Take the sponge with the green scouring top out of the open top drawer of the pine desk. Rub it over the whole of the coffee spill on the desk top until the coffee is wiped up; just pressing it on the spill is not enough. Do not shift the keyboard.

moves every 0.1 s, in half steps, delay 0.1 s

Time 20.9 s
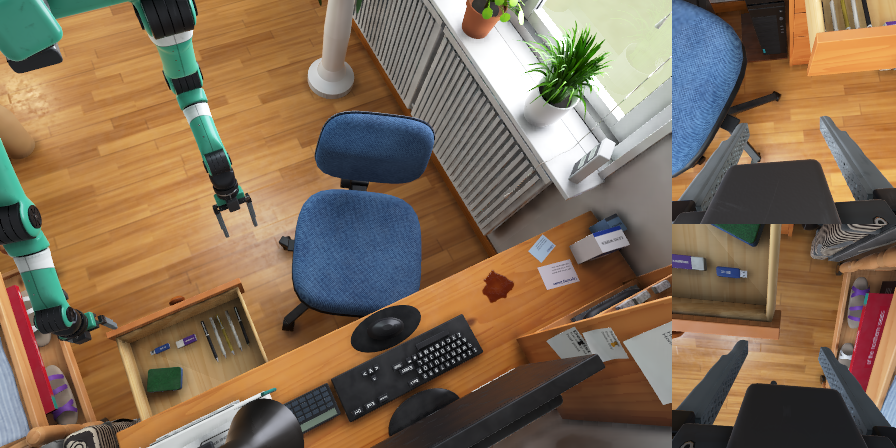C568 R367835293500600500410500457080e355731335 L458834372521588457410500457080e424748446

hold
B500500498
B499501493
B498503486
B497505479
B496506472
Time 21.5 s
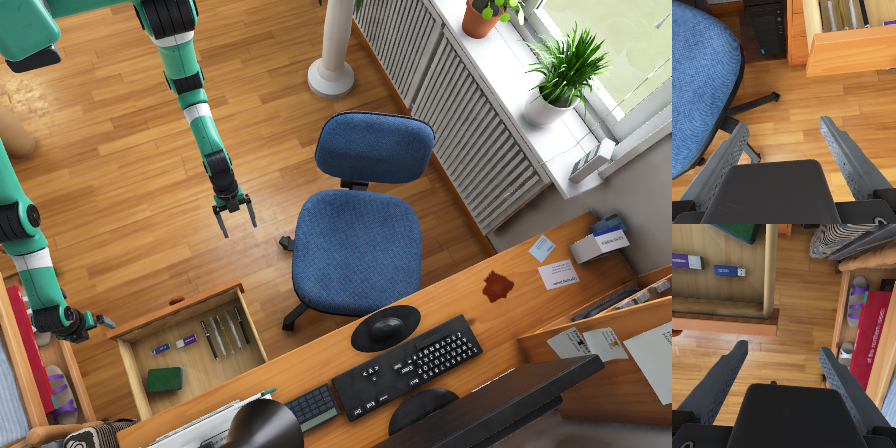C568 R365835294500600500409500459080e354731336 L458834371520588456409500459080e425748445

B494508465
B493509458
B493510451
B492512445
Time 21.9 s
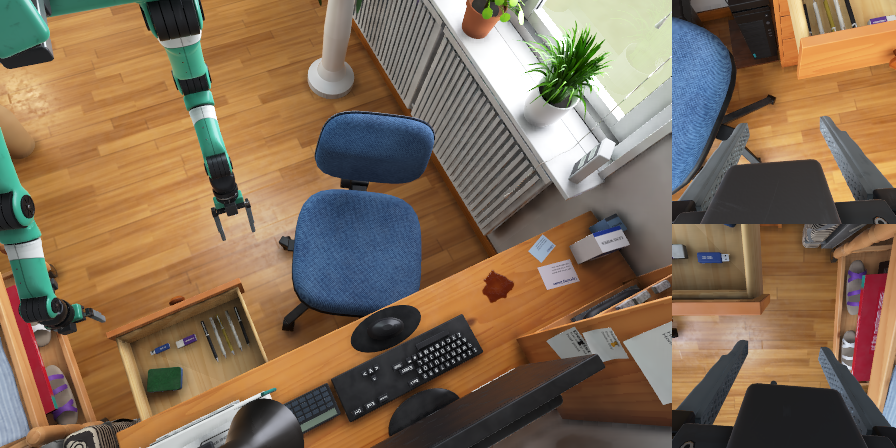C568 R356835300500600500405500468080e350731343 L456834368516588455405500468080e430748445

B491513440
B490514435
B490515429
B490517425
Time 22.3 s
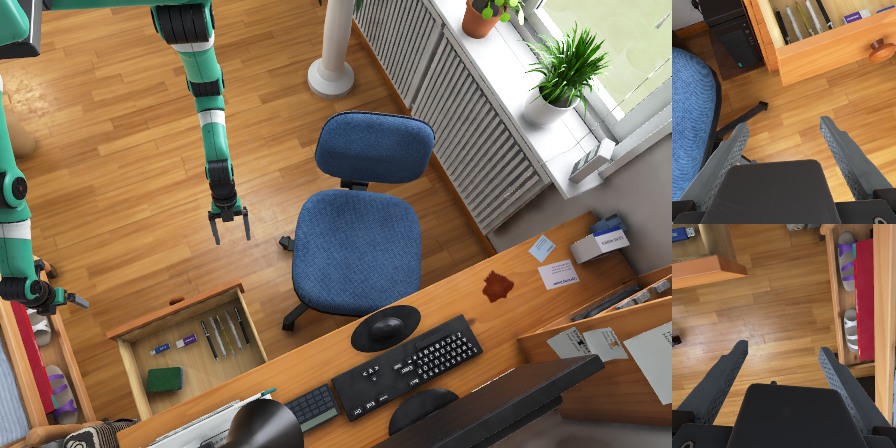C568 R344835310500600500402500481080e343731355 L453834363509588453402500482080e439748442

B489518421
B489518418
B488518415
B488519413
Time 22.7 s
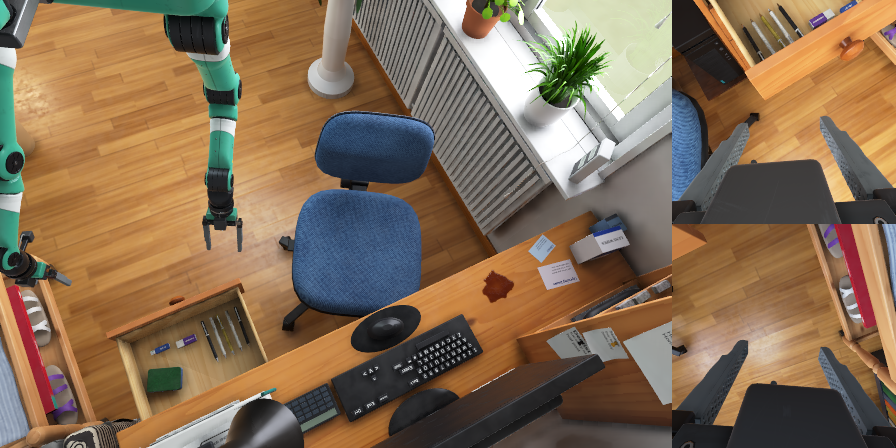C568 R327835331500600500400500506080e338731373 L446834355497588452400500506080e451748437

B488519412
B488520411
B488520410
B487520410
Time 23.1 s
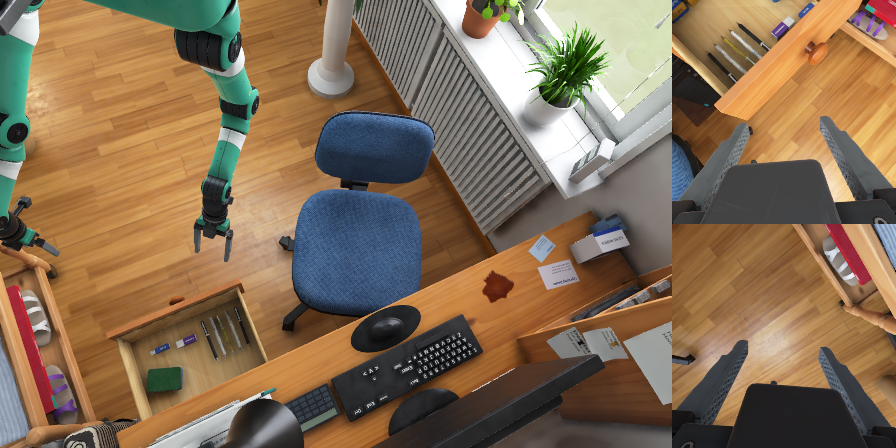C568 R316835355500600500405500531080e336731394 L437834350485588454405500531080e462748428

B487519411
B488519412
B488519414
B489518416
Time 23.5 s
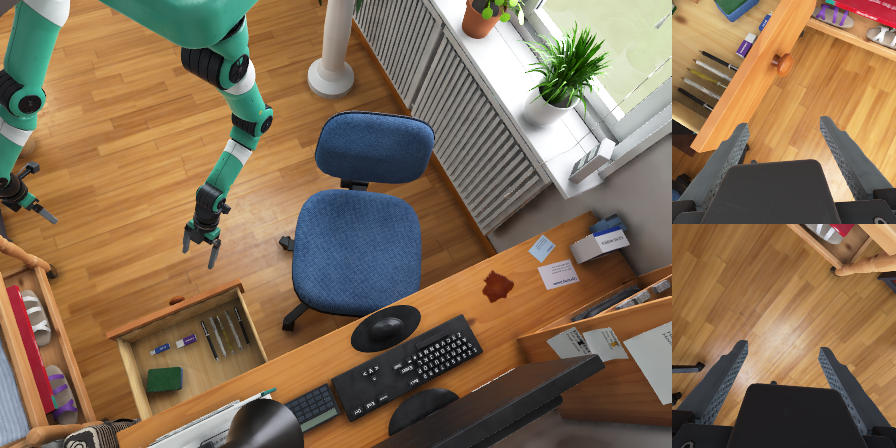C568 R311835383500600500416500554080e340731415 L427834347474588460416500554080e471748416

B489517420
B489517423
B489516428
B490515432
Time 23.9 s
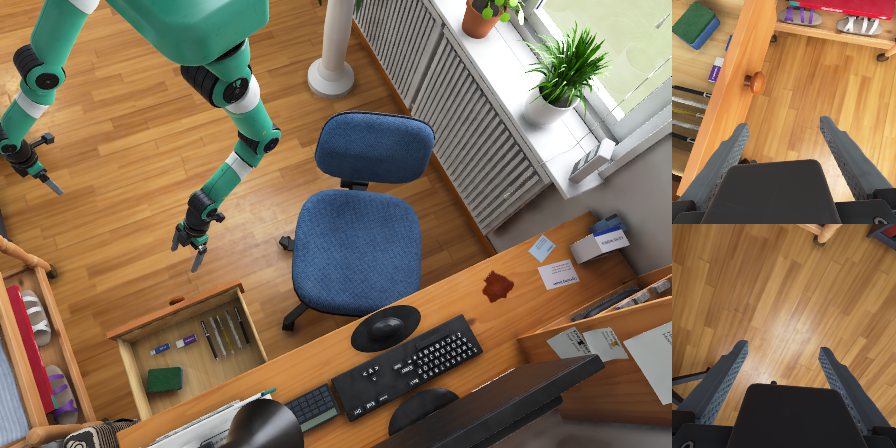C568 R312835408500600500430500572080e349731433 L417834347466588466430500572080e475748403

B491513437
B492512443
B493511449
B494510455
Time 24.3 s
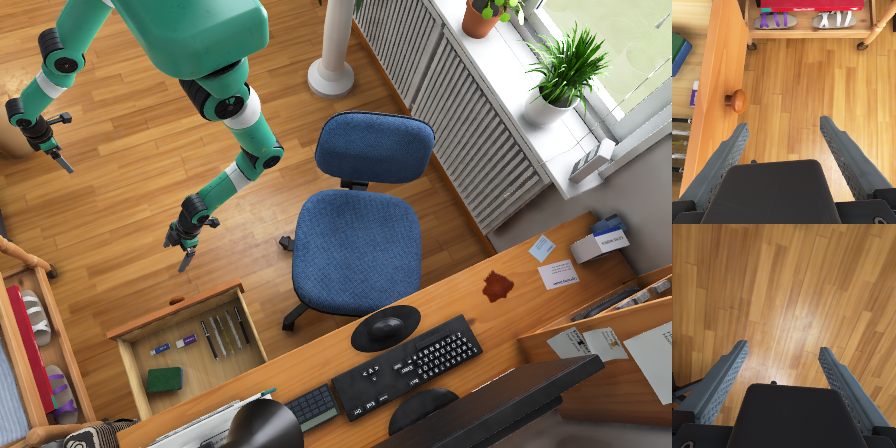C568 R318835428500600500445500583080e358731445 L410834348460588473445500583080e477748393

B494508461
B495507468
B496505475
B497504483
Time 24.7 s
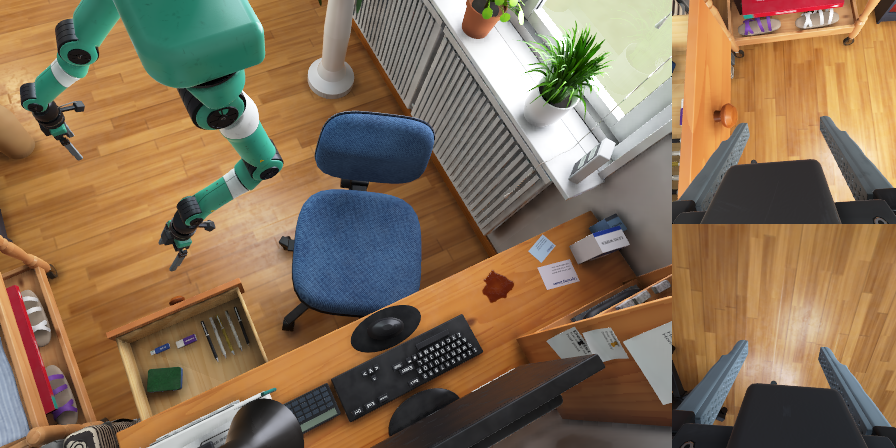C568 R323835439500600500454500589080e365731452 L405834350457588478455500589080e478748387

B499502490
hold
hold
hold
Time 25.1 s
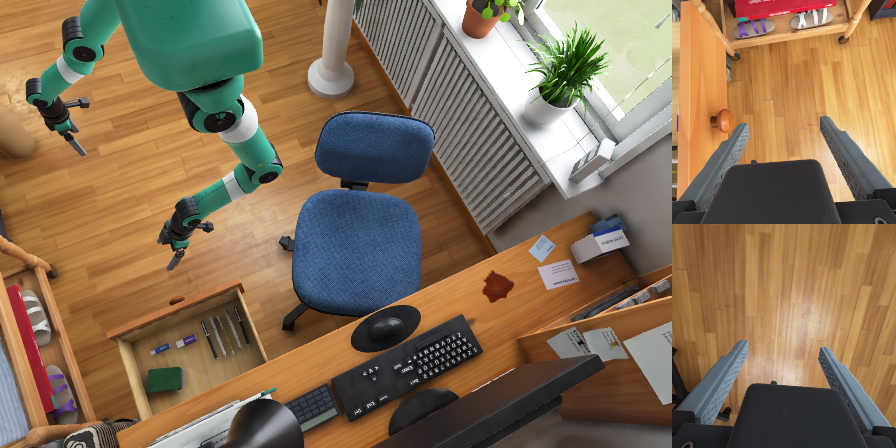C568 R325835442500600500458500591080e367731453 L403834350457588480458500591080e477748384

L492500488
L484498472498498500500
L467496442496496499500
L457492415496494499500
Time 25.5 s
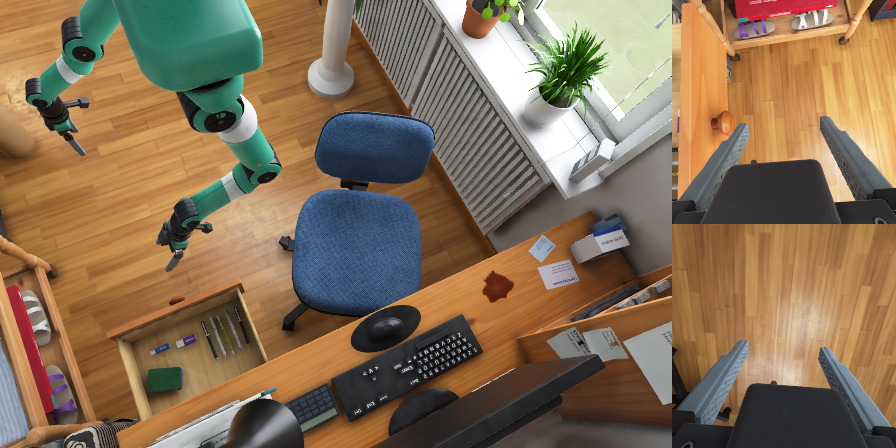C568 R325835442500600500457500591080e367731453 L402834348457588479457500591080e476748384

L452486391496494499500
L455480378494492501500
L464476370494494501500
L475472368492494500500
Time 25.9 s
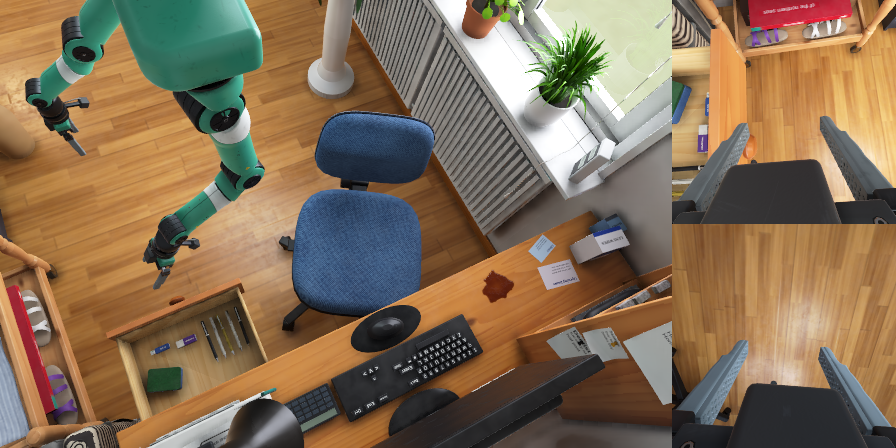C568 R325835442500600500458500591080e367731453 L395833333457587476455502589080e465750380

L484468366492494500500
L494466368492494500500
L504462368492496500500
L512460368492496500500
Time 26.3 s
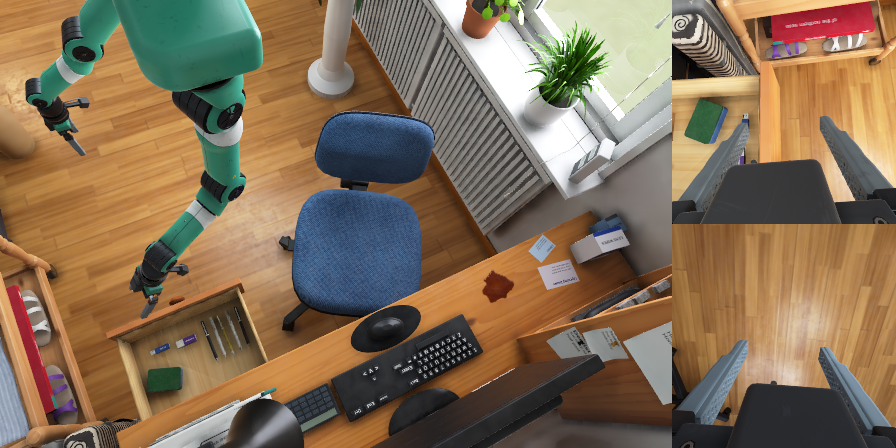C568 R325835442500600500458500591080e367731453 L392828311457586471452505587080e454750371

L522456370492496500500
L530454371492496500500
L537450377490496500500
L544450381490498500500
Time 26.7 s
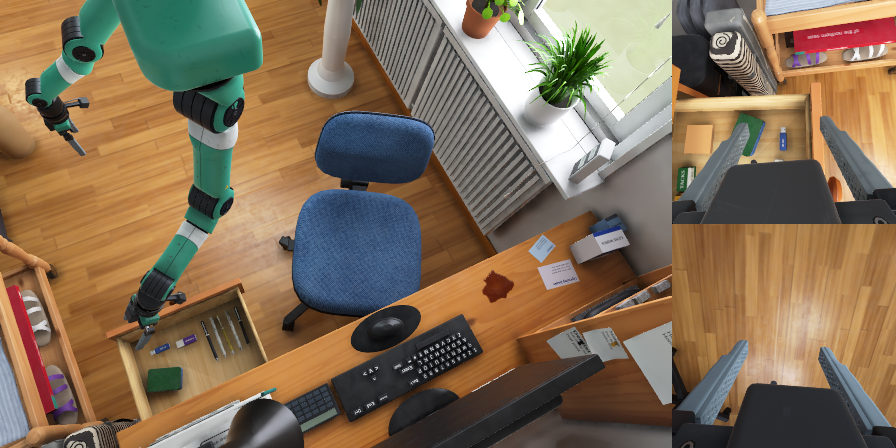C568 R325835442500600500458500591080e367731453 L395821289457584467450509586080e449748359

L549450386490498500500
L551452396490498500500
L544460417492498500500
L533470444494498501500
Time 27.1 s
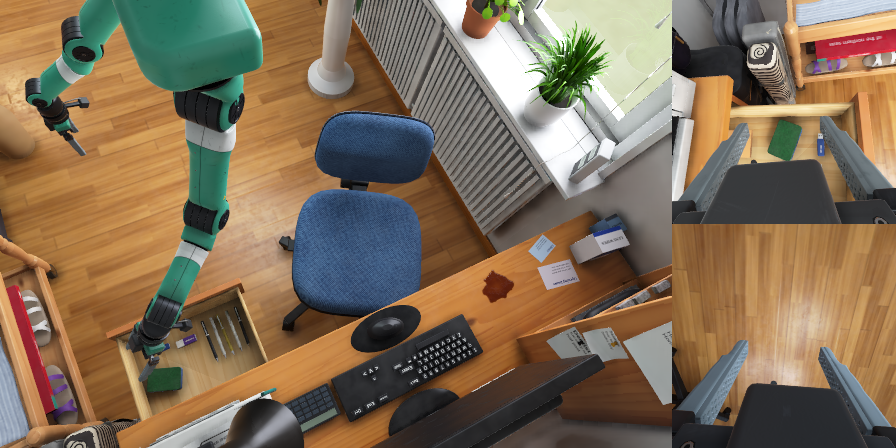C568 R325835442500600500458500591080e367731453 L402812269457582462449513585080e449745348

L519484469
hold
hold
L500500500
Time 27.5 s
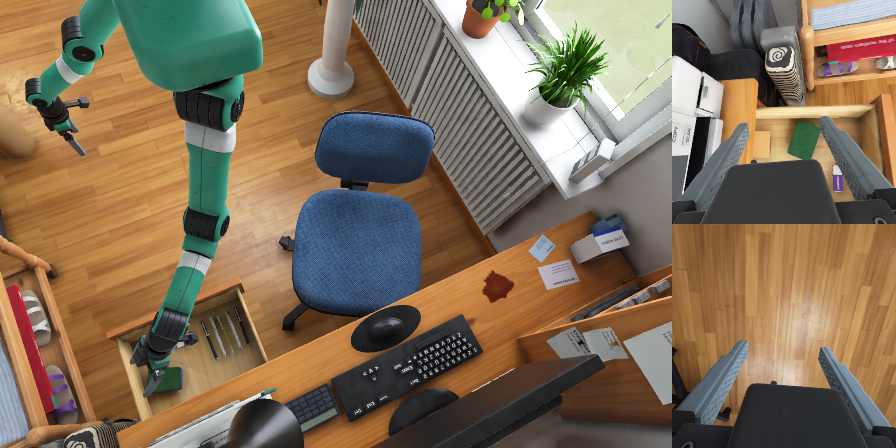C568 R325835442500600500458500591080e367731453 L407809262457581460449515584080e450743344

hold
hold
R500502500e500502500 L500502500
R500510500e500510500 L500510500e500510500
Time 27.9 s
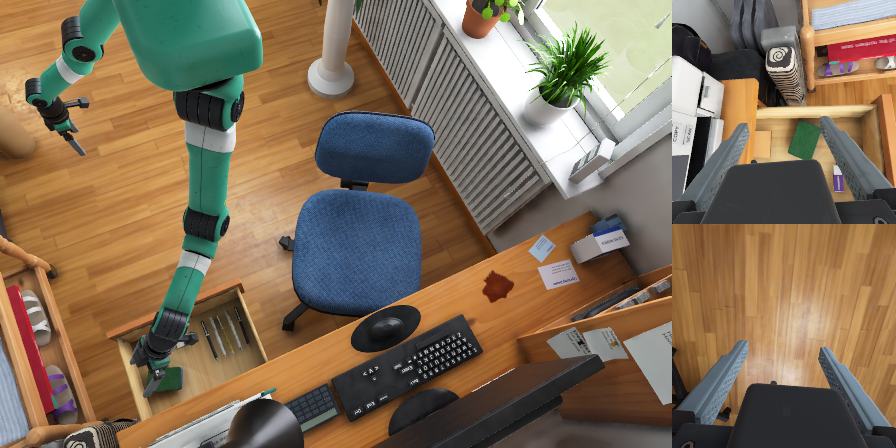C568 R325835442500600500458500591080e367731453 L407809262457581459449515584080e450743344

R500522500e500522500 L500522500e500522500
R500536500e500536500 L500536500e500536500
R500548500e494540499 L500548500e500546500
R498560500e490542498 L500560500e498552498
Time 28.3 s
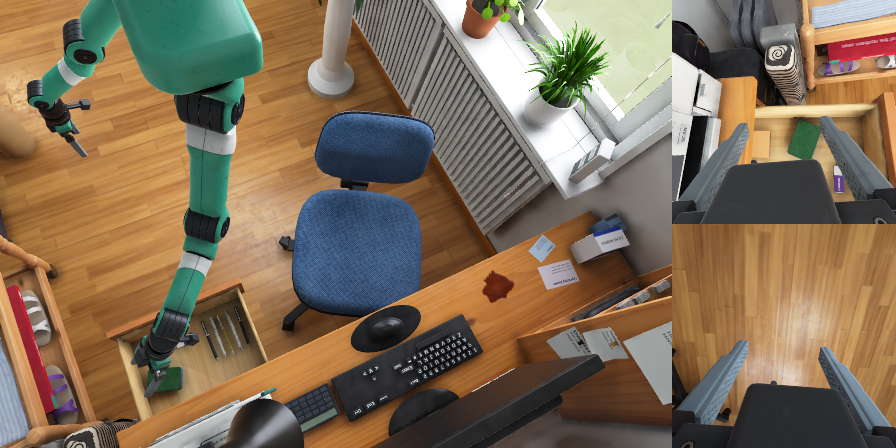C568 R325838442500600500458500591080e367734453 L407812262457581459448515584080e450746344

R498568500e492548498 L500566500e498554498
R498568500e496554499 L500566500e498556498
R498566500e500558500 L500564500e498558500
R496562499e500558500 L500560500e500558500
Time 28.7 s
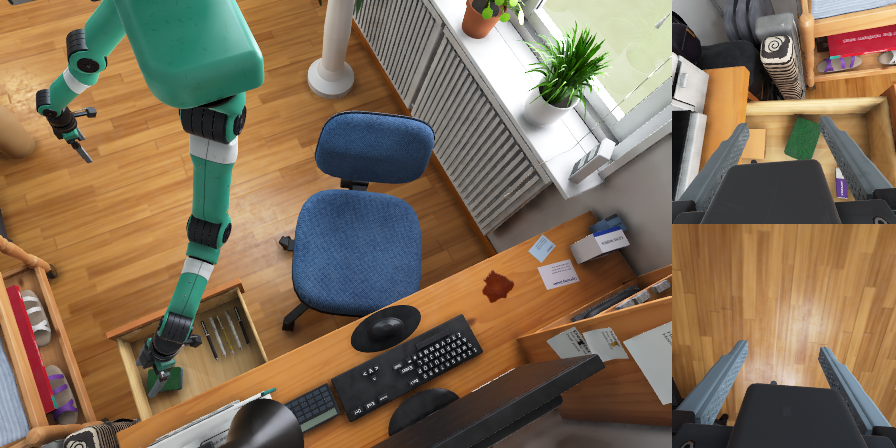C568 R325849442499600500458500591080e366742453 L407822262457581459449515584080e449755343

R496560499e500558500 L500558500e500558500
R496562499e502560500 L500560500e500558500
R498562500e502560500 L500560500e500558500
R498562500e502560500 L500560500e500558500
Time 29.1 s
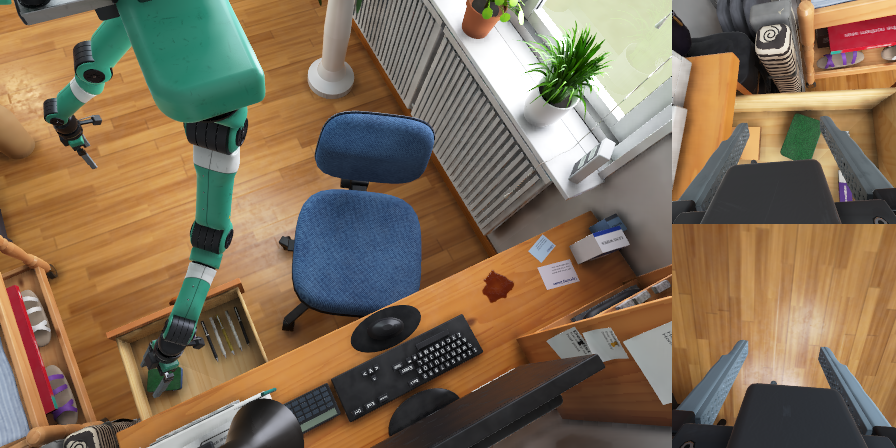C568 R325858442499600500458500591080e366752453 L407832262457581459449515584080e449765343

R498562500e500558500 L500560500e500558500
R496560499e500558500 L500558500e500558502
R498560500e500558500 L500558500e500558502
R498562500e500558500 L500558500e500558500
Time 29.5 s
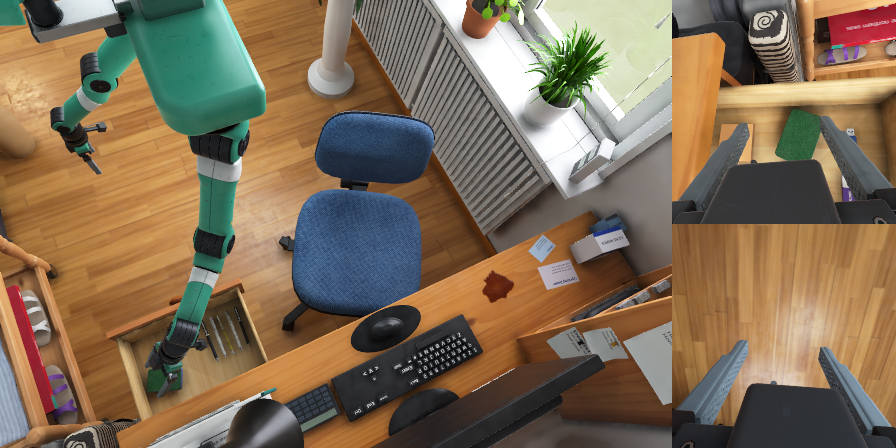C568 R325868442499600500458500591080e366762453 L407842262457581459449515584080e449775343

R498562500e500558500 L500560500e500558500
R498564500e502560500 L500560500e500558500
R498560500e500558500 L500558500e500558502
R498552500e504562501 L500550500e501560504
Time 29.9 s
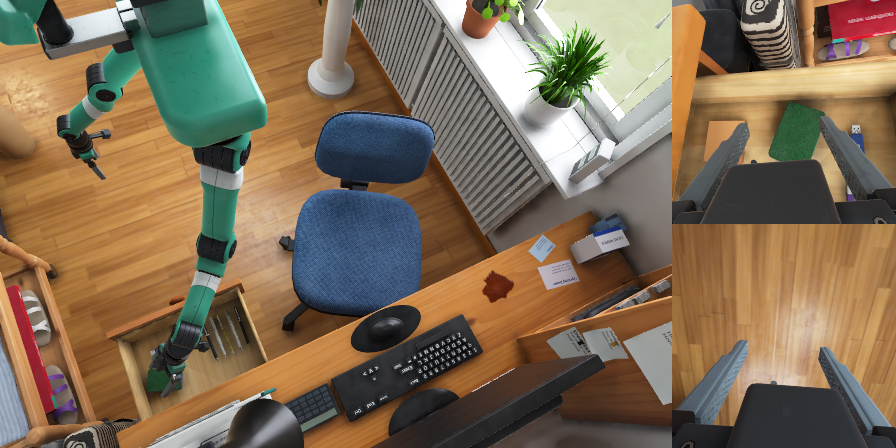C568 R325878442499600500458500591080e365772453 L407852262457581459449515584080e449785343

R498540500e512560503 L500538500e501552504
R498526500e512544503 L500524500e501534504
Re508522502
hold
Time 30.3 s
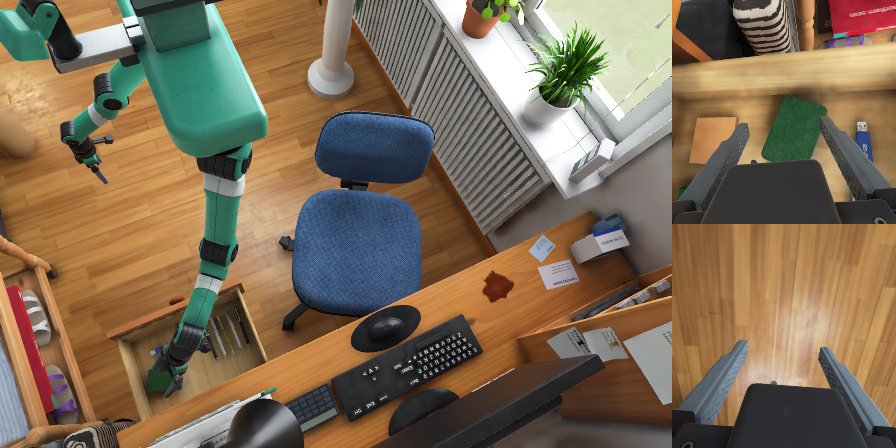C568 R325886442500600500458500591080e367782453 L407859262457581459448515584080e450794344

hold
L494504501494514507500
L489506502491526512500
L487512503493536515500
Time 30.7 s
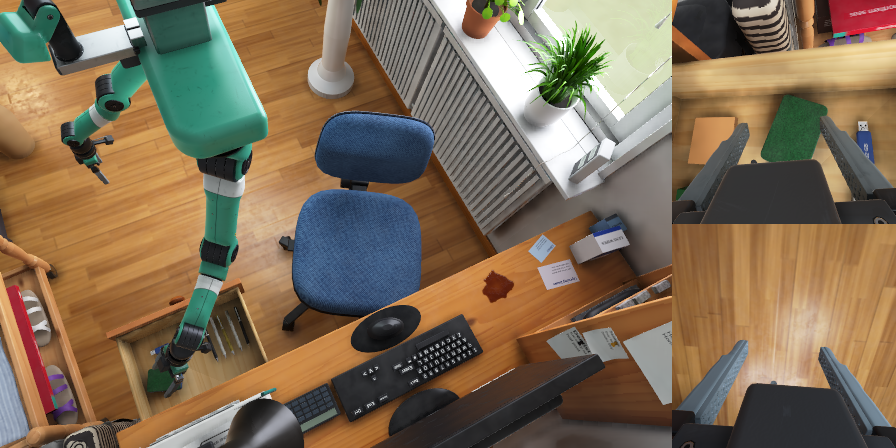C568 R325886442500600500458500591080e367782453 L407860262457581459449515584080e450794343

L489518506496538509500
L491530504500528502500
L495542503502516492500
L502550502506504483500
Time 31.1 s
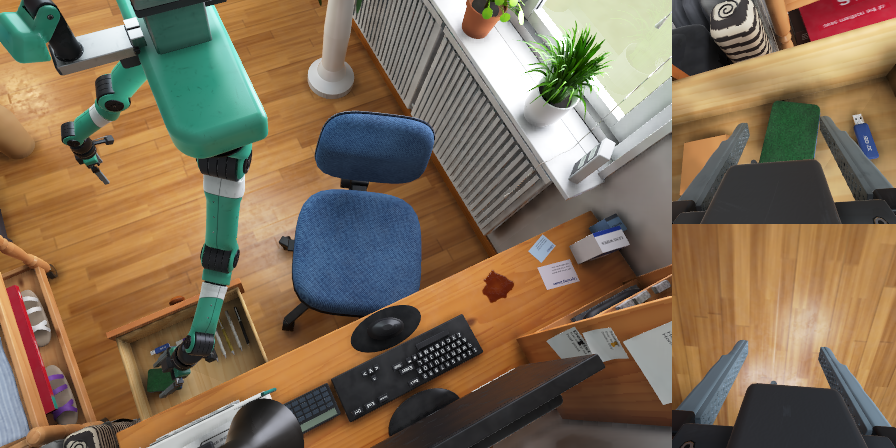C568 R325886442500600500458500591080e367782453 L405862263445576466465516592080e451791338

L506548501507498475500
L504532501507498479500
hold
L502506500
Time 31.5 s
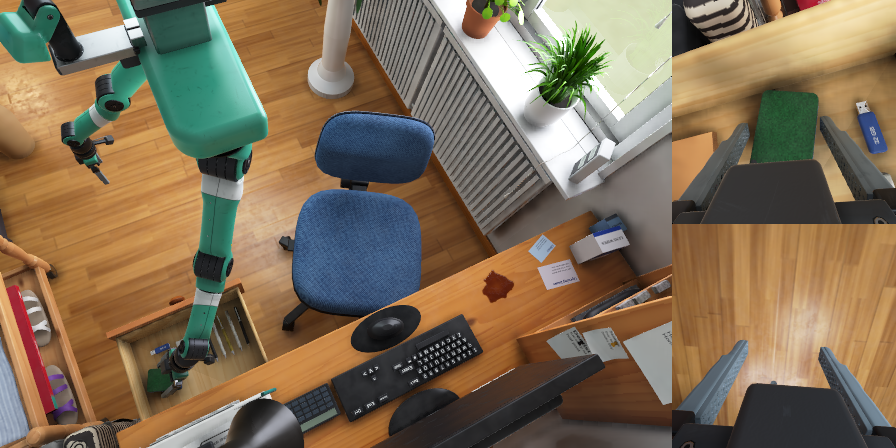C568 R325886442500600500458500591080e367782453 L405870263452583470470516594080e448786331

L502502500500498498460
L500502500500500500460
L500500500500500500460
L500500500500500500461
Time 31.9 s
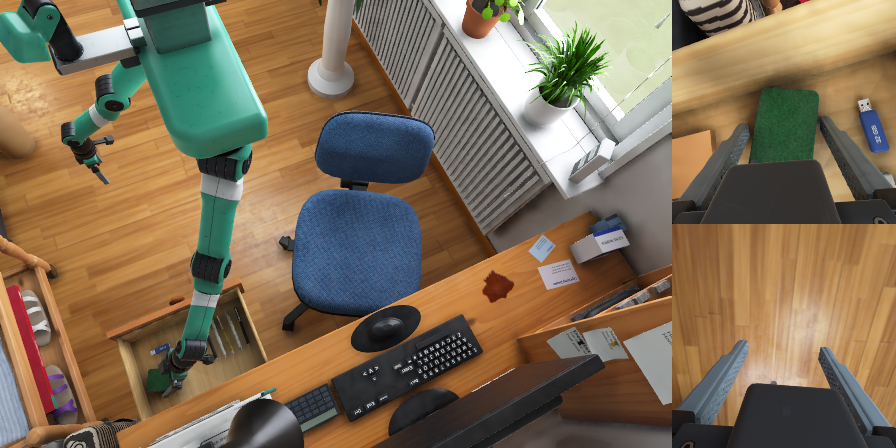C568 R325886442500600500458500591080e367782453 L405871263454584471470516594080e447786330

hold
hold
hold
hold
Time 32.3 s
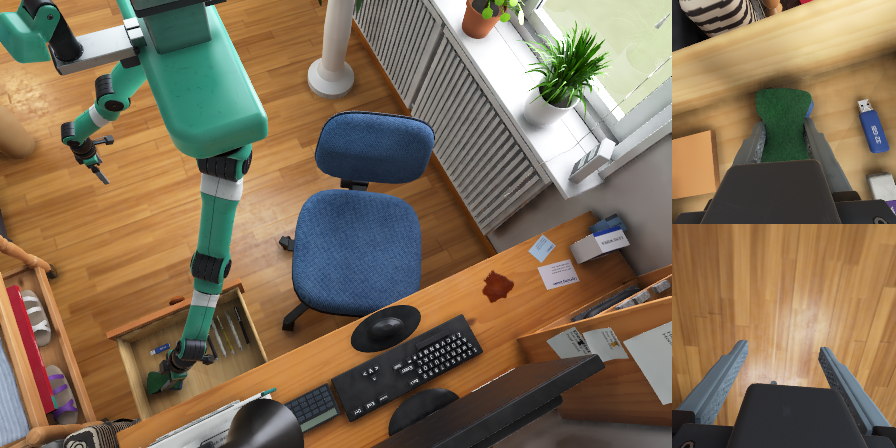C568 R325886442500600500458500591080e367782453 L405871263454584471470516594041e447786330

L500498500500500500497
L500486500500492502500
L500472498499484504500
L504464499499476506500
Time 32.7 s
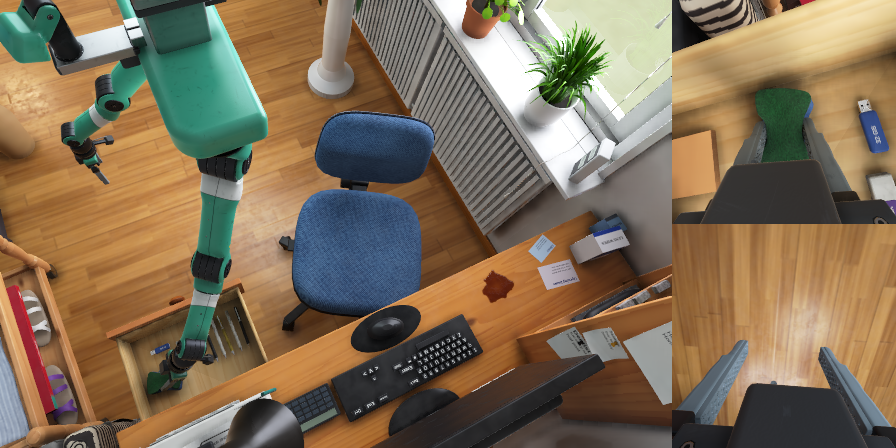C568 R325886442500600500458500591080e367782453 L405870263454584470469516594040e447786331

L507464497497470505500
L507472497497472505500
L504480499497478505500
hold
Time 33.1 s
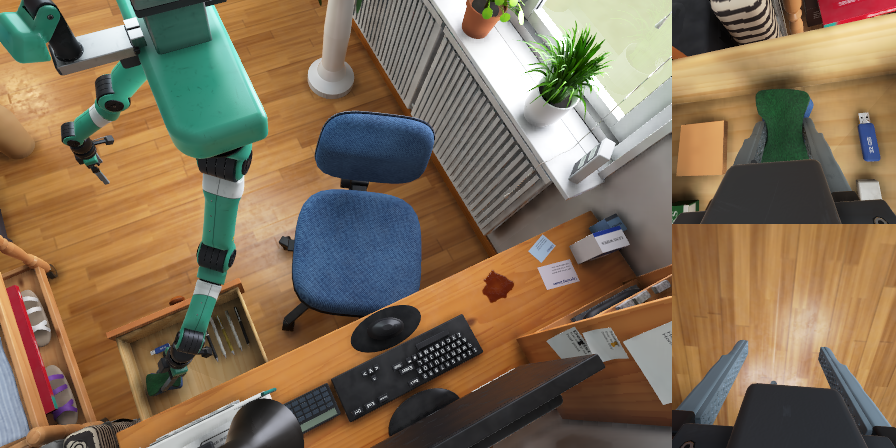C568 R325886442500600500458500591080e367782453 L406864263457582463455516588040e449792340

L502494500500494502500
L500498500
hold
hold
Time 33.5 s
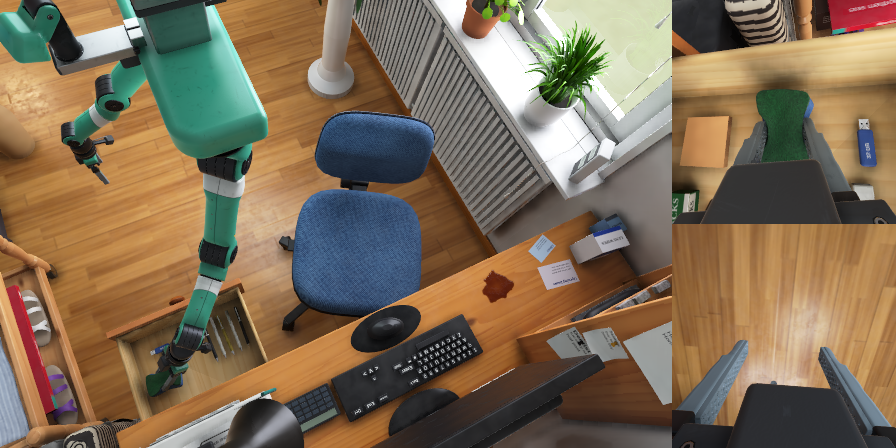C568 R325886442500600500458500591080e367782453 L406863263458581460449516585040e449794343

hold
R500496500 L500498500
R500488500e500488500 L500488500e500488500
R500474500e500474500 L500474500e500474500
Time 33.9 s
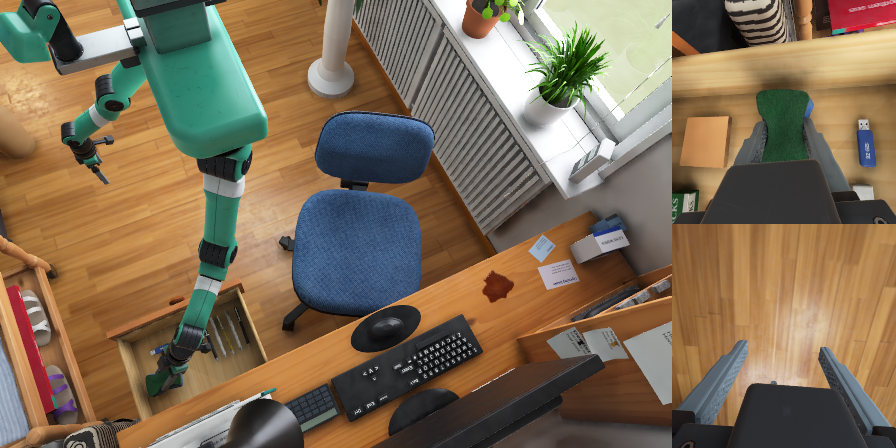C568 R325886442500600500458500591080e367782453 L406863263458581460449516585040e449794343

R500458500e504464501 L500458500e502460502
R500442500e498448500 L500444500e501452504
R502432500e490436498 L500434500e501446504
R500432500e488432497 L500434500e501444504
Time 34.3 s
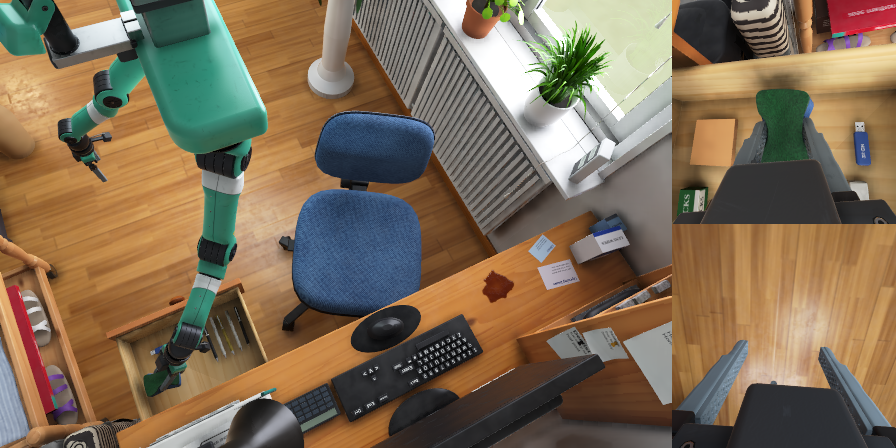C568 R325882442500600500458500591080e367777453 L406858263458581460449516585040e449788343

R502434500e490434498 L500436500e502444502
R504438501e498440500 L500442500e500442500
R502438500e498440500 L500442500e500442500
R502438500e498440500 L500440500e500442500
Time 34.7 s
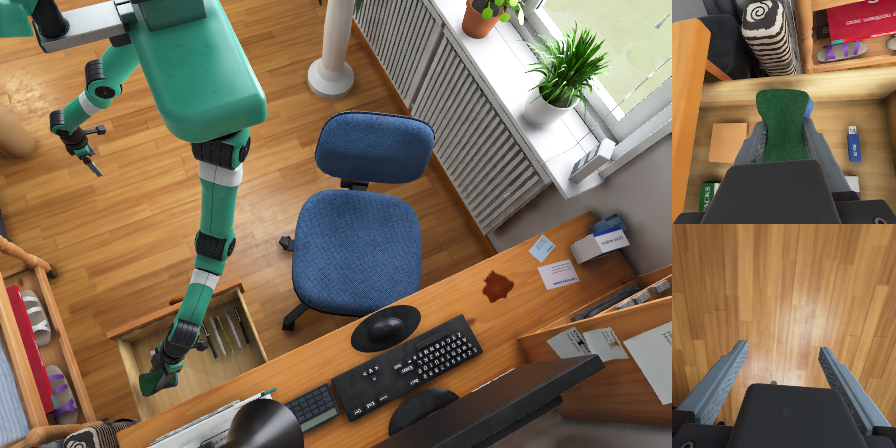C568 R325870442501600500458500591080e366766453 L406846263458581460449516585040e449778343

R502438500e498440500 L500440500e502442502
R502438500e496440499 L500440500e502442502
R502436500e496438499 L500440500e500442502
R502438500e498440500 L500442500e500442500
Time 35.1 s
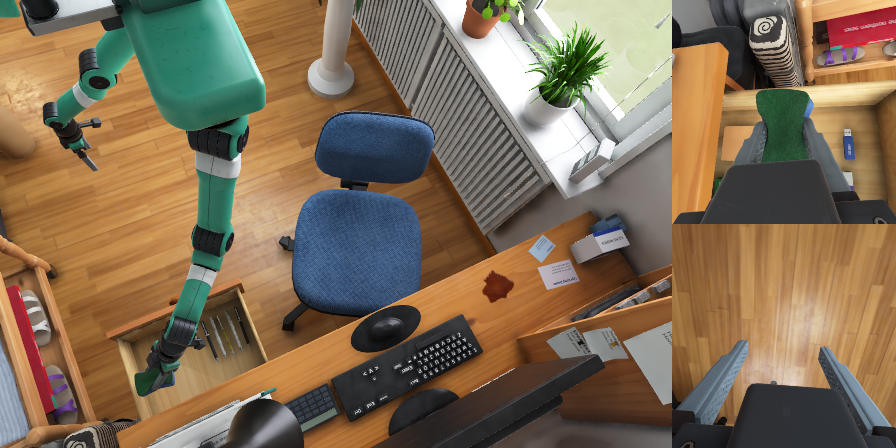C568 R325861442501600500458500591080e366756453 L406837263458581460449516585040e449768343

R502446500e508450502 L500448500e500442498
R504460501e508456502 L500462500e499448496
R504476501e506472501 L500478498e498466498
Re500486500
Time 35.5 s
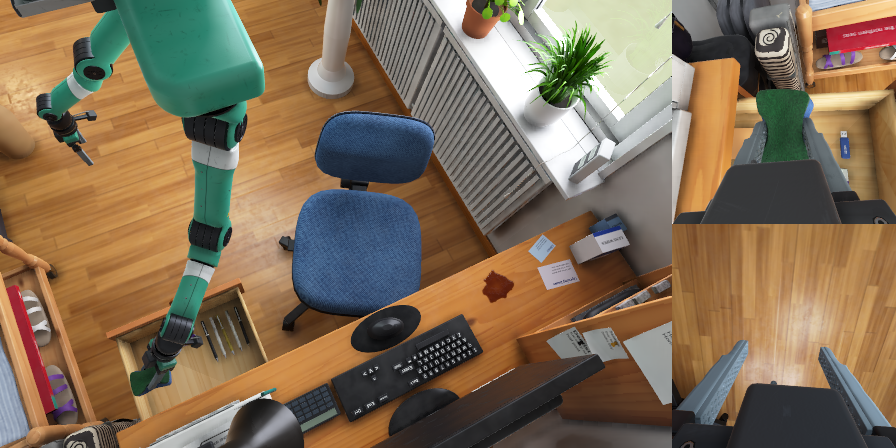C568 R324851442501600500458500591080e367747453 L406828263458581460449516585040e449758343

hold
hold
L500498500
hold
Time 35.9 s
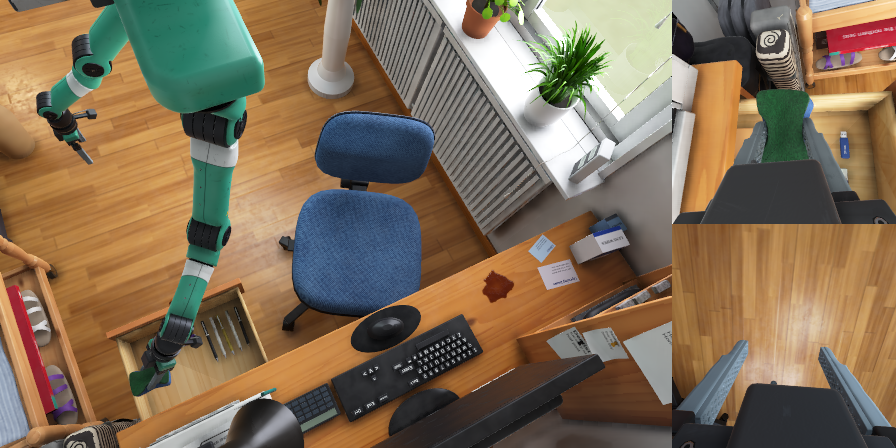C568 R325849442500600500458500591080e367745453 L406826263458581460449516585040e449756343

hold
B499500500
B495500500
B489501501
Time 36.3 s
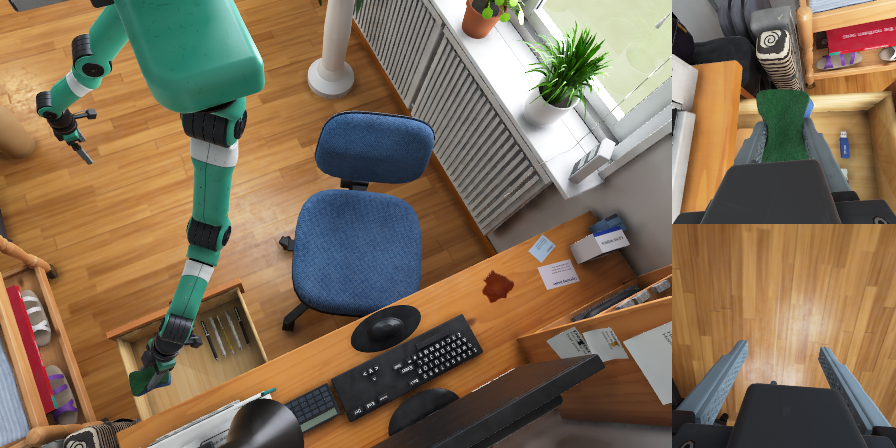C568 R325849442500600500458500591080e367745453 L406826263458581460449516585040e449756343

B481501502
B473501502
B466501502
B460501503
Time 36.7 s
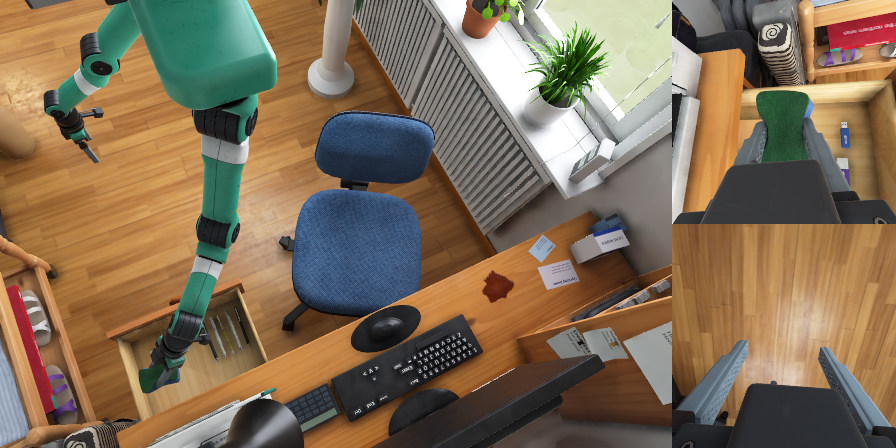C568 R331849444500600500457500590080e373745456 L413826265458581460449516585040e456756345

B454502504
B448502504
B443502504
B438502505
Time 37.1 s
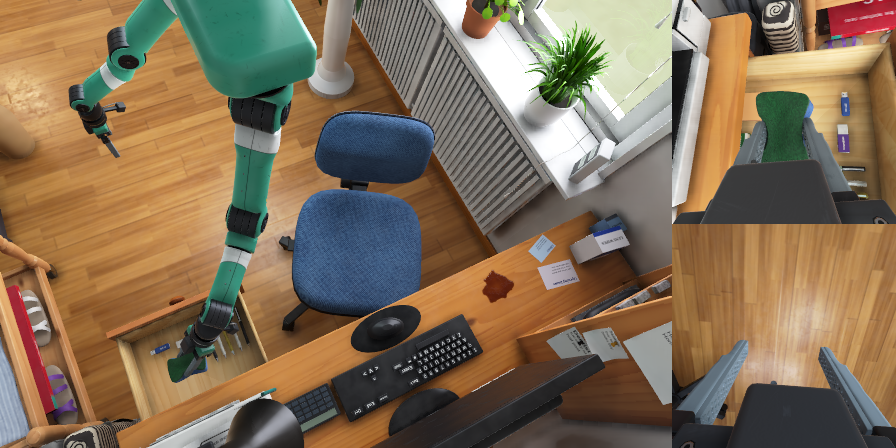C568 R348849451500600500456500590080e390745462 L431826272458581459448516584040e473756353

B434502505
B431503506
B428503506
B426503506
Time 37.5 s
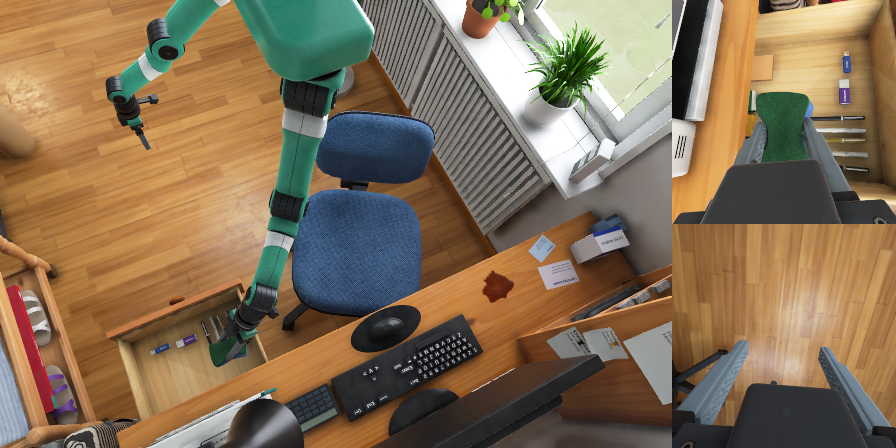C568 R372849460500600500455500589080e413745472 L458826283459581459447516583040e499756364

B424502505
B423502506
B422503506
B423503506
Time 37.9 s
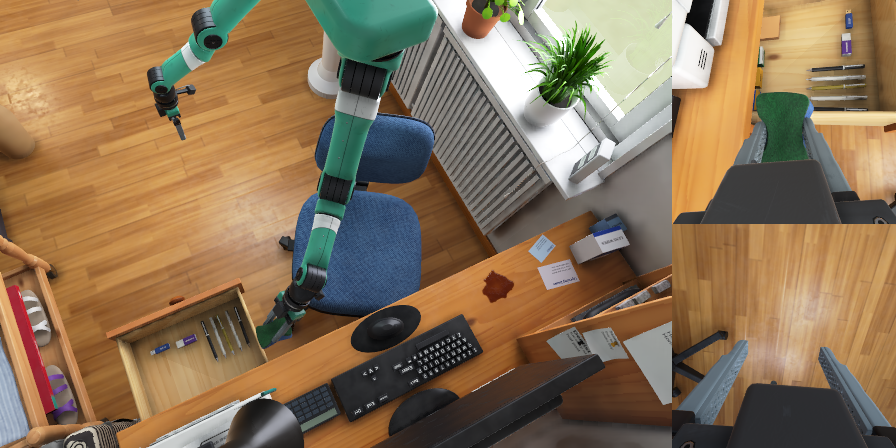C568 R396849470500600500454500589080e441745484 L485826293459581458446516583040e528756377

B425503506
B427502506
B429503506
B432503505
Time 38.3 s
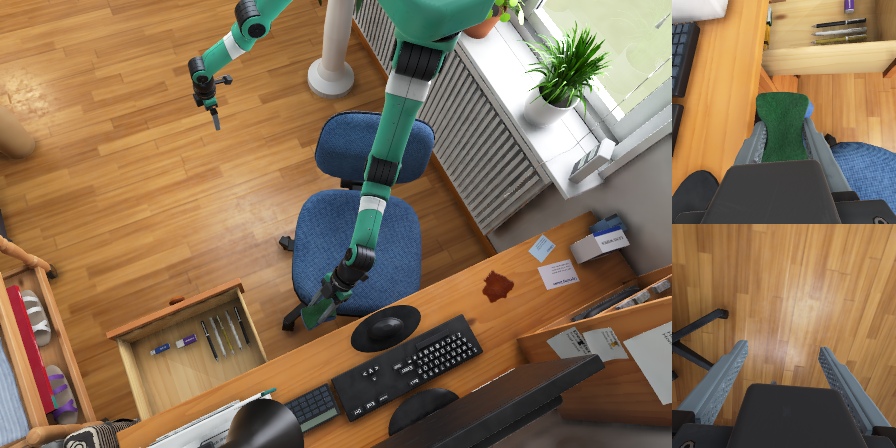C568 R427849482500600500452500588080e468745496 L519826308460581457444516582040e557756391

B436502505
B441502504
B446502504
B452502504
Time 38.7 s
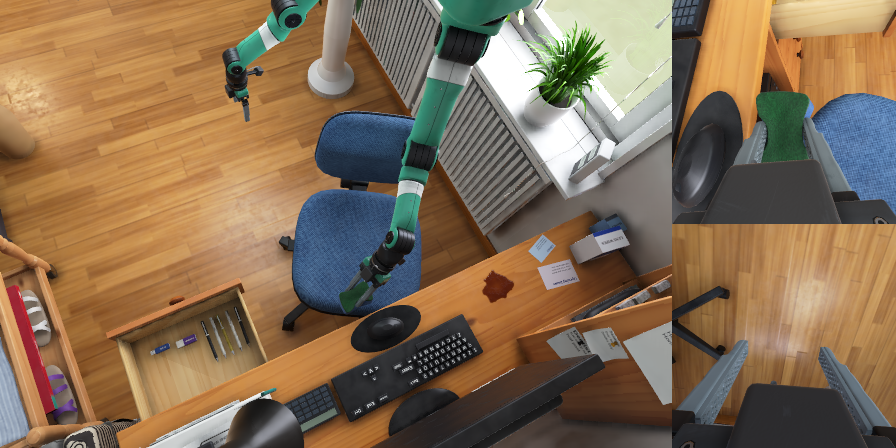C568 R451849493500600500451500587080e492745507 L546826320461581457443516581040e582756403

B458501504
B464501503
B470501502
B477501502
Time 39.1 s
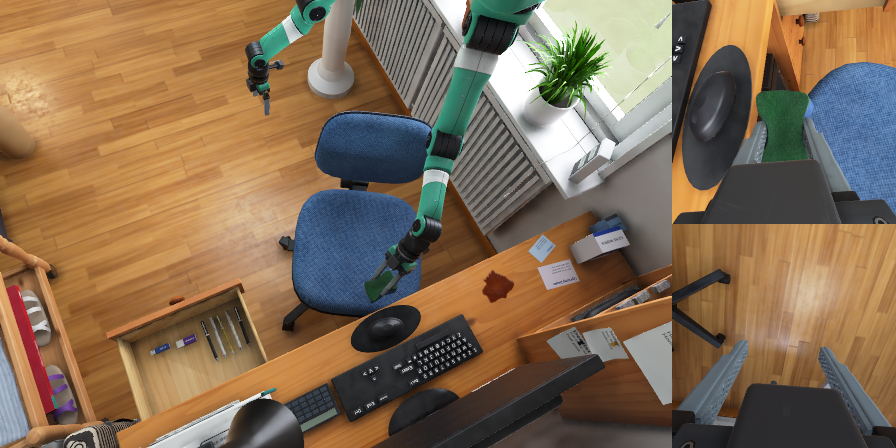C568 R467849500500600500450500587080e507745515 L563826328461581456442516580040e599756411

B485501501
B492501500
hold
hold
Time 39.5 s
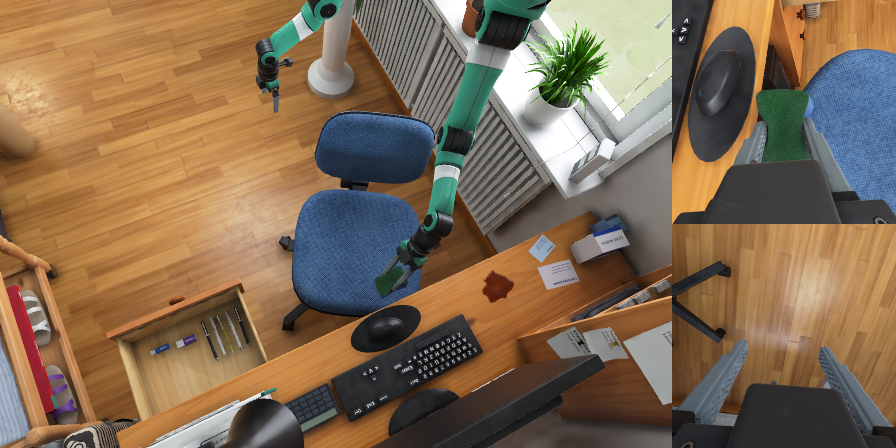C568 R473849503500600500450500586080e514745518 L570826331461581456442516580040e605756415

hold
hold
L502500500500498500500
L515496499500492500500
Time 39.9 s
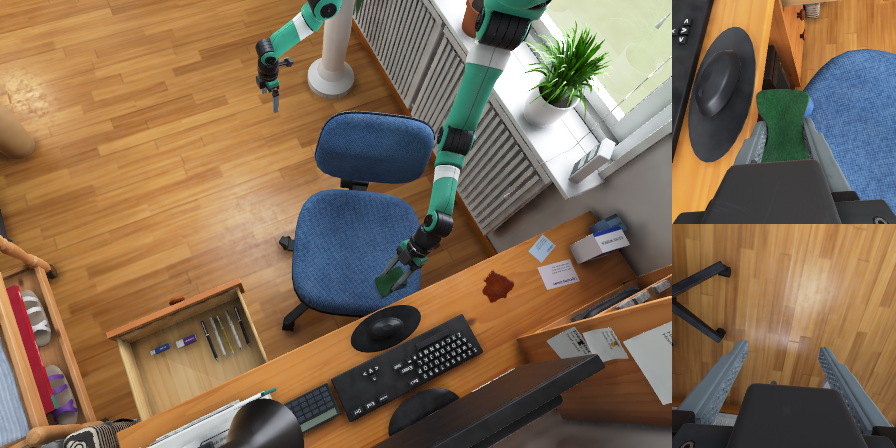C568 R473849503500600500450500586080e514745517 L570826331461581456442516580040e605756415

L531490496500484500500
L554484495500472500500
L571482495500464502500
L579482492497460503500
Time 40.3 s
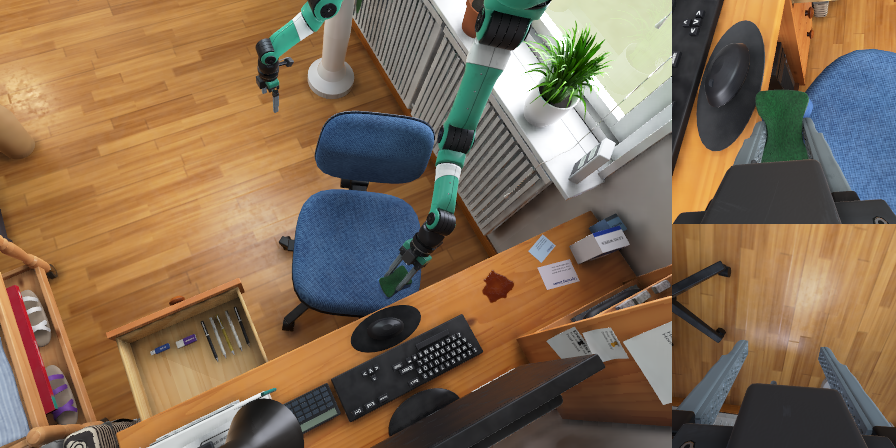C568 R473849503500600500450500586080e514745518 L574825331465581453436516575040e606758417

L584486491497458503500
L586492492499456504500
L585498494503456505500
L585502494505456507500
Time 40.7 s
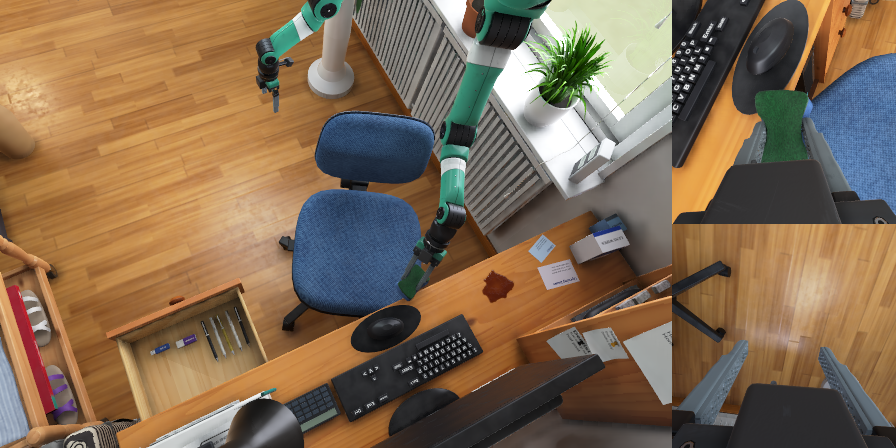C568 R473849503500600500450500586080e514745518 L587822330475580445420515558040e609760422

L583502493504456511500
L585502494504456511500
L585504496503456513500
L585504496504456511500
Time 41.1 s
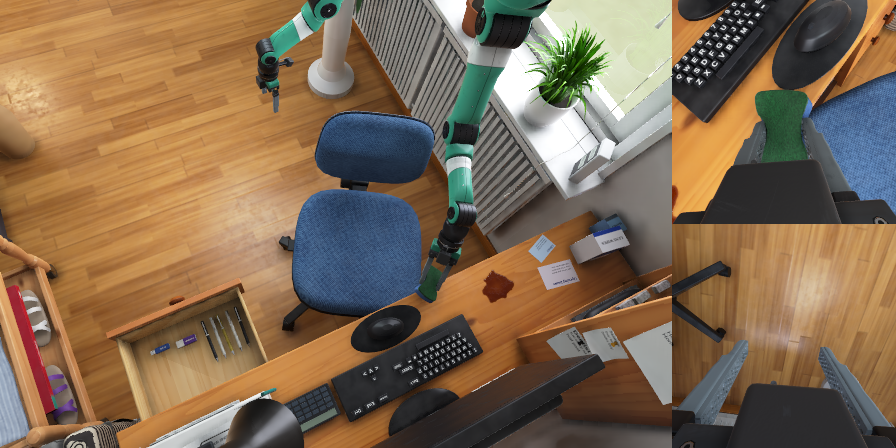C568 R473849503500600500450500586080e514745518 L602822329485580442407509536040e612761424

L584504498506456511500
L585504496506456509500
L587504496507456506500
L589506496507456504500
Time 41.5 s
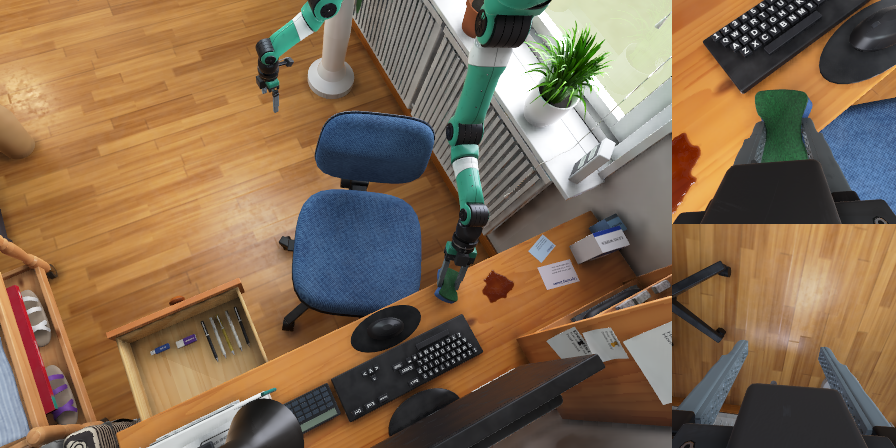C568 R473849503500600500450500586080e514745518 L616823328494581442401501512040e614760423

L589512496508458502500
L580522499508466500500
L567530500506476499500
L549534500504486499500
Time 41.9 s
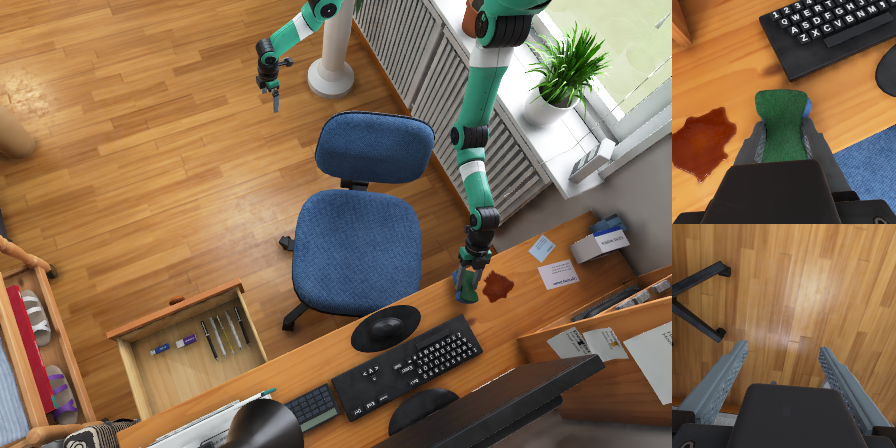C568 R473849503500600500450500586080e514745518 L629824328505583445400499490040e617759420

L535532499
L520524500
L510512500
hold
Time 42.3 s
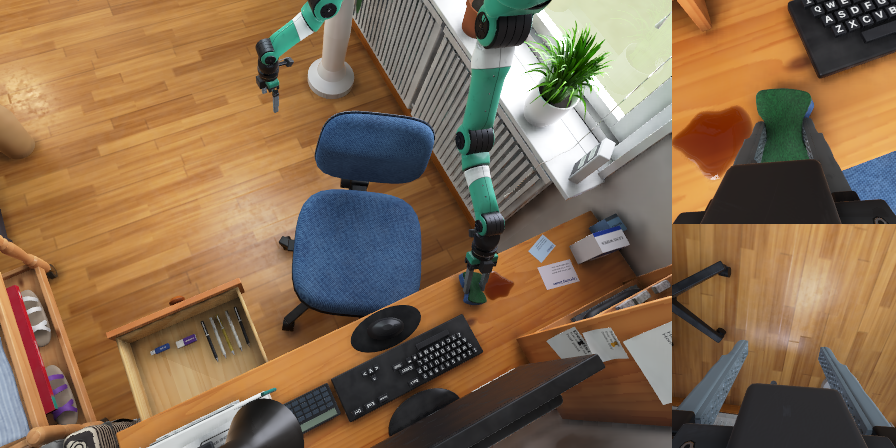C568 R473849503500600500450500586080e514745518 L637830327509584447402500482040e619757416

hold
hold
L511504506
L528504514
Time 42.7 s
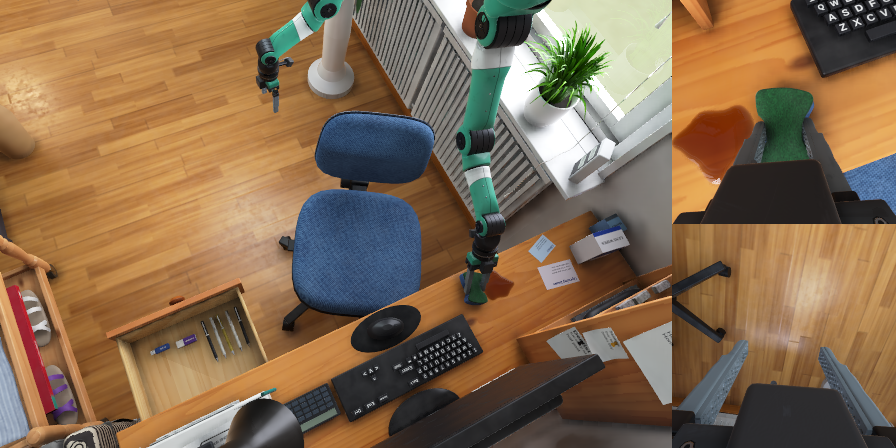C568 R473849503500600500450500586080e514745518 L638830327510584447402500482040e619757416

L552504525502500500500
L572504536
L585502543
L590504546
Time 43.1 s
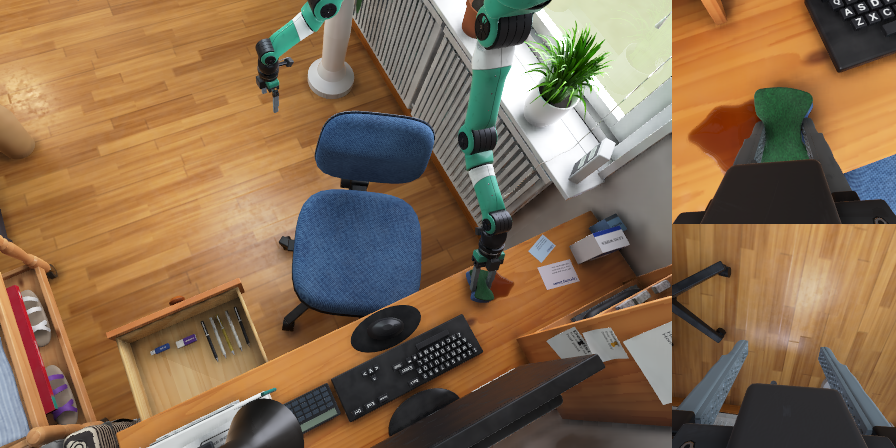C568 R473849503500600500450500586080e514745518 L644830330509585448402500482040e622757417

L592504548
L592504546502500498500
L593504544
L594504540
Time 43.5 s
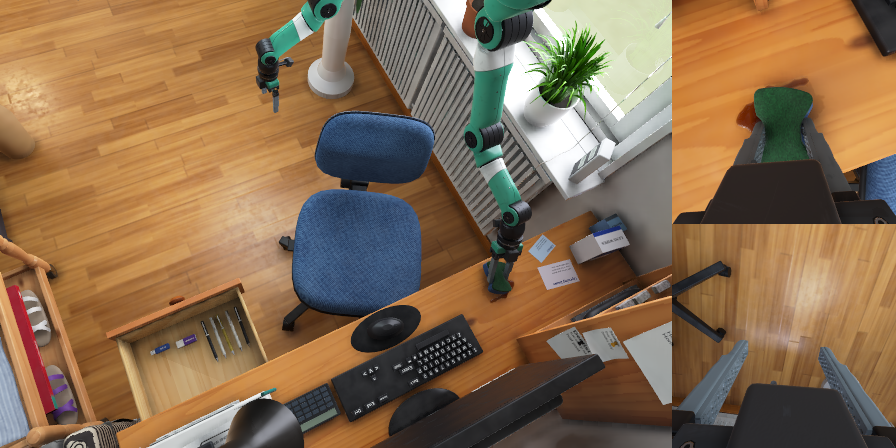C568 R473849503500600500450500586080e514745518 L659831337509585448402500482040e627758421

L586504518
L569502482
L531502451
L484500439
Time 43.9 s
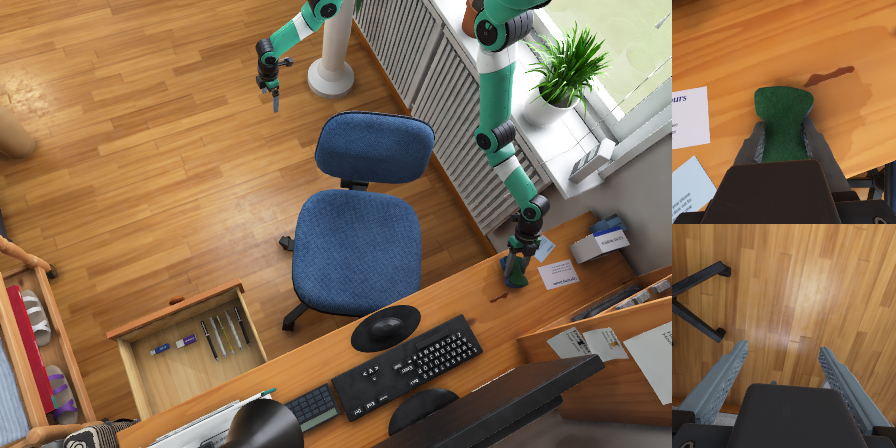C568 R473849503500600500450500586080e514745518 L673831341509585448402500482040e634755418

L442500445
L416502451
L407504456
L403504457
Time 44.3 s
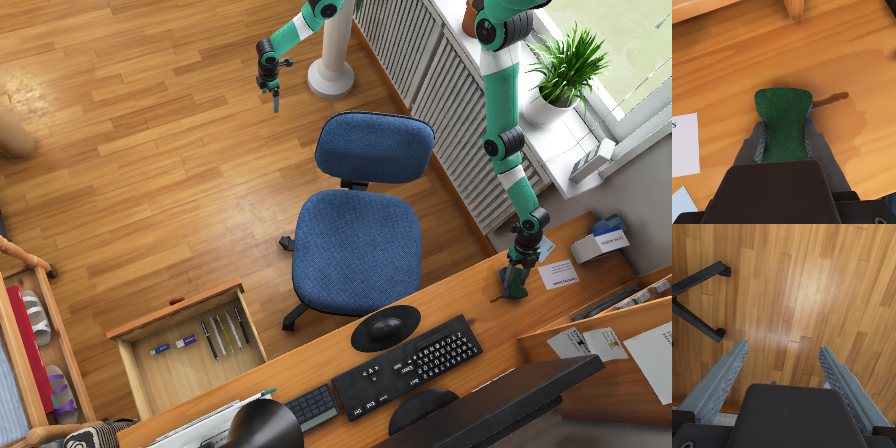C568 R473849503500600500450500586080e514745518 L670831333510585449402501482040e635751411

L402504459
L402504461
L418504480
L447504511
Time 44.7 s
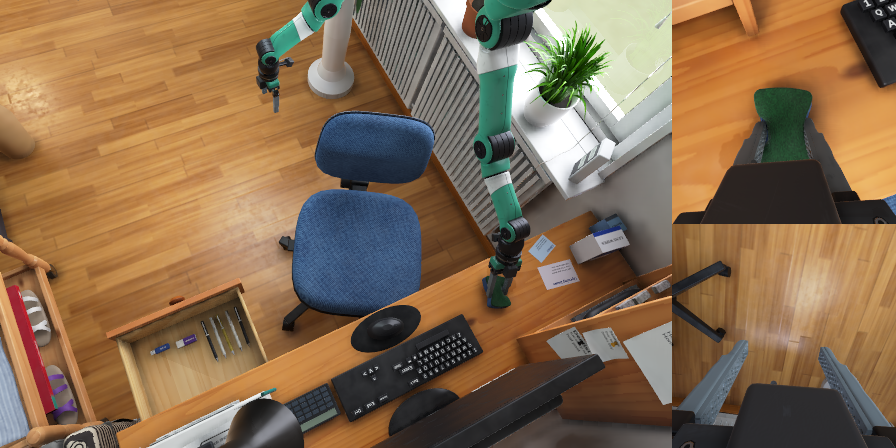C568 R473849503500600500450500586080e514745518 L653831324511585448402501482040e628751407

L490504539
L534504550
L569506552
L586506549
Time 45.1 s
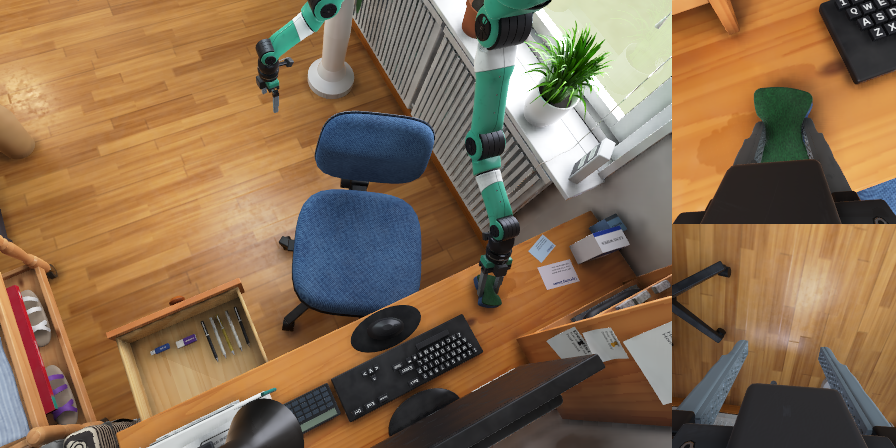C568 R473849503500600500450500586080e514745518 L649831327510585448402501482040e625754412

L592504548
L594504549
L594504547
L594504547
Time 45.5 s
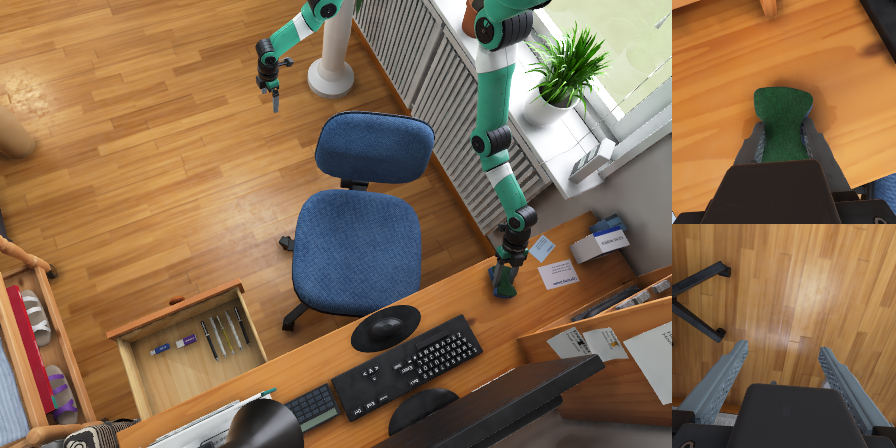C568 R473849503500600500450500586080e514745518 L663831334509585448402500482040e630755416

L585502543
L572502538
L551502527
L529504516
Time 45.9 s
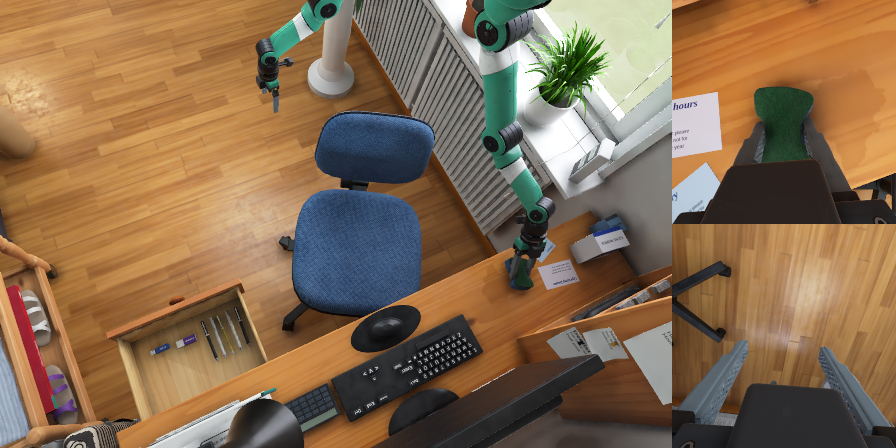C568 R473849503500600500450500586080e514745518 L677831341509585448402500482040e637753417

hold
hold
hold
L500500500500500500540
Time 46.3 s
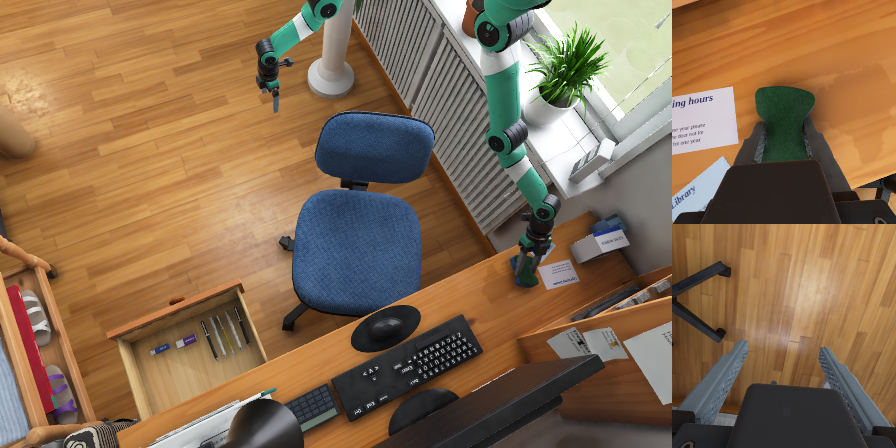C568 R473849503500600500450500586080e514745518 L681831342509585448402500482040e639752417

hold
hold
hold
hold
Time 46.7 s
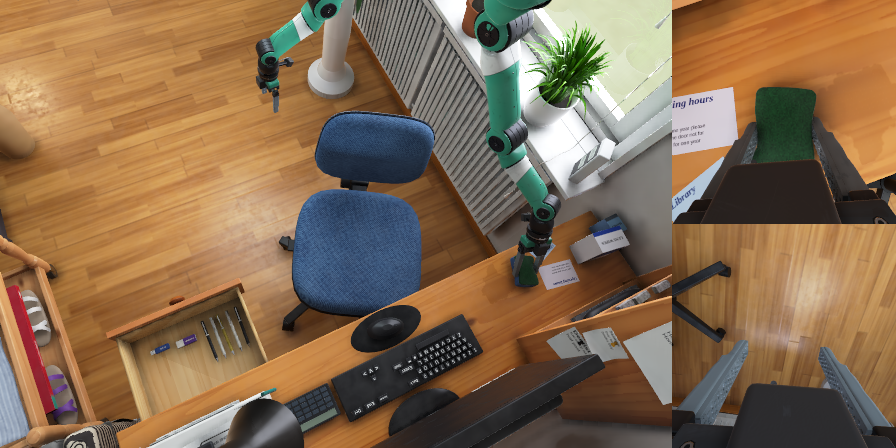C568 R473849503500600500450500586080e514745518 L681831342509585448402500482064e640752417

hold
L500498502498500500500
L501484506488500497500
L500466510478498495500
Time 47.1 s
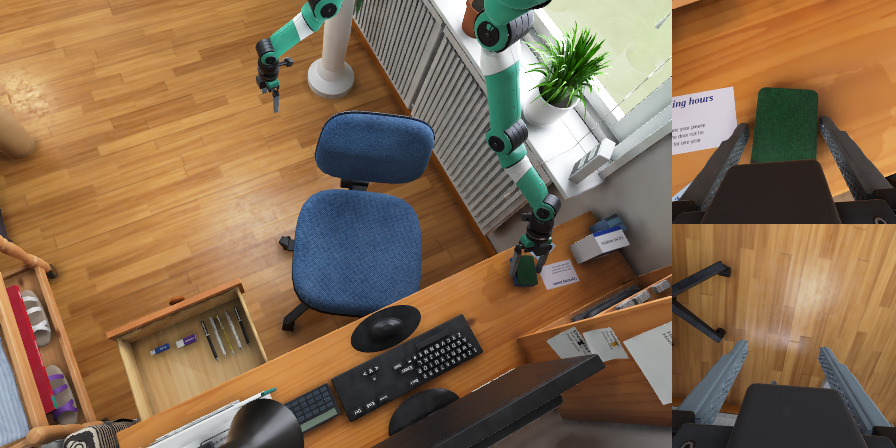C568 R473849503500600500450500586080e514745518 L681831342509585448402500482080e639752417

L497444516475494495500
L491430521477490495500
L490432520484480497500
L486444519488470497500
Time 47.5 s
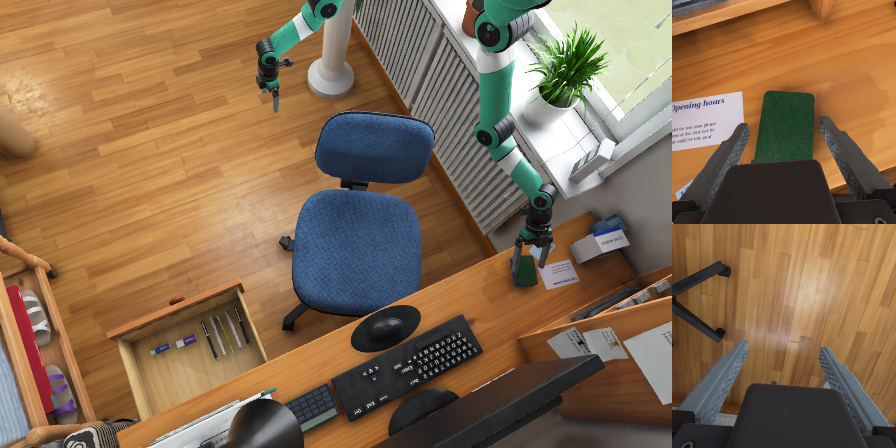C568 R473849503500600500450500586080e514745517 L680823345513578439402500479080e633758426

L484454515492464498500
L485462513490464498500
L487468512492470498500
L492478509494476499500
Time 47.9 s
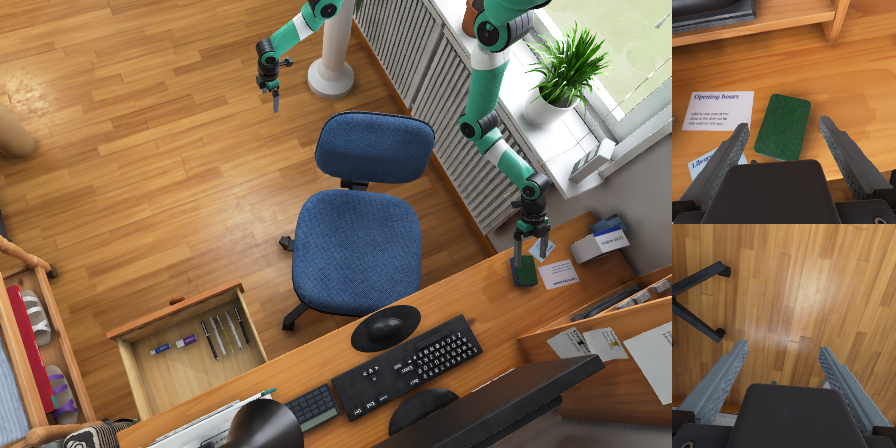C568 R473849503500600500450500586080e514745518 L678815348526574438407500462080e624762433

L495486505
hold
hold
hold
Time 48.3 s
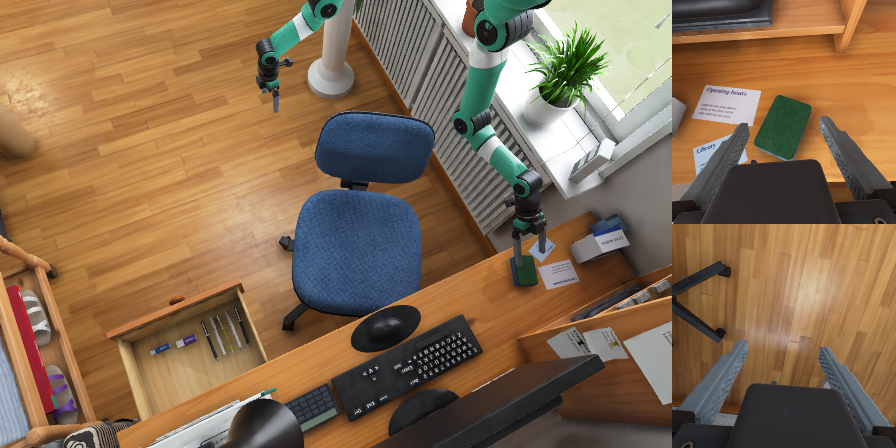C568 R473849503500600500450500586080e514745518 L677812349532572439412500453080e621763436

hold
hold
hold
hold
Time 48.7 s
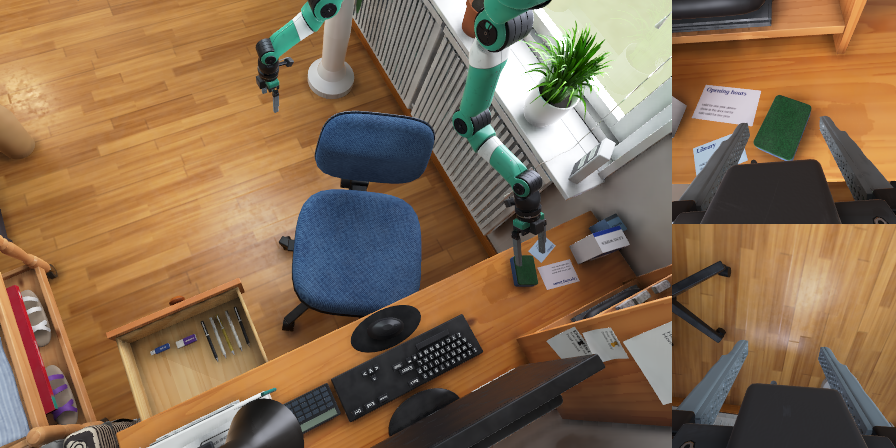C568 R473849503500600500450500586080e514745518 L677812349532572439412500453080e621763436

hold
hold
hold
hold
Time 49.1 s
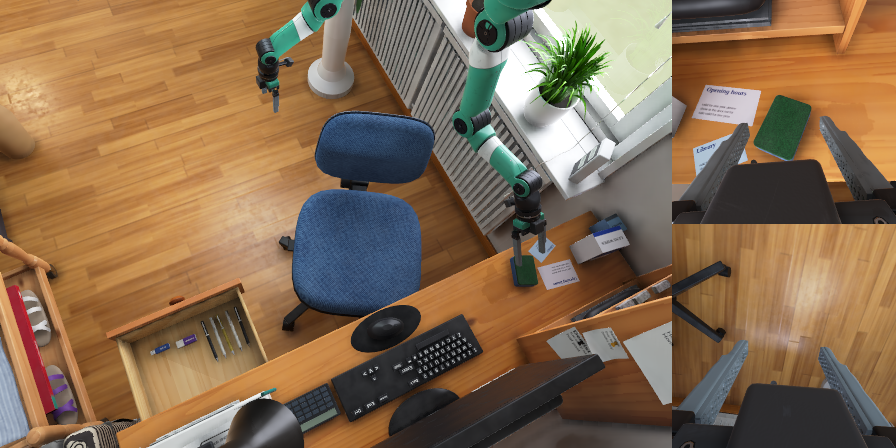C568 R473849503500600500450500586080e514745518 L677812349532572439412500453080e621763436

hold
hold
hold
hold
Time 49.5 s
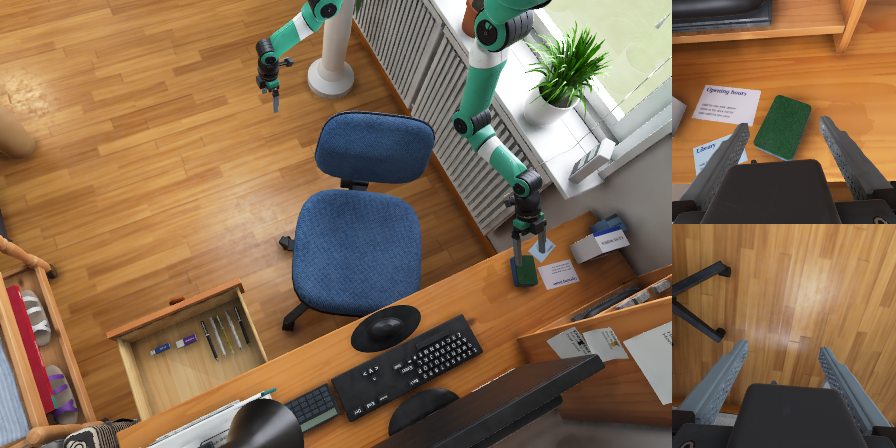C568 R473849503500600500450500586080e514745518 L677812349532572439412500453080e621763436

hold
hold
hold
hold
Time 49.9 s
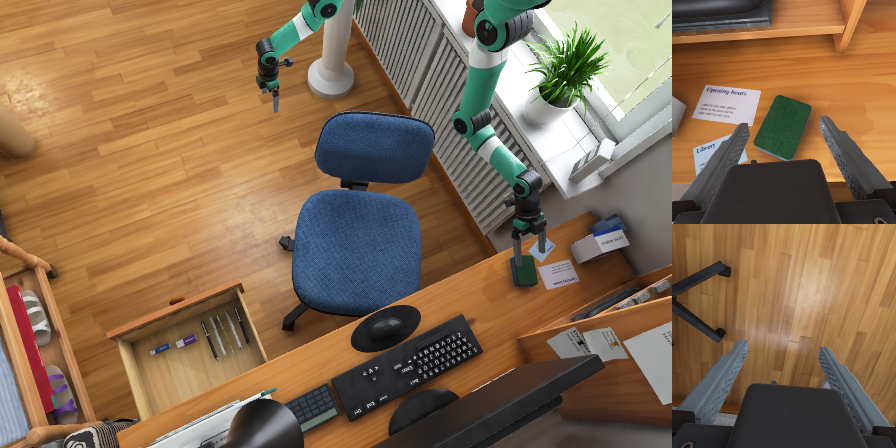C568 R473849503500600500450500586080e514745518 L677812349532572439412500453080e621763436

done
